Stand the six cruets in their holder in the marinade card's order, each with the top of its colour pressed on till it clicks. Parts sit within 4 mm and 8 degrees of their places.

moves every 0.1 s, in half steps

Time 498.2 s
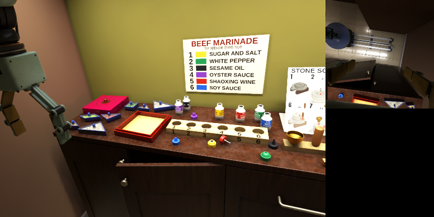C526 R400571373500600500407500536176e490433318

hold
R500496500
R500488500e500488500
R500476500e500474500
R500462500e500460500
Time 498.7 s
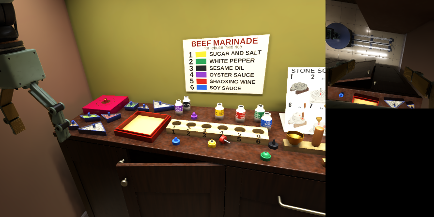C526 R400569373500600500407500536176e490430318

R500454500e500454500
R500444500e502450499
R500444500e504450499
R500448500e502452499
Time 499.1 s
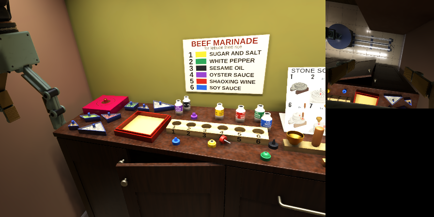C526 R400558373500600500407500536176e490420318

R500452500e500454500
R500458500e500456500
R500458500e500458500
R500460500e500458500
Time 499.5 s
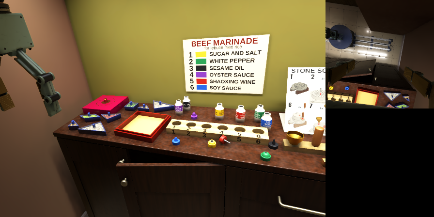C526 R400548373500600500407500536176e490411318

R500458500e500458500
R500456500e500458500
R500458500e500458500
R500458500e500458500
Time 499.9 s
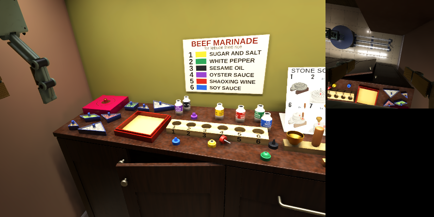C526 R400540373500600500407500536176e490402318

R500458500e500458500
R500460500e498458501
R500458500e500456500
R500460500e498458501
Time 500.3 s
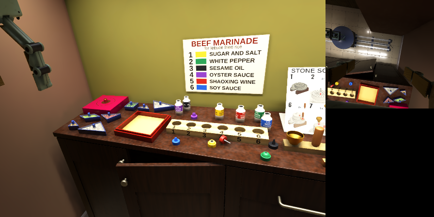C526 R400531373500600500407500536176e490394318

R500466500e496460501
R500478500e497470503
hold
hold
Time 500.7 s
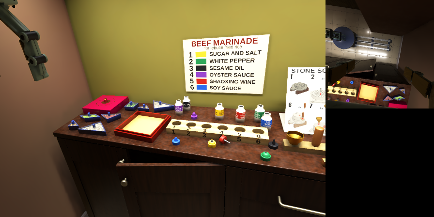C526 R400526373500600500407500536176e490388318

hold
hold
hold
R513508521501498502500
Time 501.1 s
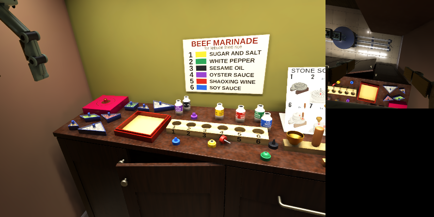C526 R400526373500600500407500536176e490388318

R527520544503496503500
R546532569504492505500
R556538581504490505500
R566540586504490507500
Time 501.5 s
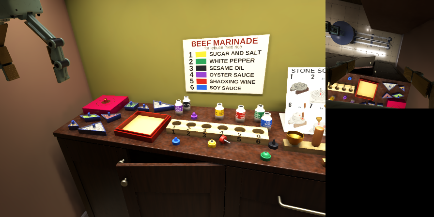C526 R408532385497600502405497531176e494388324

R569540589506492506500
R574538585508492506500
R575538583509492503500
R580538579509490503500
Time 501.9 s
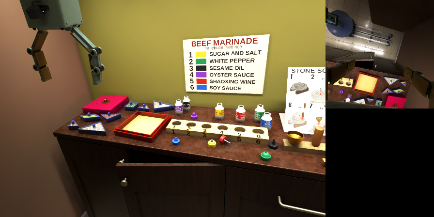C526 R423540403492600505404491525176e501388334

R582538576511490503500
R585536573511490503500
R586536571511492503500
R591534567511492501500
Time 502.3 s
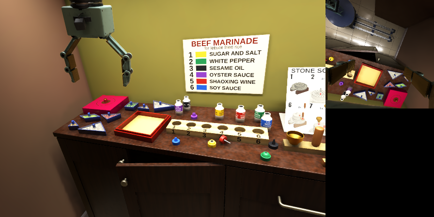C526 R440548418489599510402487517176e510388342

R594534564511492501500
R596532561513490500500
R599532558512492498500
R600530556512492498500
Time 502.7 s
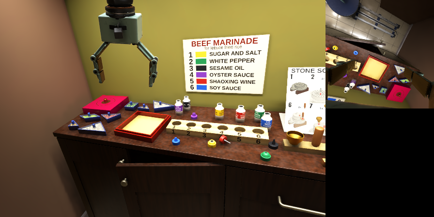C526 R460555431487598516402485509176e519388350

R601530551512492498500
R606530547514492498500
R607528543513492496500
R607526539513492494500
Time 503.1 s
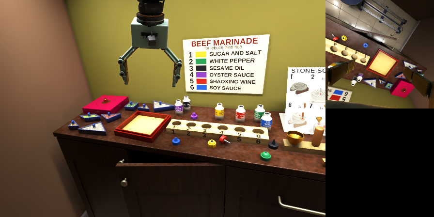C526 R481561441485596523401485502176e530388357

R610524535511492494500
R614524532513492494500
R615524530513492494500
R615522523512492492500
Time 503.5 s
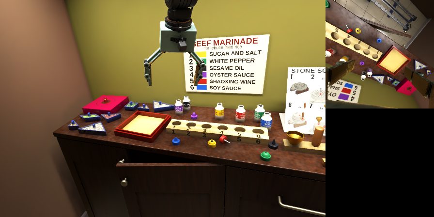C526 R501566447486595529401487495176e541388362

R616520519512492492500
R618518514512492492500
R619518512512492492500
R621518509512492492500
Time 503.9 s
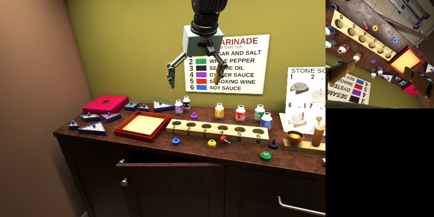C526 R524570451489592537401493488176e551388366

R620514507510492491500
R599508506508494491500
R564504502506496492500
R534504500
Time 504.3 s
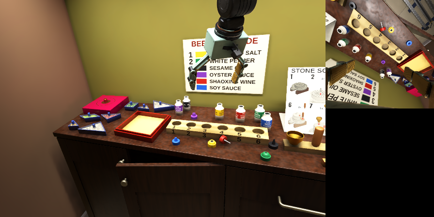C526 R546573452490590542402498482176e562389369

R517502501
hold
hold
hold
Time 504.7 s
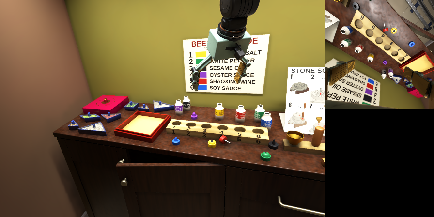C526 R548573452492590543402500482176e563389369

R509512516500502500460
R519526532502506499460
R532546553504508501460
R538556563506510500460
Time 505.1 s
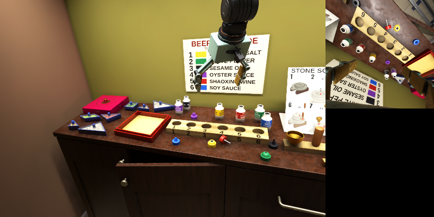C526 R551578457493590544401500485160e564394374

R542560570506512500460
R542562570506512500460
R534556560506510500460
R526550546506506500460
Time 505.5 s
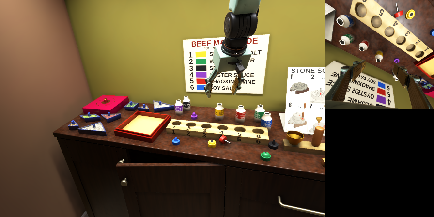C526 R559589470496589546400500492110e568407387

R513534527506504498463
R505520509504502499500
R499506503
R500504500
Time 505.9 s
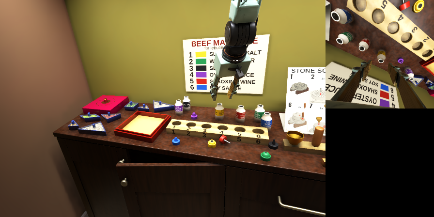C526 R561595475497588548400500494066e568412391

R500504500
R500502500
hold
hold
hold
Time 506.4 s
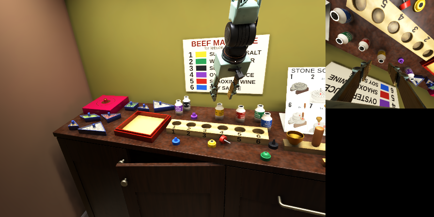C526 R561596475498587548400500494066e568412391

R496518501
R493540504
R493562511
R494568515
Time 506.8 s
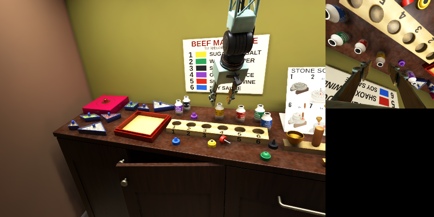C526 R560605476498588548400500494066e567418395

R497562511
R497550511
R500534506
R499524504
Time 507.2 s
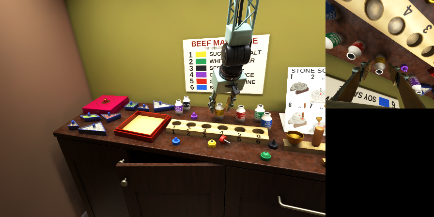C526 R560614478498588548400500494066e566427401

R499514504
hold
hold
R499500498500498500470
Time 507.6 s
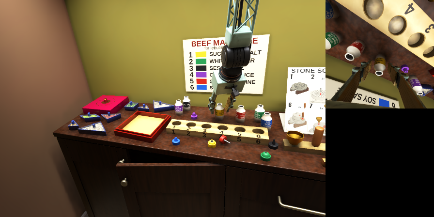C526 R559615479498587548400500494066e566429402

hold
hold
hold
hold
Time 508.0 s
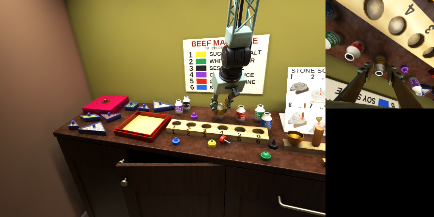C526 R559615479497587548400500493042e566429402

hold
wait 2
R500500500500500500490
hold
hold
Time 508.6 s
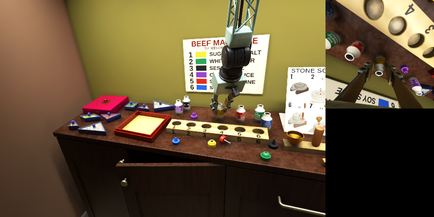C526 R559615479497587548400500493041e566429402

hold
hold
hold
R498476501
R489454497
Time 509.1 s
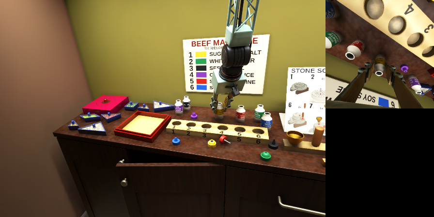C526 R559614479497587549400500493041e566428401

R453448486498494501500
R414462475498488501500
R389478471500486500500
R384480468500486500500
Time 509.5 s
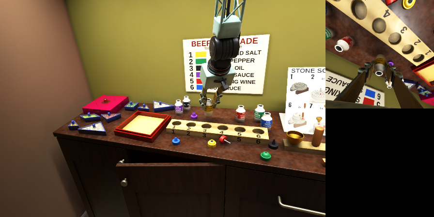C526 R542605474494587548401501486041e557420395

R385484470501484502500
R385486470499484503500
R385484470499484503500
R387484470499484503500
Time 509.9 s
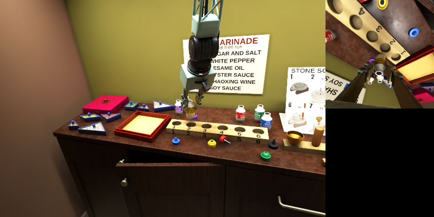C526 R518602467489588547403501476041e542418390

R399492474499484503500
R415500479501486502500
R448510488
R482516495
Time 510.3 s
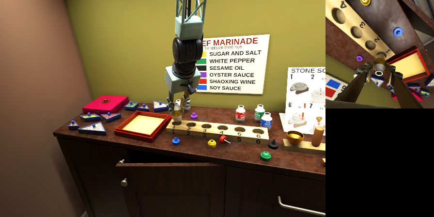C526 R504603463486588546405501469041e532418386

hold
R503504501
R500500500
hold
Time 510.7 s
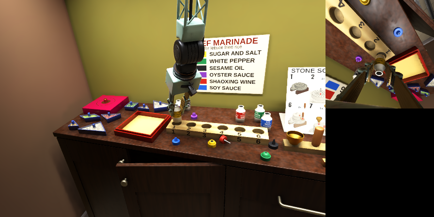C526 R504604464485587546405500469041e532419387

hold
hold
R496514501
R493528504500498500500
R495536504
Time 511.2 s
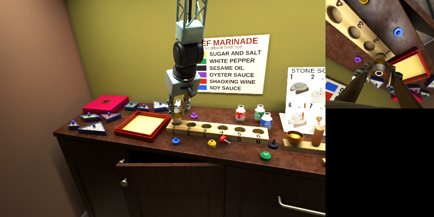C526 R503607464485588546405500468041e531421388

R498534501
R499530498
R500530500500500500511
R500520500
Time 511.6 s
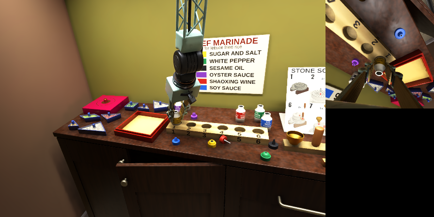C526 R503613464484587546405500468041e530427391

hold
R500502500
hold
hold
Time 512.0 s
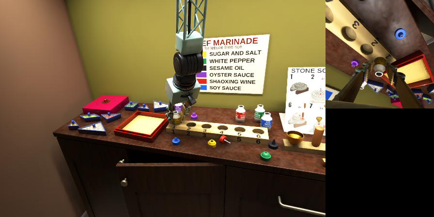C526 R503614464484587546405500468052e530428392

hold
hold
R500474500
R504446501
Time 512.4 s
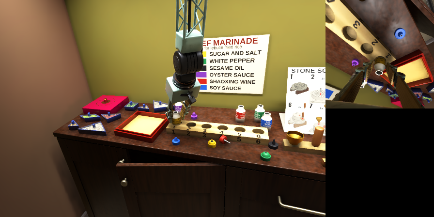C526 R503611464484587546405500468052e530427391

R525418498500502500500
R549416497498506501513
R579436497498510501500
R604464496497512499500
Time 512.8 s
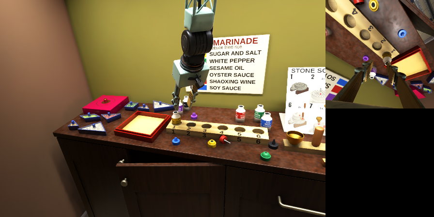C526 R512597463486587546404500472056e538413385

R616488496497514499500
R622498494499514498500
R622498494499514498500
R622500494499514498500
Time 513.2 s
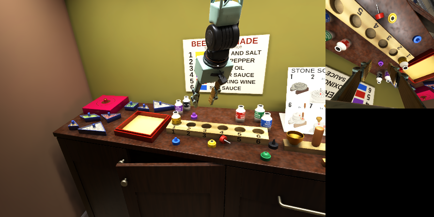C526 R539595462490588547402499481065e553409386

R623502496499516498500
R622502494499516498500
R622502494497518499500
R622502494497516497500
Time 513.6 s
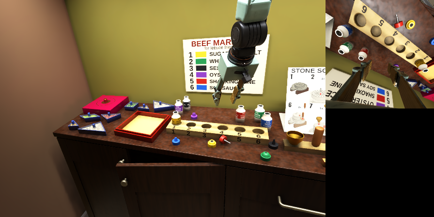C526 R564595461495588547400498492065e569408388

R623500496499516496500
R621500496499518496500
R620500494499518498500
R618502495499518498500
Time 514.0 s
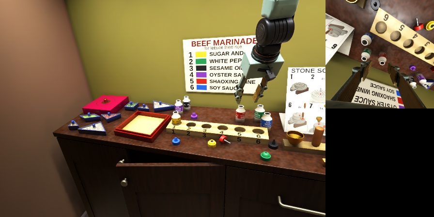C526 R585595460500588547400499502065e585407388

R608506496499516498500
R590512498499514496500
R553516502
R518518505
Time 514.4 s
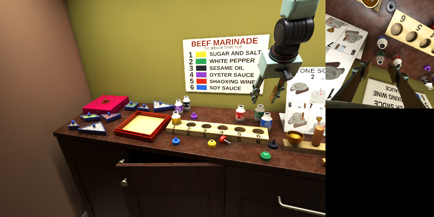C526 R604598459504589546401499510065e597409388

R499512504501502497500
hold
R500500500
hold
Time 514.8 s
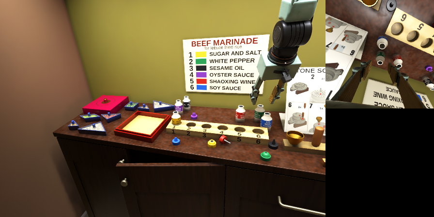C526 R604599460505588546401500511065e596410390

hold
hold
R499516503
R500536506
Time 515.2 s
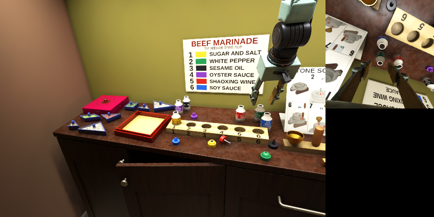C526 R604601460505588546401500511065e596411390

R499556511
R500562513
R499556511
R501544510
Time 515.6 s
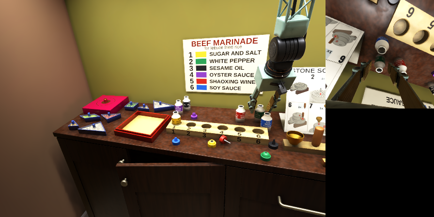C526 R604612462505589546401500511065e597421397

R501530504
R501520504
R501512502
hold
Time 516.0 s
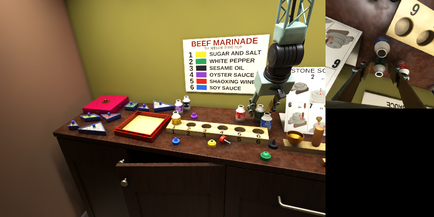C526 R604617463505589546401500511065e597426400

hold
R500500500500500500470
hold
hold
hold
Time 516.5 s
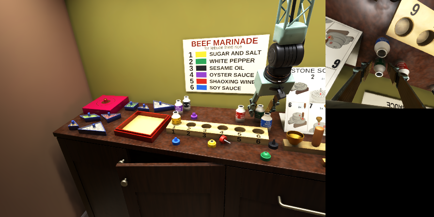C526 R604617463505589546401500511062e597426400

hold
hold
hold
hold
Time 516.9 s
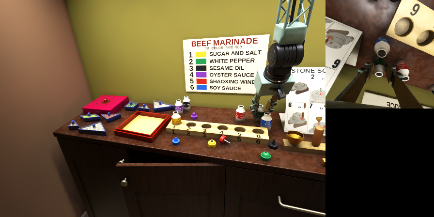C526 R604617463505588546401500511041e597426400

R500500500500500500490
hold
hold
hold
hold
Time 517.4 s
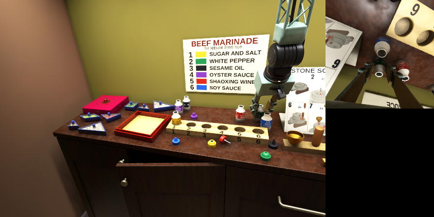C526 R604617463505588546401500511041e597426400

R500476500
R498448501
R493416498
R485400499499498498500
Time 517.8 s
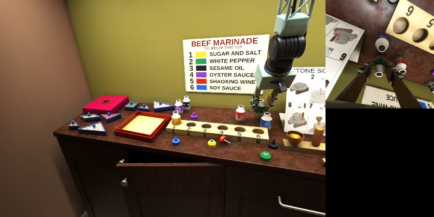C526 R603607463505588547401500511041e596418395

R465400497497494499500
R442410496498490501500
R415444496500486500500
R397476494500484500500
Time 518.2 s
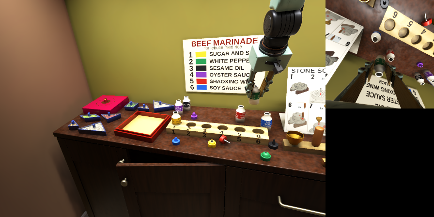C526 R593590462503589546400500505041e588403385

R386502493500482500500
R384512492501482502500
R384516492501482502500
R384516492501482504500
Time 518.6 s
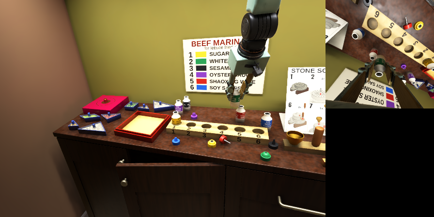C526 R570591461498588547400502493041e573404385

R386516491501480502500
R386514491499480503500
R386514493499482503500
R386516493499482503500
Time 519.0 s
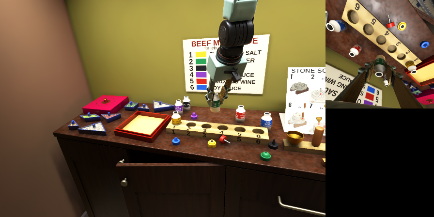C526 R549594459493589546402502482041e559407385

R386518493501482504500
R390524492501482504500
R411534493501486502500
R436544496501490502500
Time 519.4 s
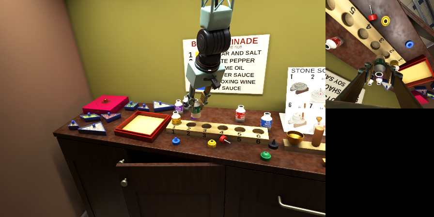C526 R525599457488589545405502470041e545411386

R466538499
R489526499
R502510499
R503504501
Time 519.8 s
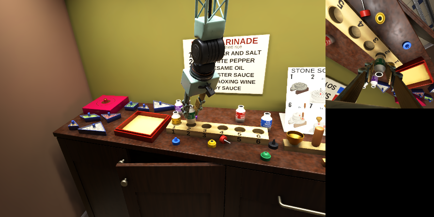C526 R520605457486588545405501468041e542417389

hold
hold
R500500500
hold
R500502500
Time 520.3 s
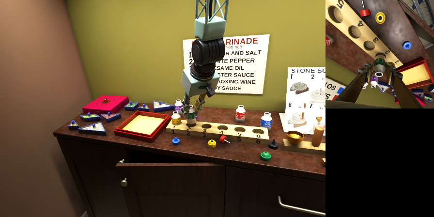C526 R520605457486588545405501468041e542417389

R500512500500498500500
R500524500
R500532500501500502500
R500532500
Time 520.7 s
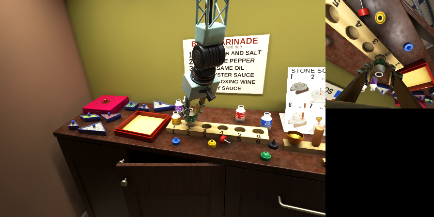C526 R520610457485588544405500468041e542420391

R501530497
R500528500500500500511
R500516500
R500506500
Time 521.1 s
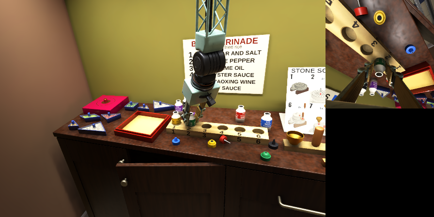C526 R520615457485588545405500468049e541425394

hold
hold
hold
R500476500
R501450504
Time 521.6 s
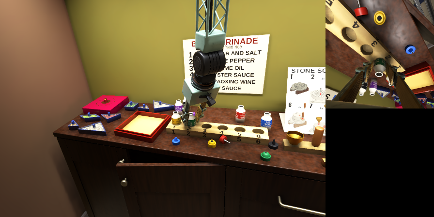C526 R520614457485588545405500468052e541424393

R499430523498506501500
R498432545498514501500
R498452551497520499500
R497472543499522498513
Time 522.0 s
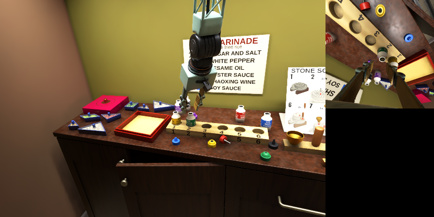C526 R520601464488589545403499476052e542415388

R497488537502522499500
R498496532502520499500
R499496528502518499500
R499496523502516499500
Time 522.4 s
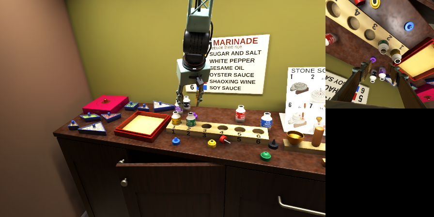C526 R520599471495589546401499489065e539416387

R500498525502516499500
R499498523500516500500
R498498526500514500500
R499498523500514500500
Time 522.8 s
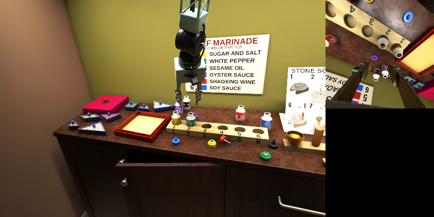C526 R519598475499589546400499499065e537417388

R500496525502516499500
R498496526501516497500
R497496528501516497500
R497496530500518500500
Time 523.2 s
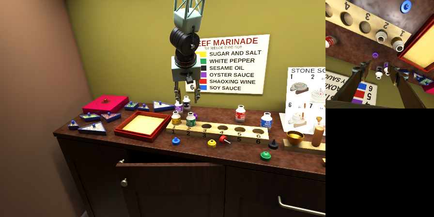C526 R519598480504589546400500510065e535420389

R499496534500520500500
R498498539500522500500
R495498544500526500500
R496494552502530499500
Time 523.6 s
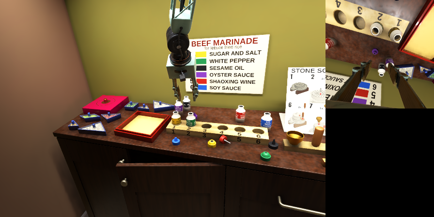C526 R519597489512589543404500527065e532424390

R497492562502534499500
R496496573500536500500
R496500579500530500500
R498506577502520499500
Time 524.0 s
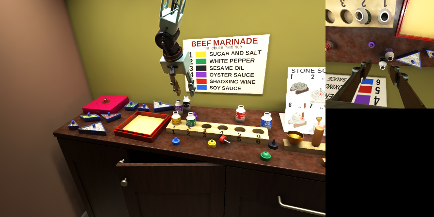C526 R518597503521590538413500548065e529434395

R500512552
R504516526
hold
R503504501
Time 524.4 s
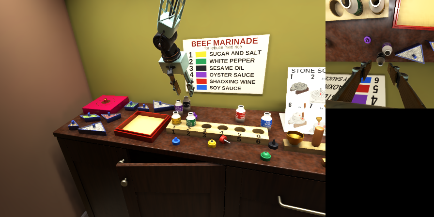C526 R518599509523590537415501552065e529441399

hold
hold
R500516506
R503534510502502499500
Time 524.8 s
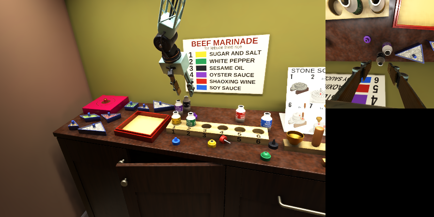C526 R518599510523589539414500551065e529441399

R505556515
R507564515
R506556513
R505542509
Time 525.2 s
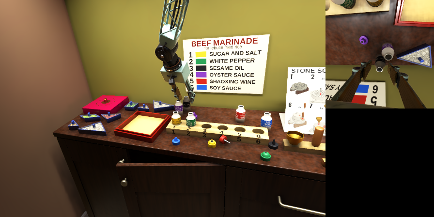C526 R519610512524589538415500553065e528451403

R502528506
R503522503
R501514504
hold
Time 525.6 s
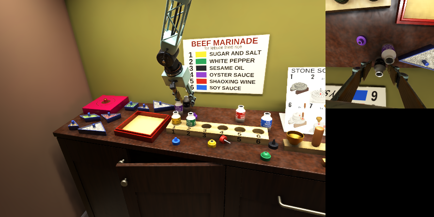C526 R520617514524589539415500552065e528455405

hold
R500500500502500499470
hold
hold
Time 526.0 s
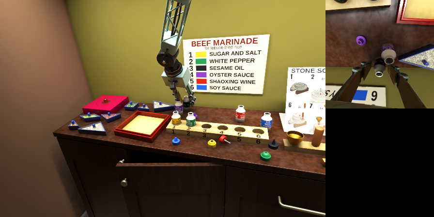C526 R520617514524589540415500552065e528455405

hold
hold
hold
hold
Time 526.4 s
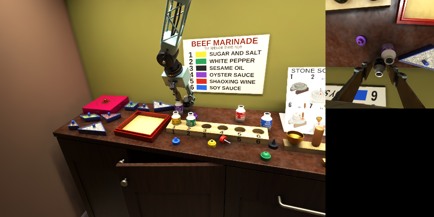C526 R520617514524589540415500552052e528455405

hold
hold
hold
hold
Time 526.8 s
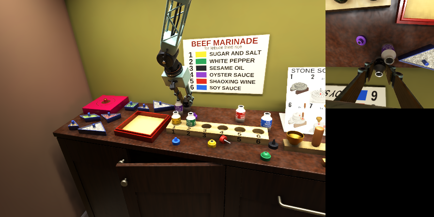C526 R520617514524589540415500552042e528455405

R500500500500500500490
hold
hold
hold
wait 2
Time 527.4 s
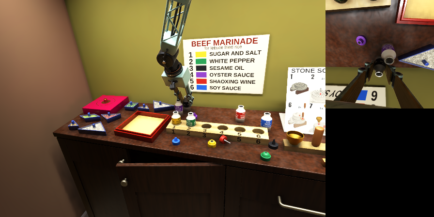C526 R520617514524589540415500552041e528455405

R500476500
R501452496
R505424482498496501500
R511416463498494501500
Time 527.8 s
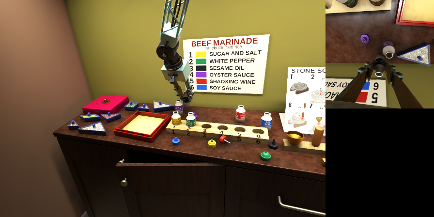C526 R520606512523588541414499550041e529448402

R519430435498488501500
R523454410497482499500
R528482405496478499500
R525496410495480497500
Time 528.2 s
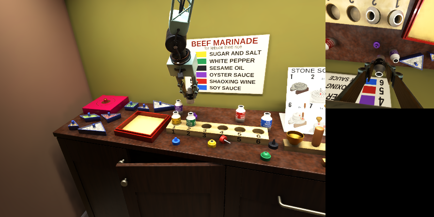C526 R525597495517588544408498538041e533428394

R524502419493484498500
R521502428496486499500
R519502437496488499500
R517502442496488499500
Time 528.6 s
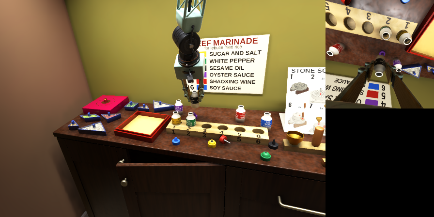C526 R529597481512589545404499528041e537420389

R516504444497488499500
R515504449497490499500
R515502449497490499500
R515502449497490499500
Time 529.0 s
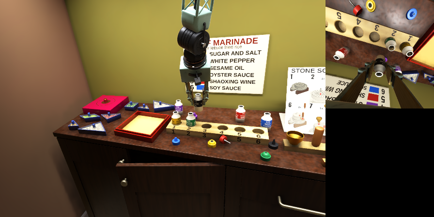C526 R531597470509589545402500520041e539415387

R515504449498488501500
R515502449498488501500
R517504442498490501500
R517510437498492501500
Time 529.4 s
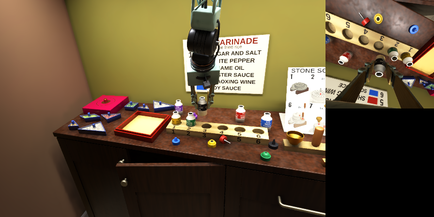C526 R534598459505589546401499513041e541411385

R516524440
R513536449497498499500
R507536470
R503524489
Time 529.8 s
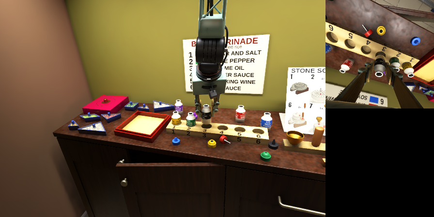C526 R537604451505589546401500511041e541414386

R500512500
hold
R500500500
hold
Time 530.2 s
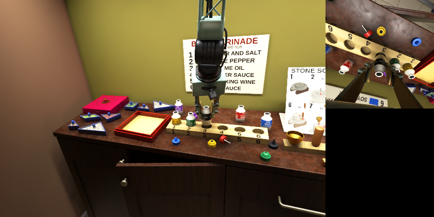C526 R537605451505589545401500511041e541415387

hold
hold
R500512500
R499526498
R499534498
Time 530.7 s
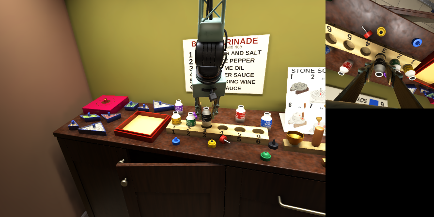C526 R537607451505589545401500511041e540417388

R499532498
R500528500
R499528498500498500510
R499518498
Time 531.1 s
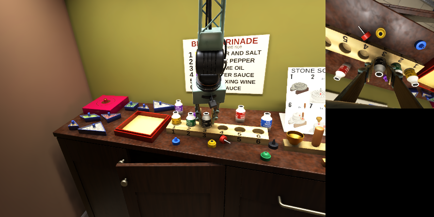C526 R536614451505589545401500511041e539422392

hold
R501500497498500501500
R501500502
R501500502
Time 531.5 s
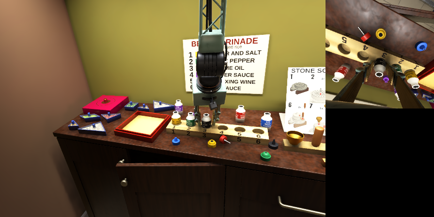C526 R537615450505589545401500511052e539423392

hold
hold
hold
R500476500
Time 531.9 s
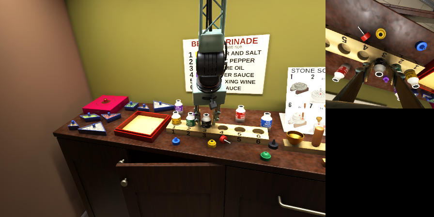C526 R537615450505589545401500511052e539423392

R499450503
R490422516
R478416535502496499513
R462432565504492499500
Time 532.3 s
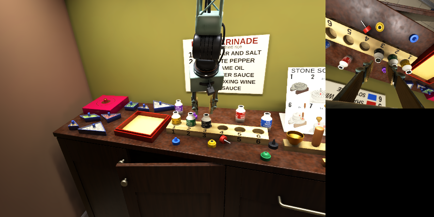C526 R534599455504589546400500509055e541412385

R451458583504490501500
R444484598506490500500
R441494601508488499500
R440496600509488501500
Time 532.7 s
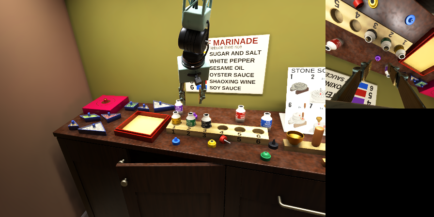C526 R522596474501587549400500501065e538414386

R442498601509488501500
R446500598509490501500
R447500589509492501500
R460502572
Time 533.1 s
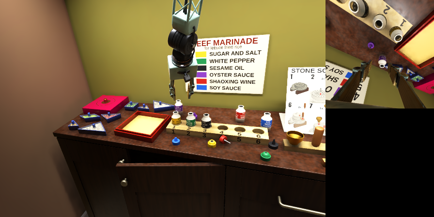C526 R511596492497586552400500495065e535422390

R473508553504496501500
R485510532
R493514517
R497510509
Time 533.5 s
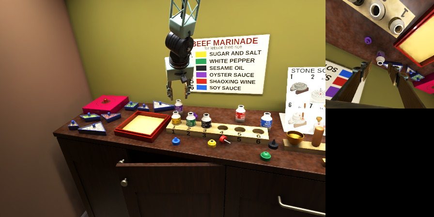C526 R509599497497585552400500494065e534427393

hold
hold
hold
R499516504
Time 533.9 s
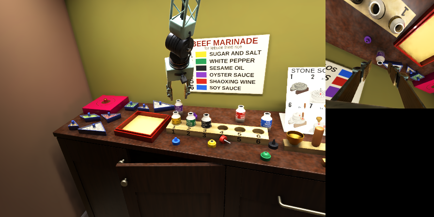C526 R509599498497585553400500494065e534428393

R499534511
R499556515
R497562518
R497554516
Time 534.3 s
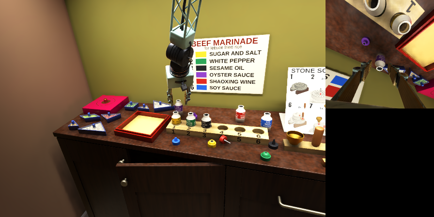C526 R509610501497585552400500494065e533436398

R498542513
R499528509
R498520507
R499512504
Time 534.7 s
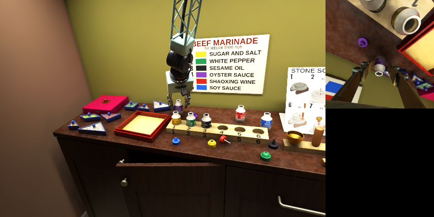C526 R508616503497585553400500494065e532443401

hold
hold
R498500501500500500471
hold
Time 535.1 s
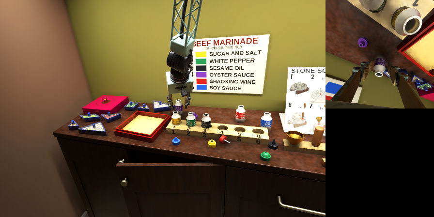C526 R508616503497585553400500494064e532443401

R500500500
hold
hold
hold
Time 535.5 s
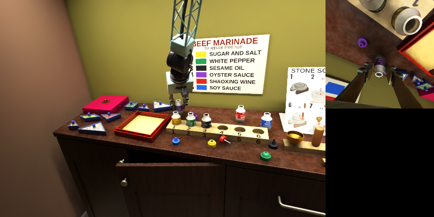C526 R508616503497585553400500494042e532443401

hold
hold
R500500500500500500490
hold
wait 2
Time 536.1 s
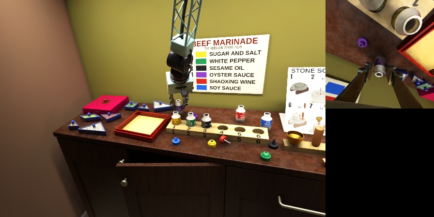C526 R508616503497585553400500494042e532443401

hold
hold
R500474500
R503450495
R520432472500502500500
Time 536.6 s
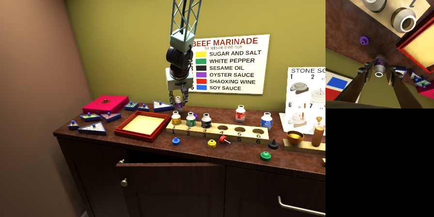C526 R508612502497585553400500494042e532439399

R540434449
R555446431500504500500
R564458418
R568468413497504499500
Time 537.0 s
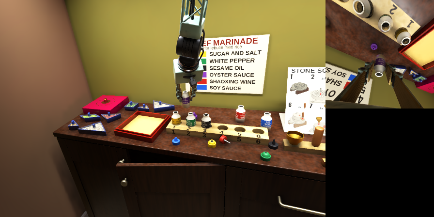C526 R519599488497584554400499495042e538424392

R573470409
R573468409497504499500
R573468409
R574470411495506497500
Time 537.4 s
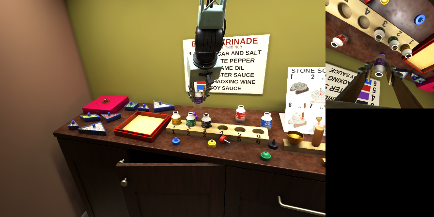C526 R533592470497584555400499497042e545412386

R573468409495506497500
R571472409495506497500
R572484411497506497500
R566518419497506499500
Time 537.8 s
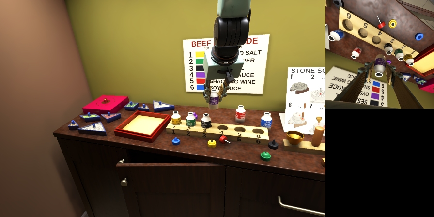C526 R546587453499584554400499500042e553401380

R554554434497506499500
R535582459
R516582478
R506560492
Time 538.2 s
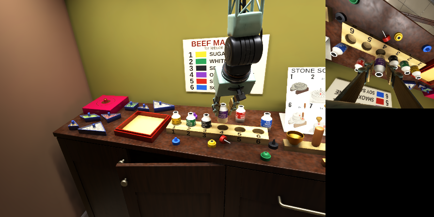C526 R554600444500584554400499502042e555411388

R501534497
R501512497
R500504500
hold
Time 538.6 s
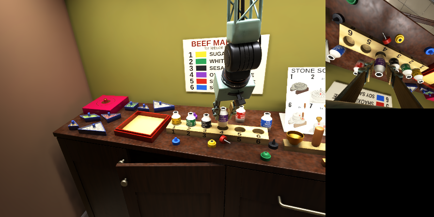C526 R554605444501585553400500502042e554415391

R500500500
hold
hold
R499512498
R501526497
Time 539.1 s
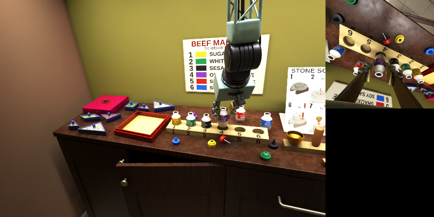C526 R554606443501585553400500502042e554416392

R500534500
R500534500
R499528498
R499526498500500500510
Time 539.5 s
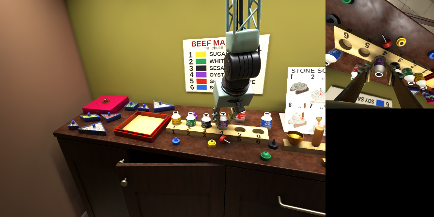C526 R554612443501585553400500503042e553423396

R499518498
hold
hold
hold
hold
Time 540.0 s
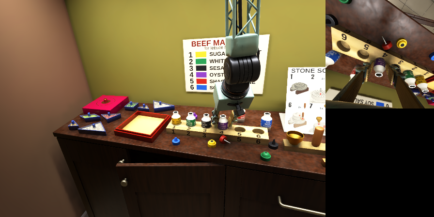C526 R554615443501585553400500503052e553425397

R500476500
R503450501
R515424508
R532416521496500499513
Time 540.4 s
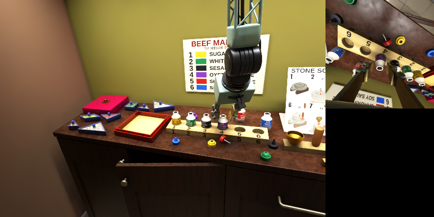C526 R555606444501584553400500502052e555417392

R557432540494498500500
R576454553492498501500
R591482561492498501500
R591494561492498501500
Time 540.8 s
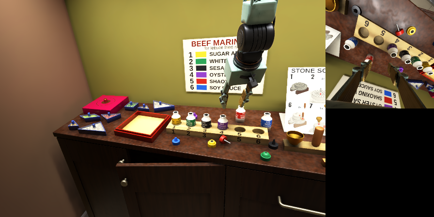C526 R569596453501587549400500501065e571407387

R578504552496500499500
R563512545499504498500
R535516529
R512514511
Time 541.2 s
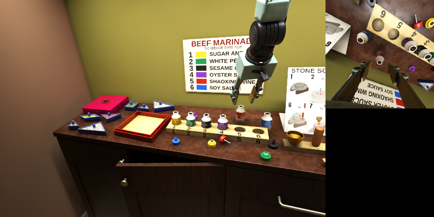C526 R582597462501589546400500502065e582409390

R501512502502502499500
hold
hold
hold
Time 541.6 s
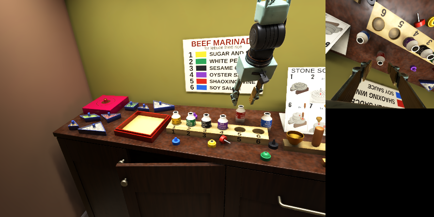C526 R582599463501588547400500503065e581411391

hold
hold
R499516503
R498536507
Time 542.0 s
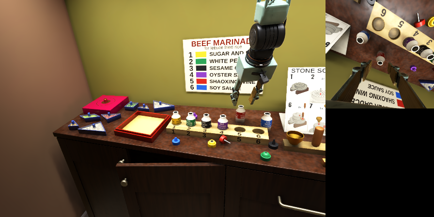C526 R582600463501588547400500503065e581411391

R498556513
R499562515
R499554511
R501544508
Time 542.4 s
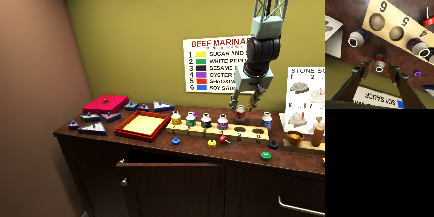C526 R582611466501589546400500503065e581422398

R500530506
R499522504
hold
R500504500
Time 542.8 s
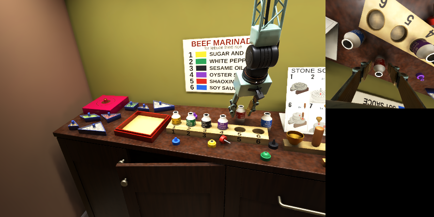C526 R582616467501588547400500503065e581426401

hold
R500500500500500500470
hold
hold
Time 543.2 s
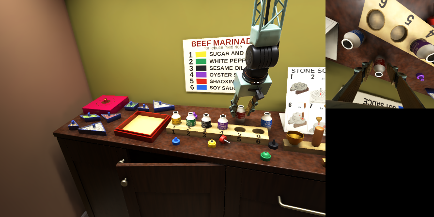C526 R582616466501588547400500503051e581426401

hold
hold
hold
hold
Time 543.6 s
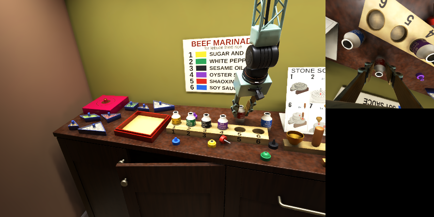C526 R582616466501588547400500503042e581426401

R500500500500500500490
hold
hold
hold
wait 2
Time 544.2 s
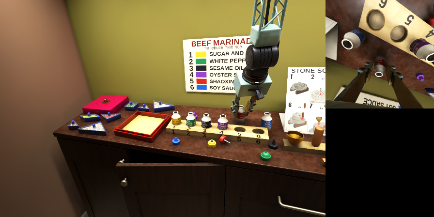C526 R582616466501588547400500503041e581426401

R500474500
R498450492
R487436460500496500500
R474444426500494500500
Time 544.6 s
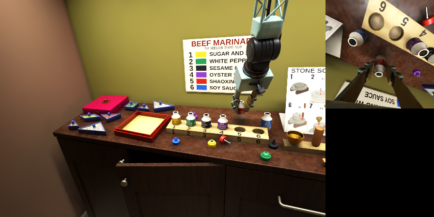C526 R581608464501588547400500502041e580419396

R463460400500492500500
R461476393498490501500
R463494400498490501500
R470504415496492501500
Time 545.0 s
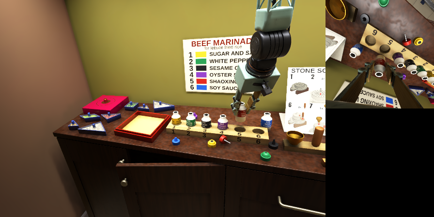C526 R575602446499588548400501496041e575411391

R481512447
R492518482
R497516499
R500506500
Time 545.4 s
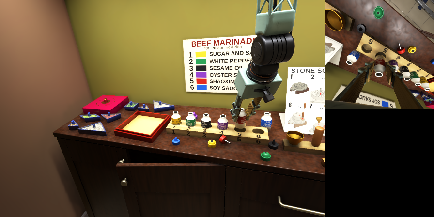C526 R571605437497588547400500494041e574412392

R501500497
hold
hold
hold
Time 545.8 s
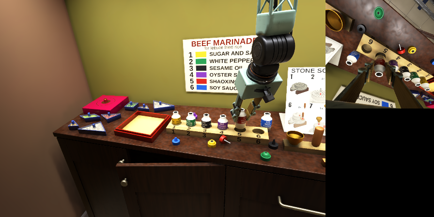C526 R571605437497588547400500494041e574412392

R500512500
R500526500
R500534500
R500532500
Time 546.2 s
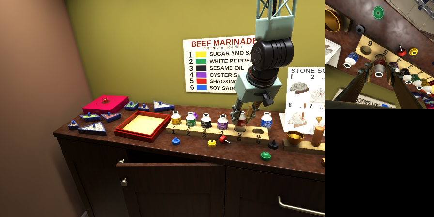C526 R571609437497588547400500494041e574416395

R500530500
R500528500500500500510
R500516500
hold
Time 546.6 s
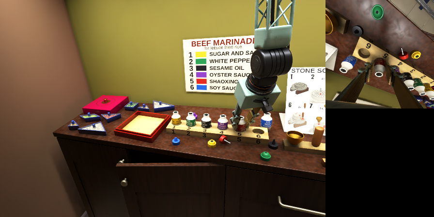C526 R571614437497588547400500494042e574422398

hold
hold
hold
hold
hold
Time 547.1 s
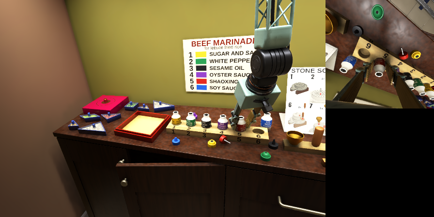C526 R571614437497588547400500494052e574422398

R500480500
R503454501
R513428500500502500500
R528418501498504501513
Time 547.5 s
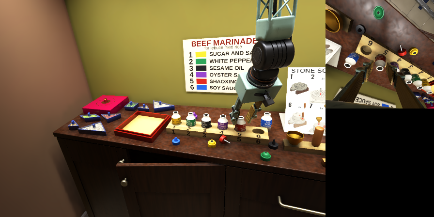C526 R572606437497588547400500494051e575414393

R558430504498510501500
R586452506496514499500
R601478507496516499500
R603494506496516499500
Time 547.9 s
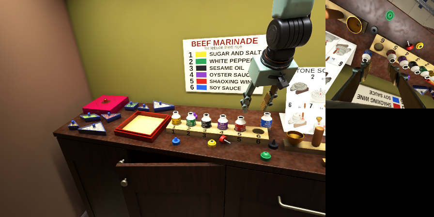C526 R587595438501589545400500503065e586403384

R589506507497516499500
R568514509499512498500
R537518505499508498500
R514516504
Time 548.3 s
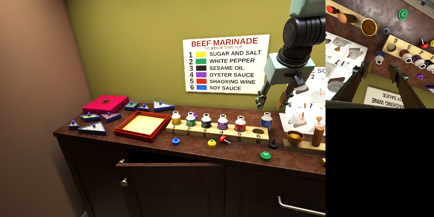C526 R601597439504590544400499510065e596405385

R501512504
hold
hold
hold
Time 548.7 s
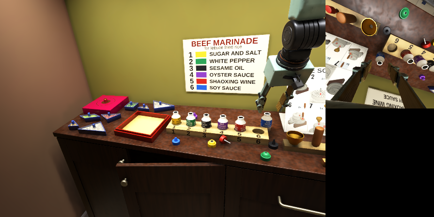C526 R602599439505590544401500511065e596406386

R501516502
R500536506
R501556510
R500564513502500499500
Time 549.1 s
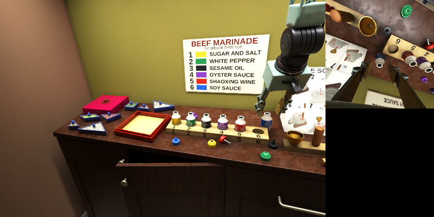C526 R602605441505590543401500511065e596412391

R501554510
R501542508
R501528504
R501522502
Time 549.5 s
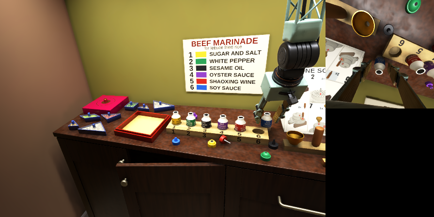C526 R602615442505590544401500511065e597421397

R501514502
hold
hold
R500498500500500500470
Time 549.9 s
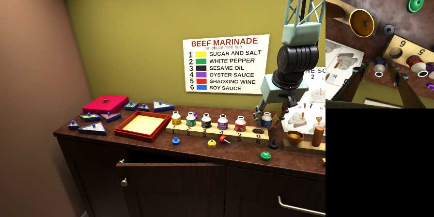C526 R602616443505590544401500511065e597423398

hold
hold
hold
hold
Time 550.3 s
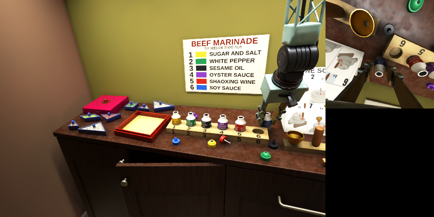C526 R602616443505590544401500511043e597423398

hold
hold
hold
R500500500500500500490
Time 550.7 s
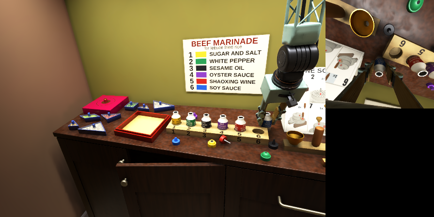C526 R602616443505590544401500511042e597423398

hold
hold
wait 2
R500482500
R497462499
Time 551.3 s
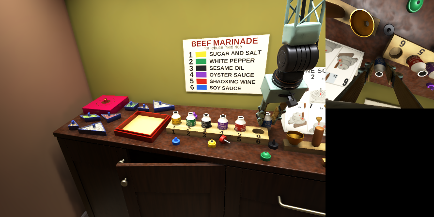C526 R602615443505589544401500511042e597422398

R485442486498498501500
R470440474498494501500
R453452459498490501500
R441468448498490501500
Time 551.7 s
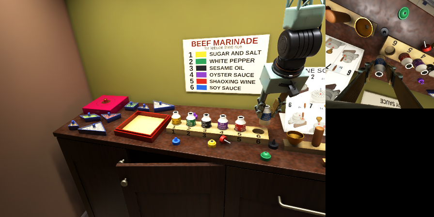C526 R597604438503590544400500508042e593410390

R447492452500490500500
R459506465
R480516483498496501500
R492514494
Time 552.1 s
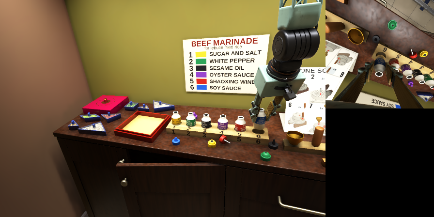C526 R588604430502590544400501503042e586410390

R500508500
hold
hold
hold
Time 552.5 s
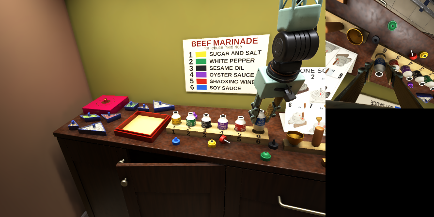C526 R588605430502590543400500503042e587411391

R500512500501500502500
R500526500
R501534502
R500532500
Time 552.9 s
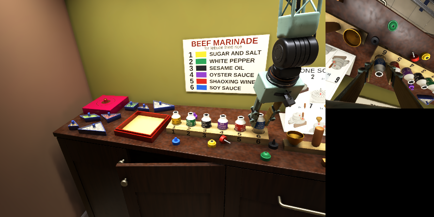C526 R588610430501590544400500503042e588415394

R500528500
R500526500502500499510
R500518500
hold
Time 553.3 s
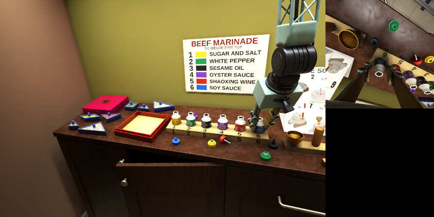C526 R588614430501590544400500503047e588421397

hold
hold
hold
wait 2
R500478500
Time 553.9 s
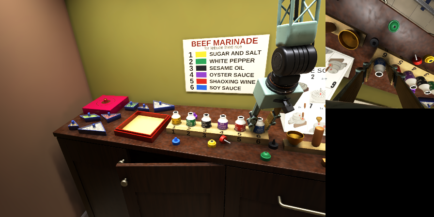C526 R588614430501590544400500503052e588421398

R497452499
R491424497500504500500
R475414494500508500505
R449430491500516500500
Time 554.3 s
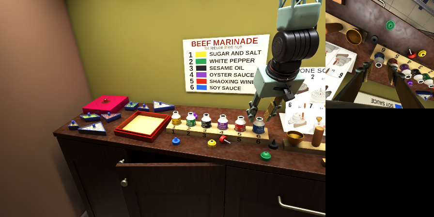C526 R586601430502589545400500505052e584408388

R425458484500524500500
R410492483499530498500
R405514480499532498500
R405524480501532497500
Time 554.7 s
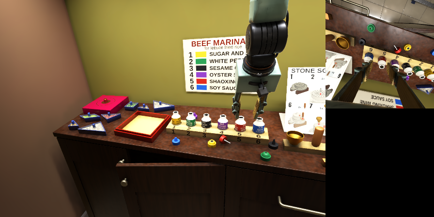C526 R572596427509590544402499521057e562403383

R407526480502532499500
R412526480502530499500
R414524482500530500500
R412526482500526500500
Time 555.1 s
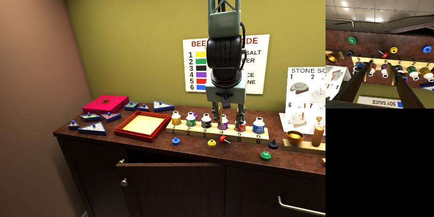C526 R551602422521589541411500545057e536409381

R412526482500520500500
R421528484
R437532489500500500500
R467528496
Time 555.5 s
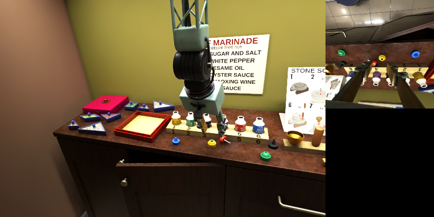C526 R535608419525588539415500553057e518416378

R489520499
hold
R503504503
R501500502
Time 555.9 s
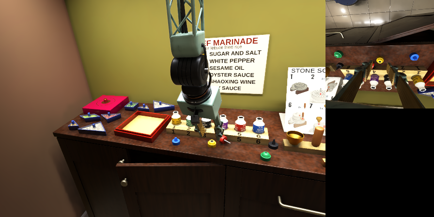C526 R534611419524589540415500552057e516418379

hold
hold
hold
R503520503
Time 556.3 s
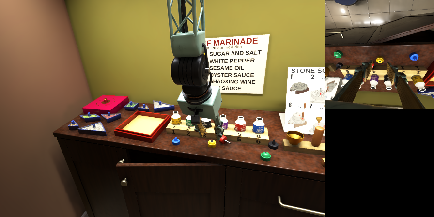C526 R534611419524589539415500552057e517418379

R504540507
R505552509
R505546509
R504536507
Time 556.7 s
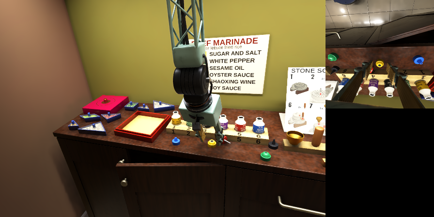C526 R534620421524589539415500552057e515427385

R504528505
R501514502
R500504500
hold
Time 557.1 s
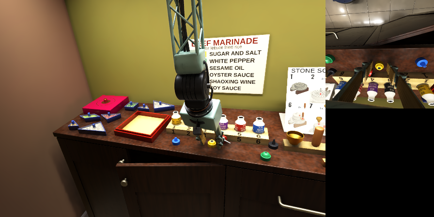C526 R535624421524589539415500552057e515430387

R500500500500500500466
hold
hold
hold
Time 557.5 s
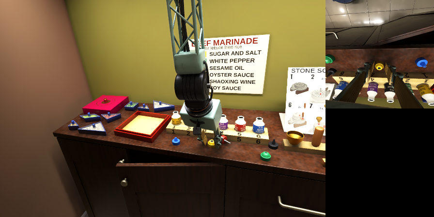C526 R535624421524589539415500552037e515430387

hold
hold
hold
hold
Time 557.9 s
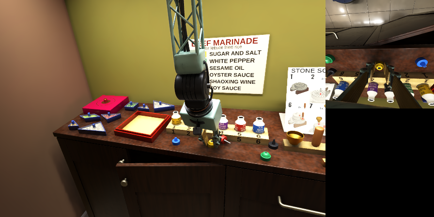C526 R535624421524589539415500552032e515430387

hold
hold
R500474500
R499446504500498500500
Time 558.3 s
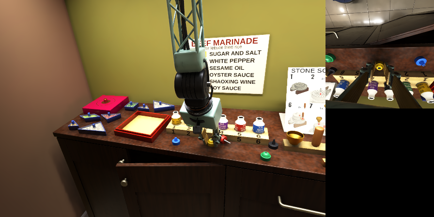C526 R535620422524589540415500552032e515429386

R485422520500492500500
R469416540500484500500
R452426560497472499500
R445440570500464500500
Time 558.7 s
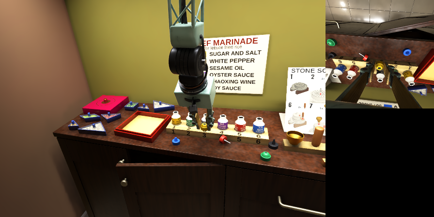C526 R528604430519589542408501539032e520414378

R438454581501460502500
R436458582503458501500
R434458581503458501500
R434458582503458503500
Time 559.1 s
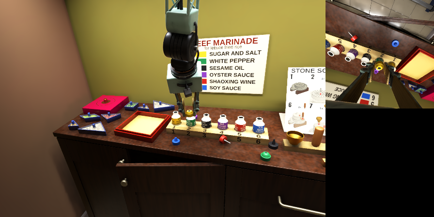C526 R515596446507589545401502512032e525409376

R434462582501462504500
R439464579501470504500
R452480564501482504500
R466494545
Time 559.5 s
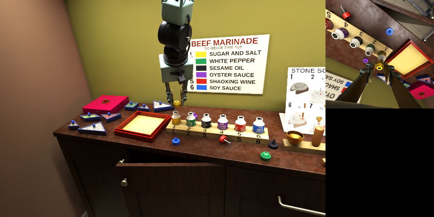C526 R504591460498589545400500495032e528408376

R482506523
R492508509
R497506503
R500504500
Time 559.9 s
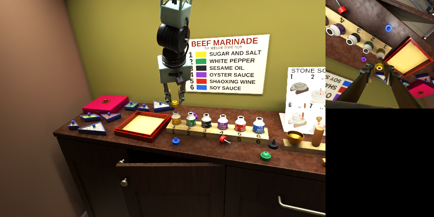C526 R502592462497589546400500494032e527410378

hold
hold
hold
hold
R500522500
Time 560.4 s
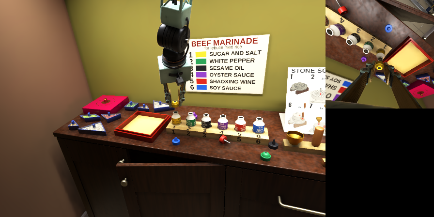C526 R503592462497589546400500494032e527410378

R498542501501498497500
R498548501
R499536498
R499524498
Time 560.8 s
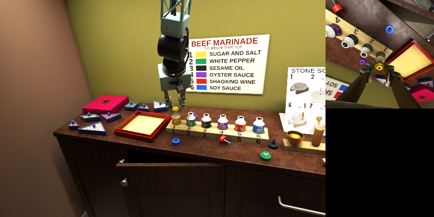C526 R502600462498588547400501493032e524416382

R501522502
R501524502
R502524499
R500530500
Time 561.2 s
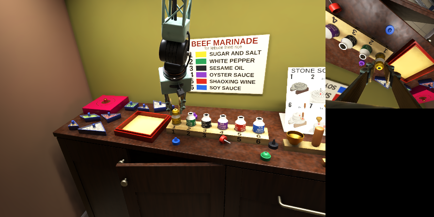C526 R502603462497588547400500493032e524419383

R500538500
R500540500
R501538502
R501524502
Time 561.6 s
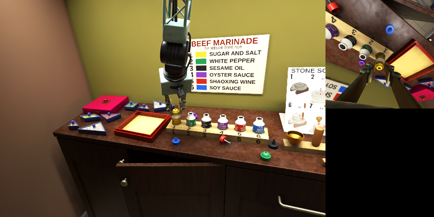C526 R502603462497587549400500494032e523419383

R501508502
R500496500
R500486500
R500484500
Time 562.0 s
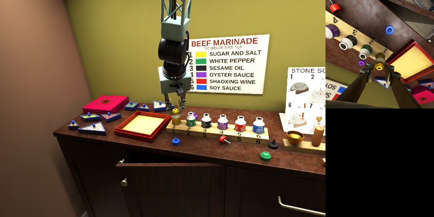C526 R502602462497589546400501493032e524418382

hold
R500498500
hold
hold
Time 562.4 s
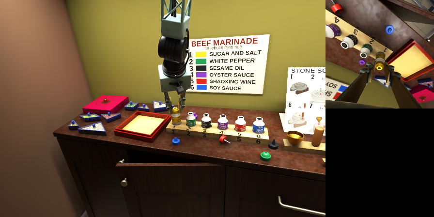C526 R502600462497589546400501493032e524417382

R500508500
R500518500500500500511
R500516500
hold
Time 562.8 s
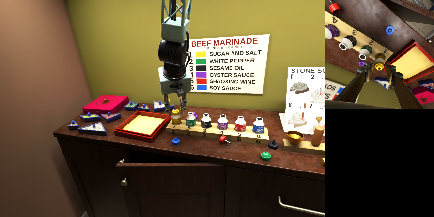C526 R502603462498589546400501493044e524419383

hold
hold
hold
R500476500
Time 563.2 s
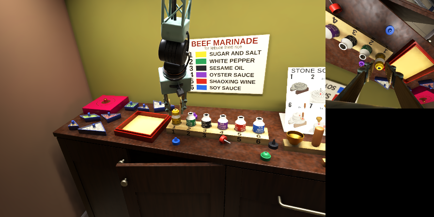C526 R502603462497589546400501493044e524419383

R505454496
R530448476500504500500
R559466449498508501513
R578490435498512501500
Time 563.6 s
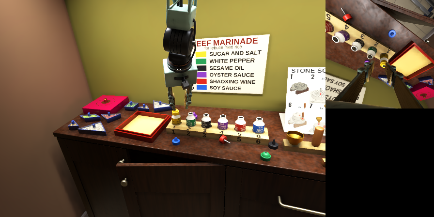C526 R508594457498588547400500496044e528410378

R586506428498514501500
R589520425497518499500
R589522425496520499500
R588520423495522497500
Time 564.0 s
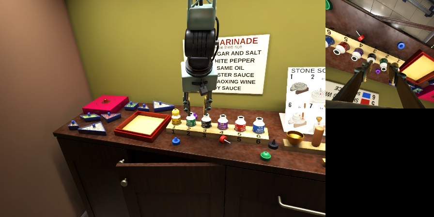C526 R525596443502589546400499507057e534406378

R591522424495522497500
R589522425495524497500
R589522425495524497500
R589520425497524497500
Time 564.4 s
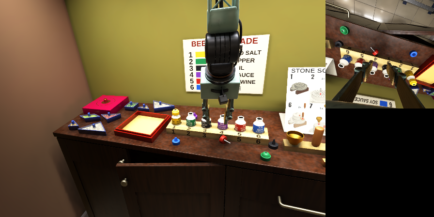C526 R545600426509590543403498524057e540406380

R589522425497524497500
R589522425495526497500
R589522425495526497500
R589522425495526497500
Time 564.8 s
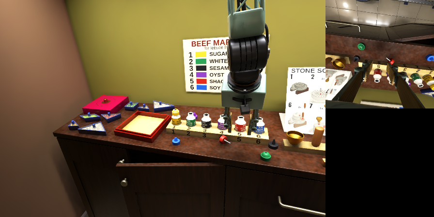C526 R563604410516590540408498540057e546409385

R586522428497524497500
R578524441497520497500
R565528454497516497500
R539526472499510496500
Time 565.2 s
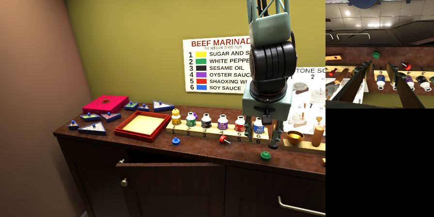C526 R576608400520591537413499550057e554416391

R515520489
R503512495
R502506499
hold
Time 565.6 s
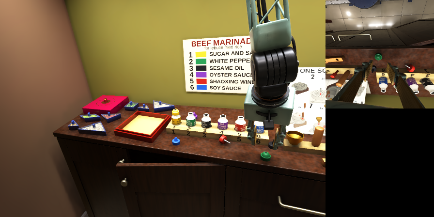C526 R578611398522591536414500551057e554420394

hold
R503520497498502501500
R506538494
R510550491
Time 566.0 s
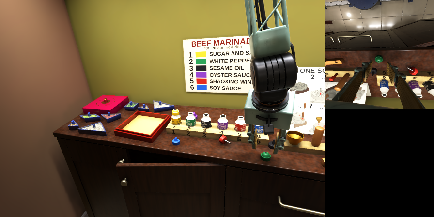C526 R579616398522591535415500552057e554424397

R509546489
R506538492
R504530499
R501516504
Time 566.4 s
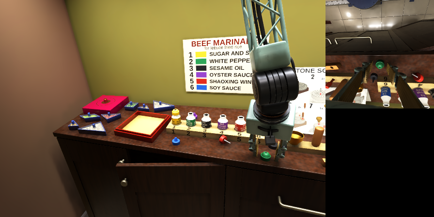C526 R580624396522591535415500552057e554434403

hold
hold
R499498498500502500466
hold
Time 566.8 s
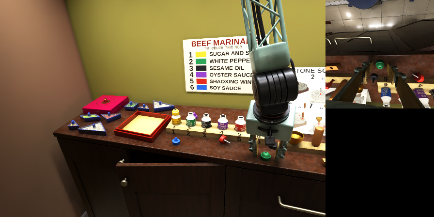C526 R580624396522591535415500553056e554435403

R500500500
hold
hold
hold
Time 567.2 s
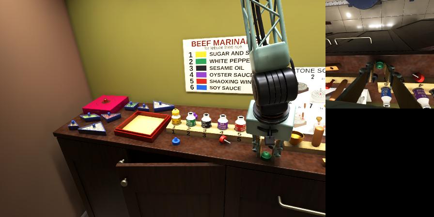C526 R580624396522591535415500553033e554435403

hold
hold
hold
hold
R499478503
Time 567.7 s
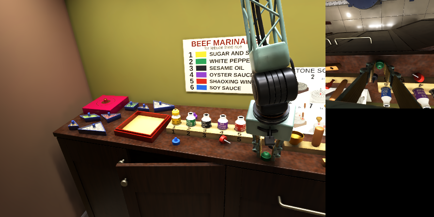C526 R580624396522591535415500553033e554435403

R494456508500498500500
R473446526498492501500
R447450551498486501500
R430458569500482500500
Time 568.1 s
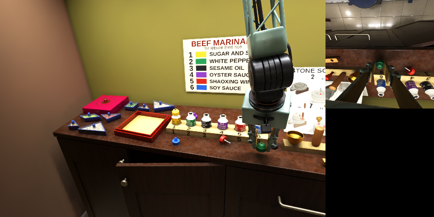C526 R575614402520591536412500548033e553422395

R427462572500478500500
R427466574501474502500
R426468575501472502500
R427464574503472503500
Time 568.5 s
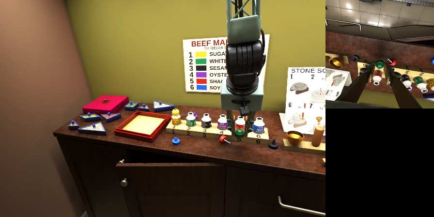C526 R562608415516591538407502536033e546412387

R427464574503474503500
R428466576501474504500
R426466577501474502500
R426466577503474501500
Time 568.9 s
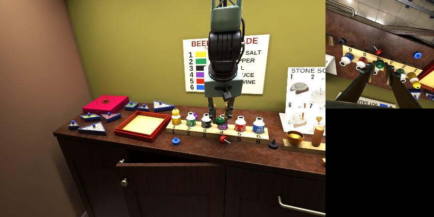C526 R545600432508591540401502516033e543406381

R426466577503476503500
R427466574503478503500
R430466575501480504500
R434470570501484502500
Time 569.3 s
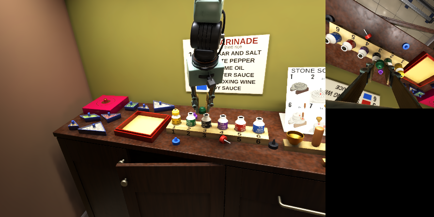C526 R529593447501591541400501501033e541404378

R442476561503488501500
R458490545
R475502531503496501500
R489508516
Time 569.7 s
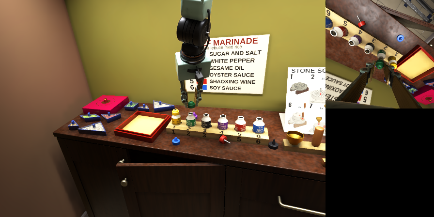C526 R520591456499591541400501495033e538405378

R496508508
hold
R500502500
hold
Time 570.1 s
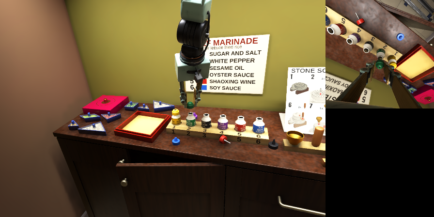C526 R520592457498591541400500494033e538406379

hold
hold
R502522499
R502542499503498501500
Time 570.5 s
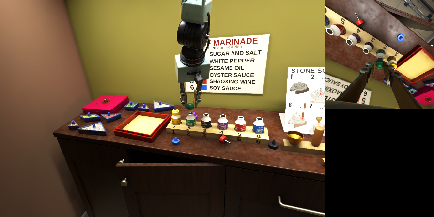C526 R520595457498591541400500494033e537407380

R501546502
R498534501
R499522498
R500524500
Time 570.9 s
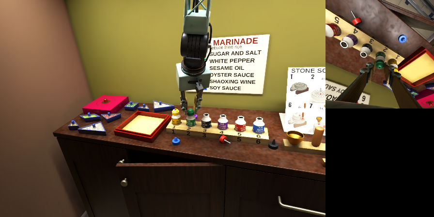C526 R520602457497591542400500494033e536413384

R500524500
R500522500
R500530500
R502536499
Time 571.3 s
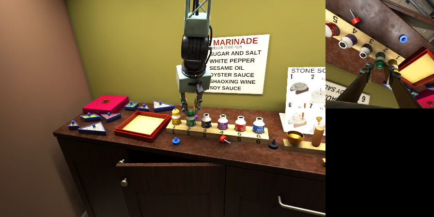C526 R520603457497590543400500493033e535415385

R500538500
hold
R500524500
R500508500
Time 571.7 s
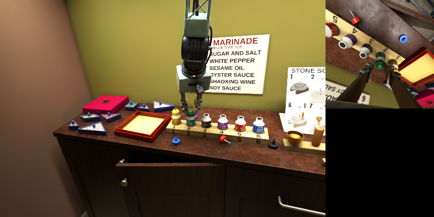C526 R520603457497590544400500493033e535415385

R502496499
R500484500
R500482500
R500488500
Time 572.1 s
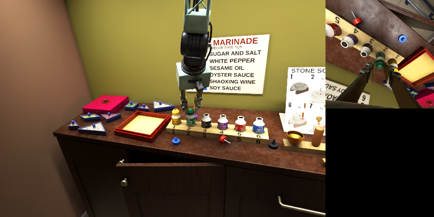C526 R520600457497591542400500494033e536413384

hold
hold
hold
hold
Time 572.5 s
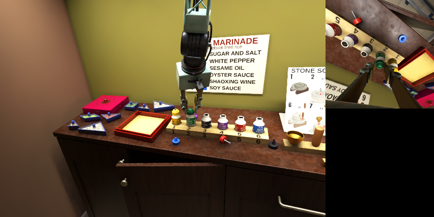C526 R520600457497591542400500494033e536413384

R500510500
R500518500500500500511
R500516500
hold
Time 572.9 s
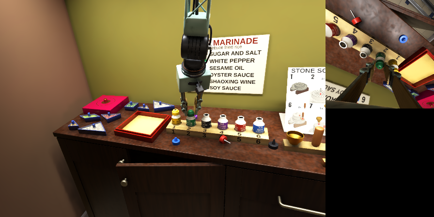C526 R520603457497591542400500493038e536415385

hold
hold
hold
hold
hold
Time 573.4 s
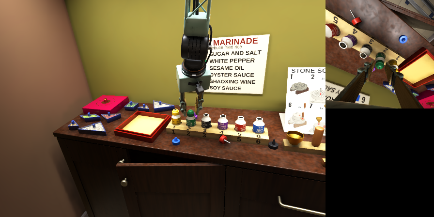C526 R520603457497591542400500494044e536415385

R500474500
R503450497
R526432483
R551440471497498499513
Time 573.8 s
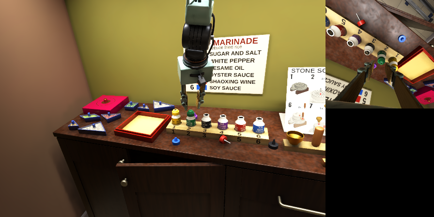C526 R523593455497590543400500493044e538408381

R564462464497494499500
R562484463497490499500
R556502467495486497500
R555506469494484496500
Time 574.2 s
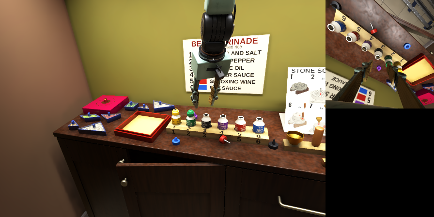C526 R535589448495591541401501485057e548400377

R555508467494482496500
R557510467495480497500
R558508466495478497500
R562506465495478497500
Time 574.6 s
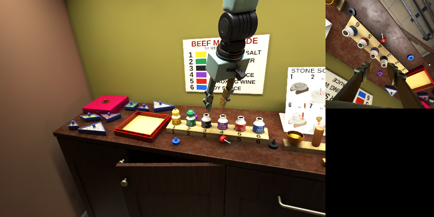C526 R547591441491592537404502471057e559399379

R563506462493476498500
R569508461492476496500
R573508459492474496500
R574510455492474496500
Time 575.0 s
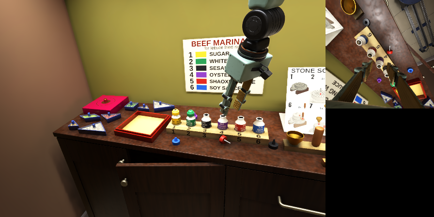C526 R561592433486594532411503454057e572398379

R578510456492474496500
R579510453492474496500
R577508454492474496500
R576510456492474496500
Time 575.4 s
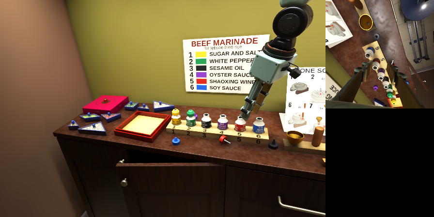C526 R575594425483595526420503440057e588398379

R577512454492474496500
R581518452492476496500
R579536453493482498500
R570556458493488498500
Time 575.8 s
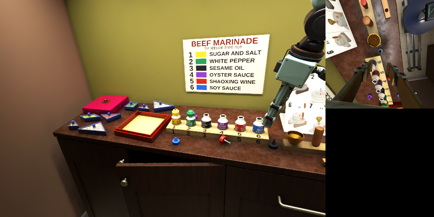C526 R592597416481596519432501427057e604400380

R546568472
R520564489
R504546499499500496500
R499528503
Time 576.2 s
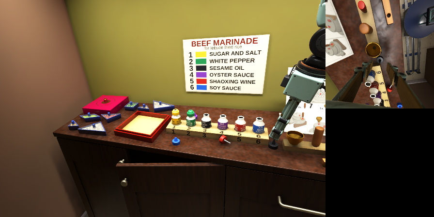C526 R598611412481597516434500425057e612411387

R499510503
R498504501
hold
hold
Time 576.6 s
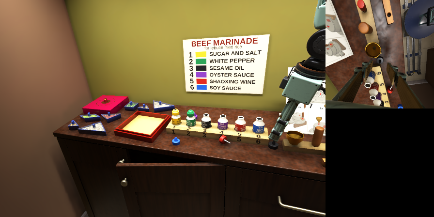C526 R597612412481597516434500425057e611412389

hold
R497516503494500494500
R496532506490500489500
R492548509487500485500
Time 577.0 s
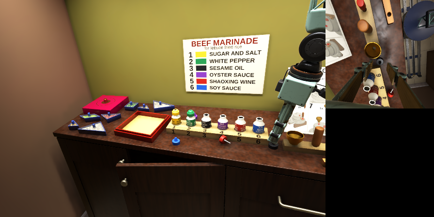C526 R597616413486598512434500425057e608414391

R496550508489500487500
R497542505
R499530504499500496500
R501514502
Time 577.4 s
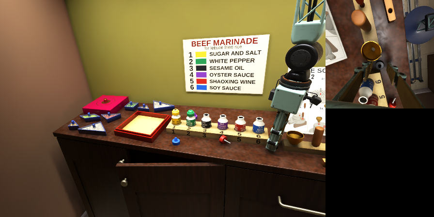C526 R596624413491599508434500425057e603422397

hold
hold
R501498502500500500466
hold
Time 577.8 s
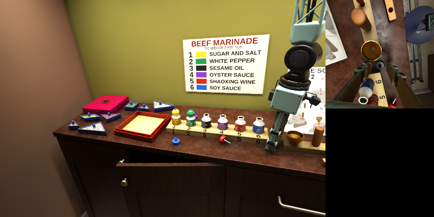C526 R596624414491599508434500425057e602423398

hold
hold
hold
hold
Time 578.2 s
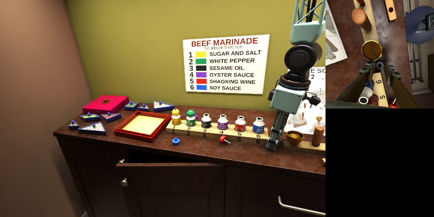C526 R596624414491599508434500425034e602423397

hold
hold
hold
hold
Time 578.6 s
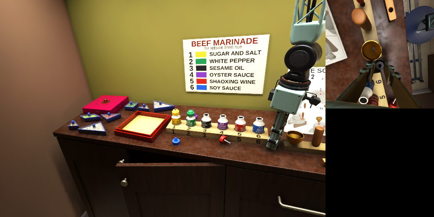C526 R596624414491599508434500425033e602423397

R500486500
R500470500
R499448498502500499500
R494436502504500499500
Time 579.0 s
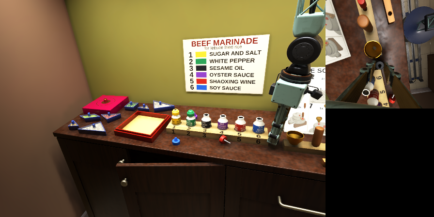C526 R596617414491599509434501425033e602417394

R482416508504504494500
R469408514506510492500
R452420526505514488500
R438442537505516488500
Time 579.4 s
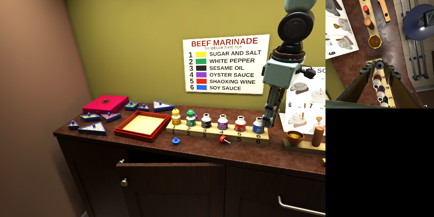C526 R591600417496599514429507430033e592401383

R438466535501516491500
R448478534501514496500
R459488530502510499500
R463500516498510501500
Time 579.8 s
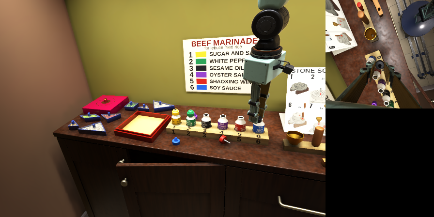C526 R579595426503599516423512438033e578399381

R462484544503508501500
R454506515496512499500
R439490539496516501500
R419486567503526503500
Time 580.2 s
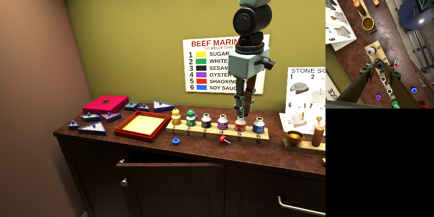C526 R568593432504599513416511446033e570399380

R407488556496530508500
R402488561497532511500
R402490561499528515500
R404492561501522516500
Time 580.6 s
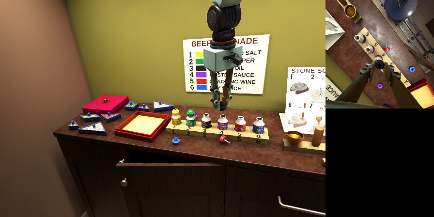C526 R548591444501600509406504465033e559402381

R413498556502512514500
R432504543503504510500
R461514523504498507500
R486518509
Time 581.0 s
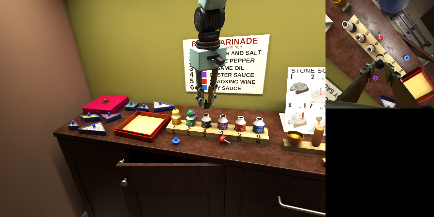C526 R536592452497599510405501468033e553406384

R500512500
R504506499
hold
hold
hold
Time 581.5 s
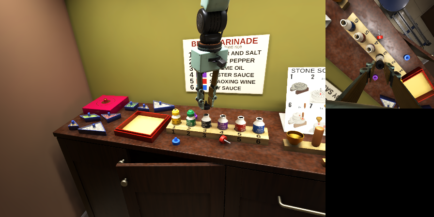C526 R537593452496599512405500468033e554407384

R500522500499502498500
R499542498
R500548500
R500534500
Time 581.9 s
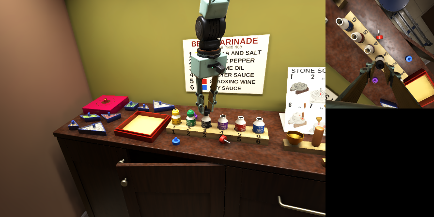C526 R537598452497599511405500468033e552411388

R500522500
R500524500
R500524500
R500522500
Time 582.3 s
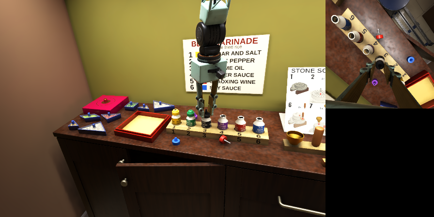C526 R537603452496599511405500468033e552414390

R500530500
R500536500
R500538500
hold
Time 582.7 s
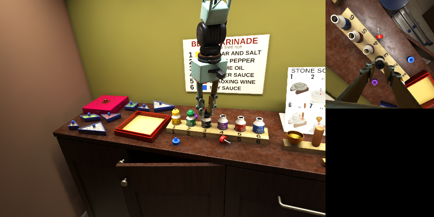C526 R537603452496599511405500468033e552415390

R500524500
R500508500
R499496498
R499484498
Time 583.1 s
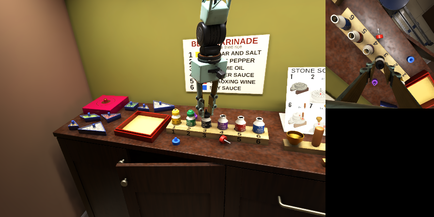C526 R537603452496599511405500468033e552414390

R500482500
hold
hold
hold
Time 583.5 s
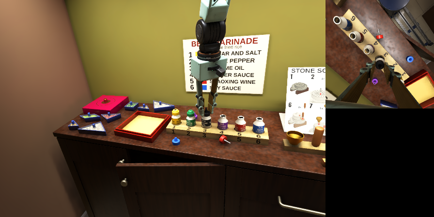C526 R537601452497599511405500468033e552413389

hold
hold
R500508500
R500516500500500500511
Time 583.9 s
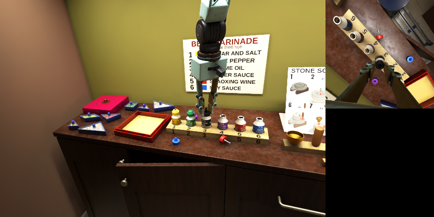C526 R537601452497599511405500468033e552413389

R500516500
hold
hold
R500500500
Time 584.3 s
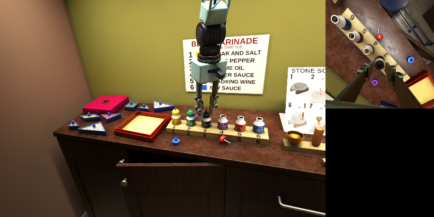C526 R537603452497599511405500468044e552414390

hold
hold
hold
R500478500
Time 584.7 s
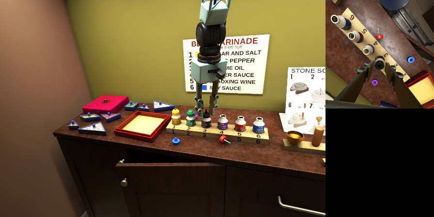C526 R537603452497599511405500468044e552414390

R499454503
R494432521507500502500
R488432542514502504513
R482450569525504505500
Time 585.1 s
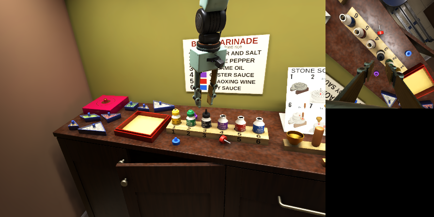C526 R535590457495598518405501469051e553407384

R479476583530506507500
R481502576528506508500
R487516557521504506500
R489518544518504505500
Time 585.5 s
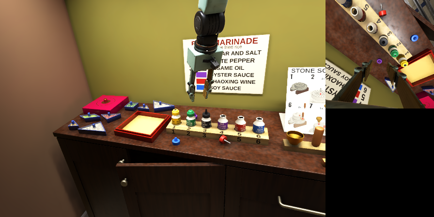C526 R532590470492594533404502473057e552408385

R488522542516504505500
R490540545519504506500
R489566550521506506500
R489584544516504505500
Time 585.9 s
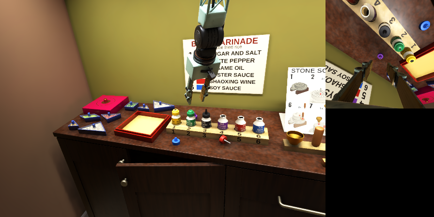C526 R529598479490590543403501476057e550417391

R493582532509502503500
R497558516
R498534507
R499518503
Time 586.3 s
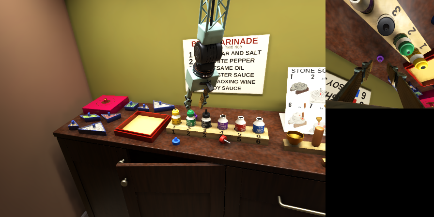C526 R528610484489588546403500477057e549428398

hold
hold
R501506502
R499522503
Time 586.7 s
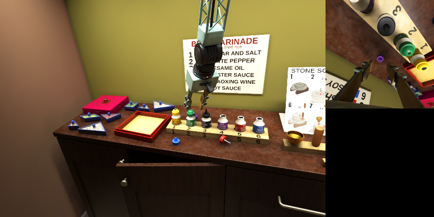C526 R528612484489588547403500477057e549429399

R500540506
R498550507
R499548509
R498538507503500501500
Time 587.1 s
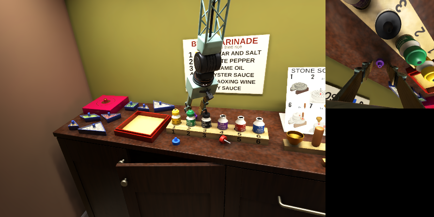C526 R528620486489588546403500477057e548437403

R498526507
R501514502
hold
hold
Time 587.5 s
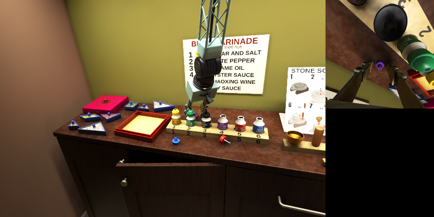C526 R528624487489587547403500477057e548440404

R499498498500500500466
hold
hold
hold
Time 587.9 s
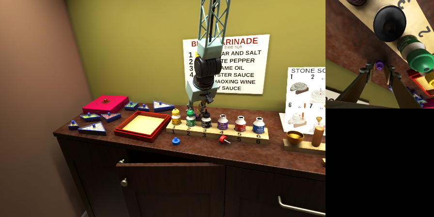C526 R528624486489587547403500477034e547440404

hold
hold
hold
hold
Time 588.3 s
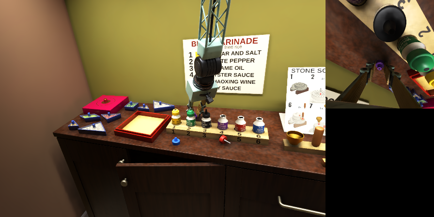C526 R528624486489587547403500477033e547440404

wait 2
R501476502
R500448500
R504414492
R510400484498502501500
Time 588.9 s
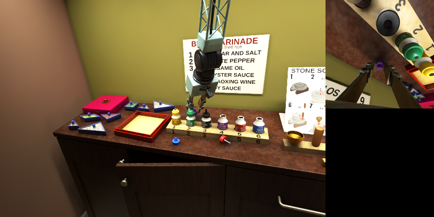C526 R528614486488587548403500477033e548432400

R522398465
R533406447497502499500
R544430429497504499500
R550452416497504499500
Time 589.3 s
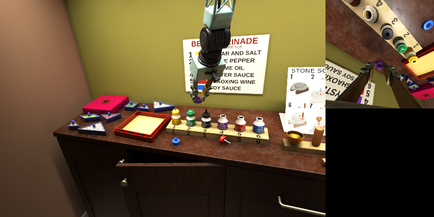C526 R533597478489587548402500478033e553414390

R556466408498506501500
R559472405497506499500
R561476404497506499500
R559482405497506499500
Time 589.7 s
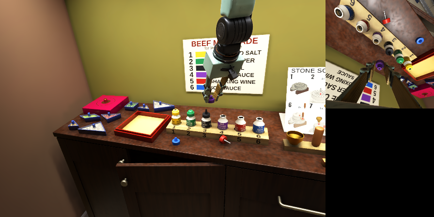C526 R546589457491586549402500482033e560402382

R551500418496506499500
R540520436
R522530465495502497500
R508526487
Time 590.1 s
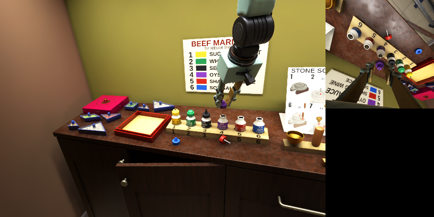C526 R554591444492587549401499485033e564401381

hold
R499506503
hold
hold
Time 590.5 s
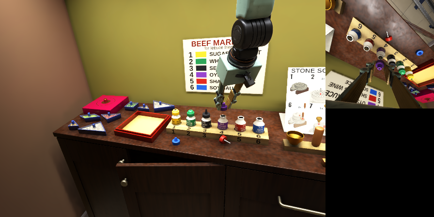C526 R554592444493588548401500485033e563402382

R499522498
R499540496
R499546498
R501536497
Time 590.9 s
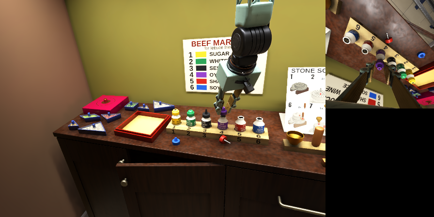C526 R554599443493588548401500485033e563408387

R501522497
R500522500
R500522500
R500524500
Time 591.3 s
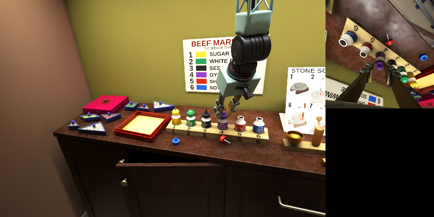C526 R554603443493587548401500485033e562412390

R499528498500502500500
R499534498
R500536500
R500534500
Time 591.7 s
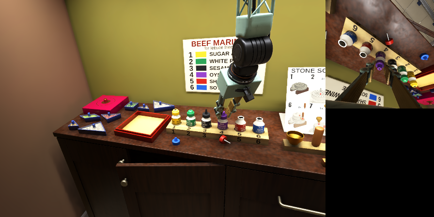C526 R554603443493586551401500486033e562413391

R500520500
R500506500
R500492500
R500482500
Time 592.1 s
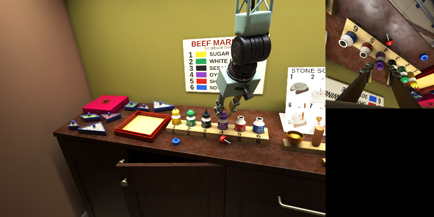C526 R554603443493587548401500486033e562411390

R500482500
hold
R498498501
hold
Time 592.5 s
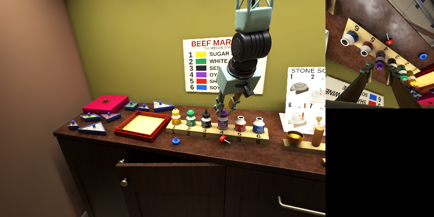C526 R554601443493587548401500486033e562410388

hold
hold
R500510500
R500516500500500500511
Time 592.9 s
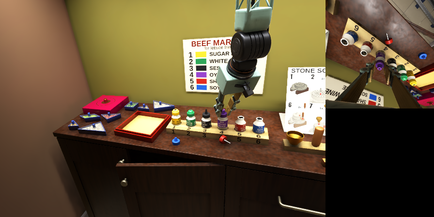C526 R554601443493587548401500486033e562410388

R500516500
hold
hold
hold
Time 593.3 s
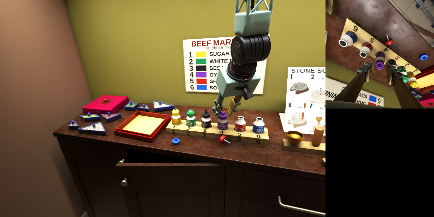C526 R554603443493587548401500486044e562412390

hold
R500478500
R502462493500498500500
R506466467503490501500
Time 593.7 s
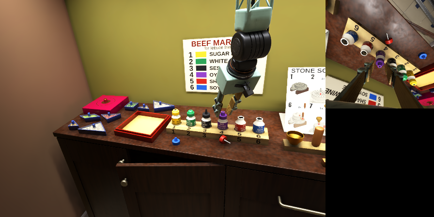C526 R554599443493587548401500486044e562408387

R512492439507482502500
R514510432510476505500
R511516436513470506473
R510518440513466506500
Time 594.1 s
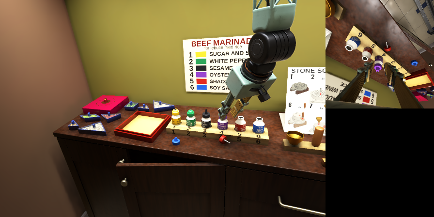C526 R556598432486584552404500473044e570410389

R509522442513464508500
R509522442511464509500
R509528444511468509500
R504540454509476508500
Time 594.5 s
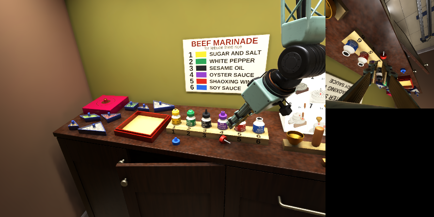C526 R558603419469578554414501449017e585421398

R500548468504484505500
R498542486501492504500
R497526499
hold
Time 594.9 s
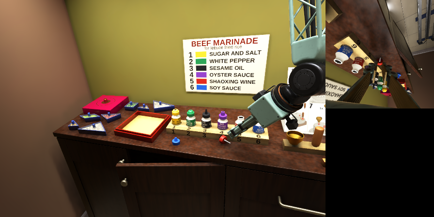C526 R558610415463576553418500443017e591434405

R498504501
hold
hold
R497520503
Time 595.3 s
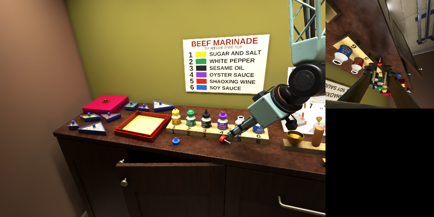C526 R558611415463576553418500443017e591434405

R492540509499500498500
R490554514499502498500
R492548513
R494536508
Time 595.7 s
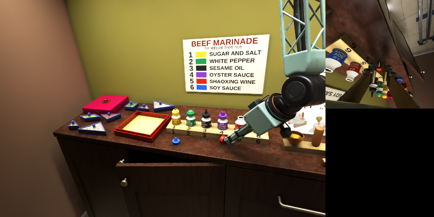C526 R556619417464577553418500443017e588443410

R496526508
R497514503
hold
hold
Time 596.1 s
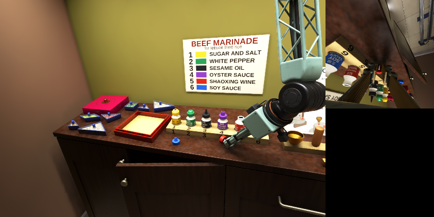C526 R556624418464577553417500444017e587447412

R500500500500500500482
R500500500
hold
hold
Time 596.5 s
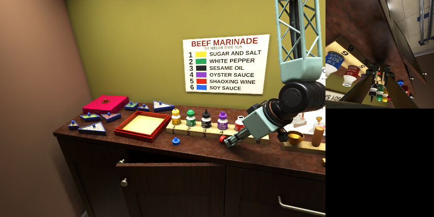C526 R556624418464577553417500444005e587447412

hold
hold
hold
hold
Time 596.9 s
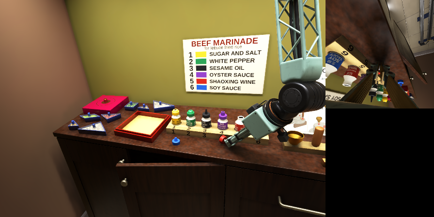C526 R556624418464577553417500444004e587447412

R500476500
R500450500497498499500
R503434503495494491500
R505436509491488484500
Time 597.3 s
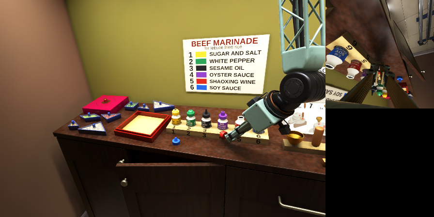C526 R556616418464578552418501442004e587436407

R504448511484482478500
R504460511481478475500
R506470511480478471500
R506474513479480469500
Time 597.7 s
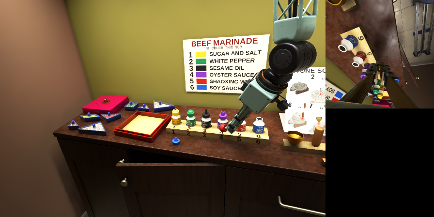C526 R557607421471588539428507431004e581415394

R506472513481482468500
R506474513481482466500
R507476515481482466500
R505478515481482466500
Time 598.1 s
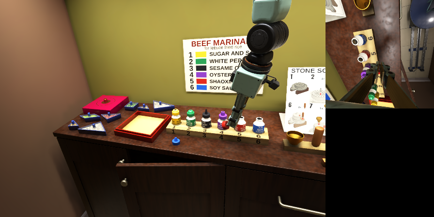C526 R558603422484596525439510422004e571404385

R506478517481484466500
R506478519481486466500
R505474522481488466500
R507476521480488464500
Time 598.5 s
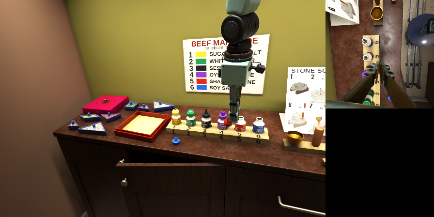C526 R559598425506599509451511413004e561402381

R507482521482488464500
R508484518479488463500
R508484518479490463500
R506488519481492462500
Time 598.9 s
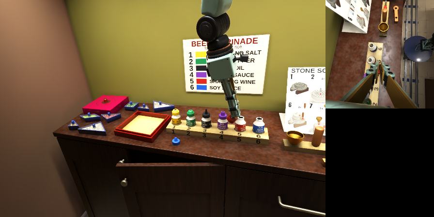C526 R561594429529596496461508408004e550406383

R506488517481494462500
R507490515481494462500
R507490516479496463500
R509490516479498463500
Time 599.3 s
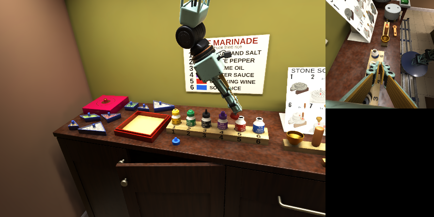C526 R563591432551585484466503406004e539418388

R510490518479500463500
R513488519481500462500
R518482528488502468500
R524480534492504475500
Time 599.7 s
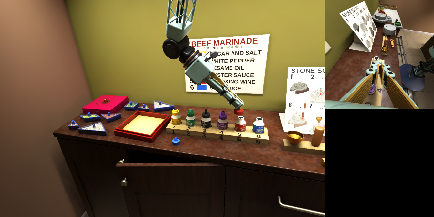C526 R565588436568569474465499406004e531432395

R521492525
R510510511
R503514501
hold
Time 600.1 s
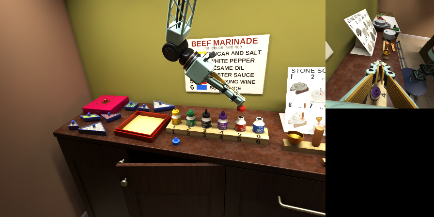C526 R568587440571564471463500407004e532438398

R500504500
hold
hold
R500522500
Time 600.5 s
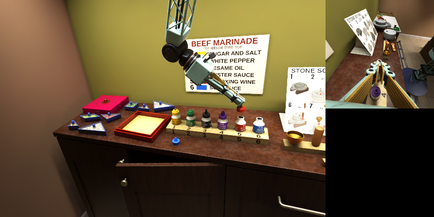C526 R568588440571564472463500407004e531438398

R500540500
R503546501
R501534502
R499524498
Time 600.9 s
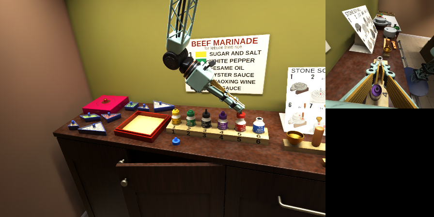C526 R568596440572564471463500407004e530444401

R500522500
R502522499
R504524499
R502528499
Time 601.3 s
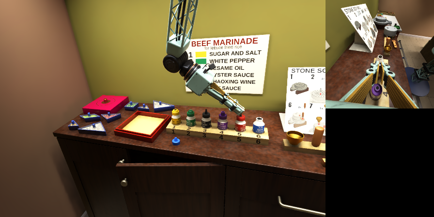C526 R568599440572563472463500407004e530447402

R504534499
R504536499
R504534499
R504520499502500506500
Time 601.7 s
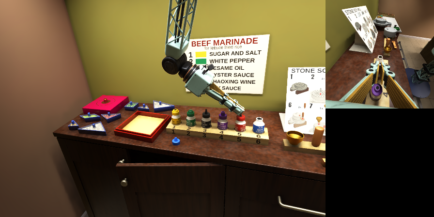C526 R568599440573562471463500407004e529449403

R502504499
R502492499
R500482500
R500480500
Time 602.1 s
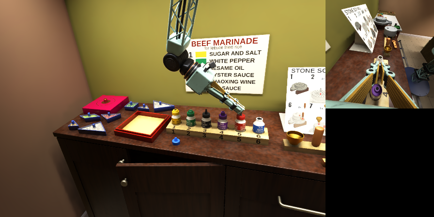C526 R568597440572564472464500407004e530445401

hold
hold
hold
R500508500
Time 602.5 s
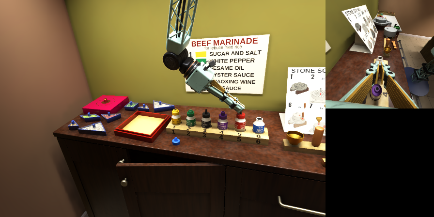C526 R568596440572564472463500407004e530444401

R500518500500500500518
R500516500
hold
hold
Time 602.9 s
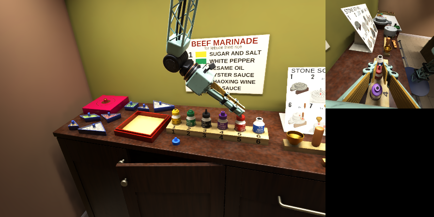C526 R568598440572564472463500407020e530446402

hold
hold
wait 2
R500476500
R496448499503500501500
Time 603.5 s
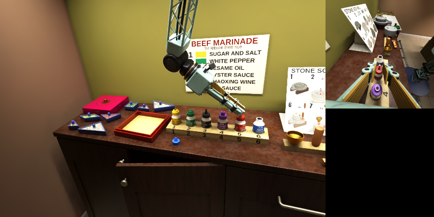C526 R568597440572564472463500407024e530445401

R478426497509500508500
R458426493514500517533
R444450491518504524500
R442480490520508529500
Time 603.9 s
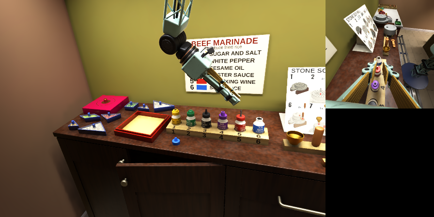C526 R561583438565573478463505407027e531427392

R448504494521512533500
R451508493521516533500
R455510491522518535500
R454514494522518535500
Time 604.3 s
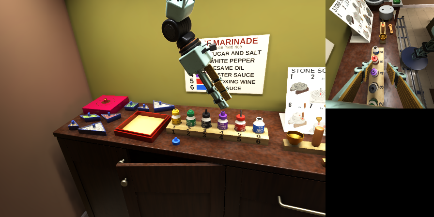C526 R550584437547587486453511412057e535414385

R456514493521518533500
R453514492521518533500
R451516493521520533500
R451516493521522533500
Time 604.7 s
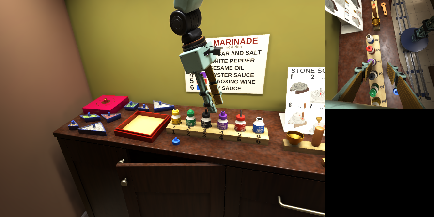C526 R541587435527596496440513421057e540406379

R451516493521522533500
R449518491521522533500
R446518490521522531500
R444520491521524531500
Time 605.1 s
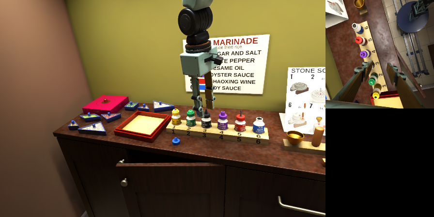C526 R530590434507599509427511433057e542401376

R444520489520524529500
R444522489522524529500
R439522488523524526500
R433528488525524525500
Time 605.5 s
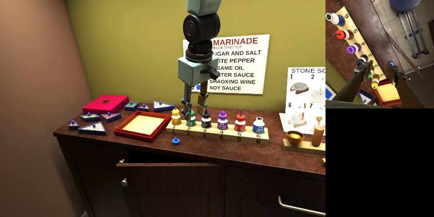C526 R519594432491597524415505448057e540401375

R422538486525522524500
R416548487523518520500
R434562496515512514500
R453570503507504508500
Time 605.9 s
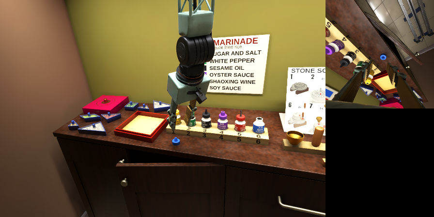C526 R504603430484590540408501460057e526410378

R475556506
R491534505
R498514501
hold
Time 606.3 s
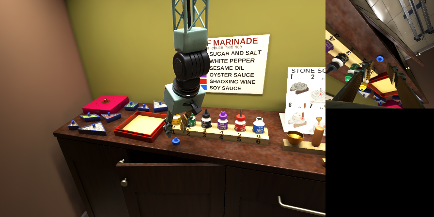C526 R500611431483590540408500460057e522418382

hold
R500500500
hold
hold
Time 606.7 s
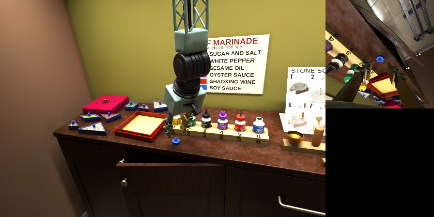C526 R500611431482590540408500460057e523418382

R499520504502500499500
R499538509
R497552509
R498546507
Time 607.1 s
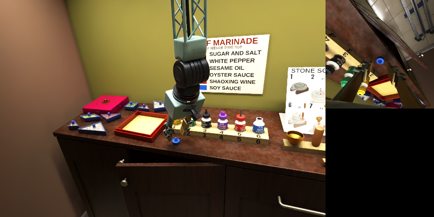C526 R500618432482590541408500460057e521425386

R499536504
R497528505
R499514503
hold
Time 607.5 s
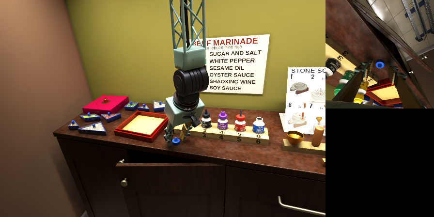C526 R500624433482590541408500460057e519430389

hold
R500500500501500502466
hold
R500500500500500500500
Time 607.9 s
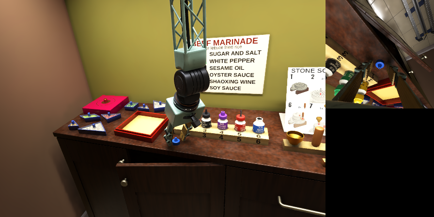C526 R500624433482589541408500460056e520431389

R500500500
hold
hold
hold
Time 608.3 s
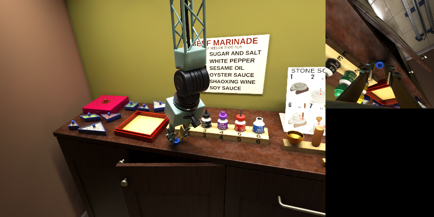C526 R500624433482589541408500460033e519430389

hold
hold
hold
R500478500
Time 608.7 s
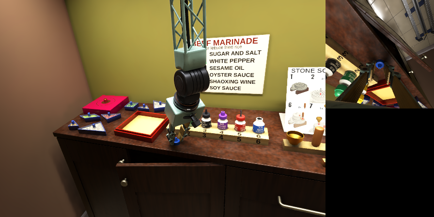C526 R500624433482589541408500460033e519430389

R504452501
R525426498500502500500
R548418499500506500500
R575428499498510501500
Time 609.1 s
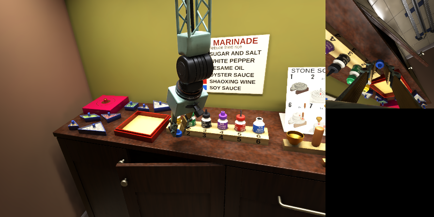C526 R504611433483589542408500462033e525418384

R594442497497512499500
R605458499499514498500
R609466498499514498500
R609468498501516497500
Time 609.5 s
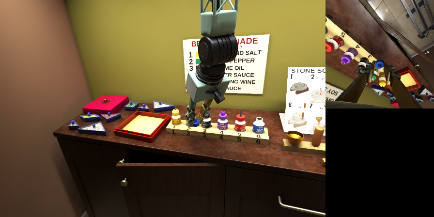C526 R525600432486589543405499470033e541408382

R611468498499516498500
R611468498499518498500
R611466498499518498500
R611468498499516498500
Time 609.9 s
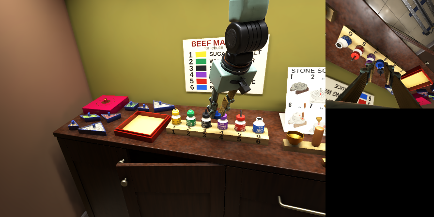C526 R547594432490589544402499481033e558401380

R611466498499516496500
R611466498499518496500
R609468498501518496500
R611474498501518497500
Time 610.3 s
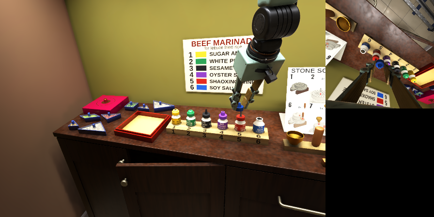C526 R569587431495589545400499491033e574394376

R607486499501518497500
R586514499499516498500
R556540498499512496500
R528544501
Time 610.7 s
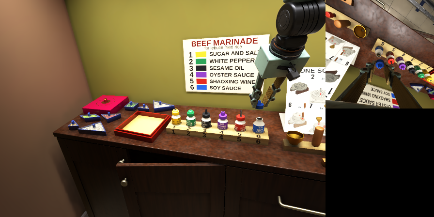C526 R586587430499589545400498501033e587396378

R509528501
R499512498
hold
hold
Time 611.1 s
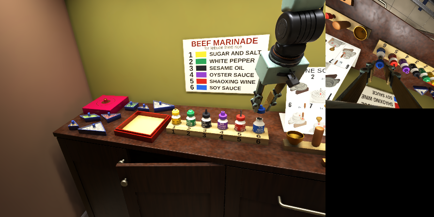C526 R588592430501589545400500502033e587399381

hold
hold
hold
R501522502
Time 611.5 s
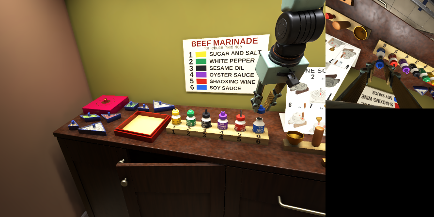C526 R588592430501589545400500502033e587399381

R501542502
R501548502501500502500
R500534500
R499524498
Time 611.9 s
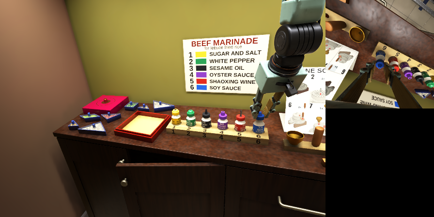C526 R588600431501589545400500503033e587406387

R500524500
R500524500
R499524498
R498530501
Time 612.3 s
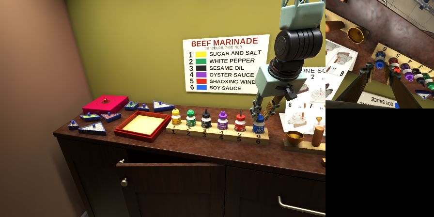C526 R588603431501589546400500503033e587410390

R500538500
R501540502
R499538503
R499524503
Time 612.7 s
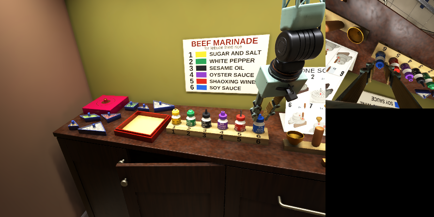C526 R588603431501588547400500503033e588410390

R499508503
R501496502
R498486501
R500484500
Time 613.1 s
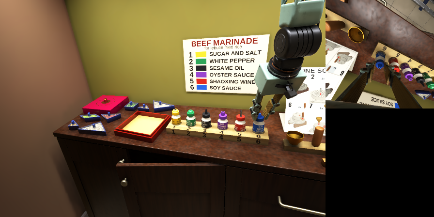C526 R588602431501589545400499502033e587408388

R500488500
hold
hold
hold
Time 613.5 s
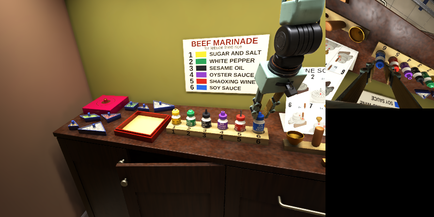C526 R588600431501589545400500502033e587407388

R500510500
R499518498500500500511
R500516500
hold
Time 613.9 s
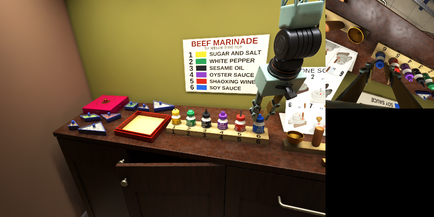C526 R588603431501589545400499502041e587409389

hold
hold
hold
R500478500
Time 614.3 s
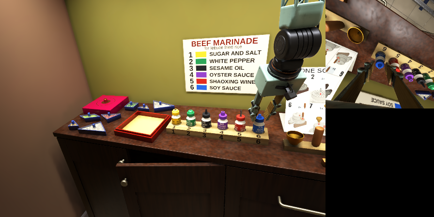C526 R588603431501589545400500502044e587409390

R499454498500500500536
R500424494
R501408489
R500402481
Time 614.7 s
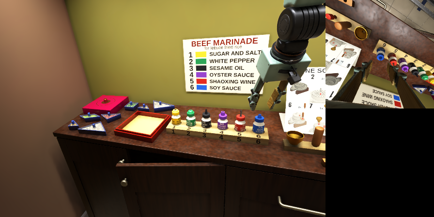C526 R588590430501589545400500502059e587397379

R499406471
R500428473
R500452481
R499478490
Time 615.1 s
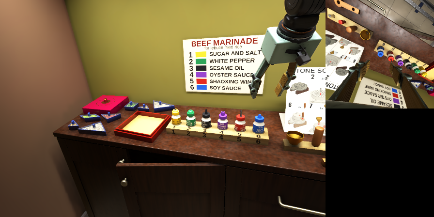C526 R588573424501589545400500502080e587383363

R499492496
hold
hold
hold
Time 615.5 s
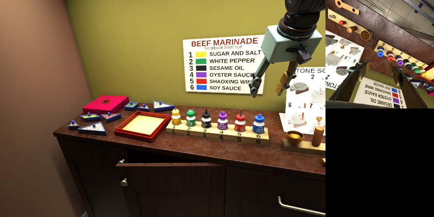C526 R588573424501589545400500502080e586382362

hold
hold
hold
hold
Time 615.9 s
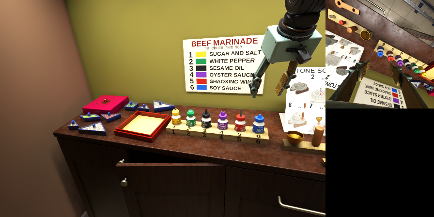C526 R588573424501589545400500502080e586382362

hold
hold
hold
hold
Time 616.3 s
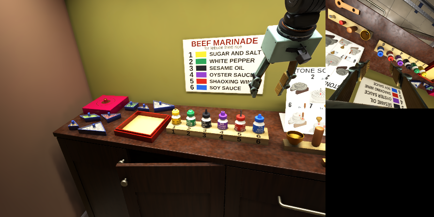C526 R588573424501589545400500502080e586382362

done
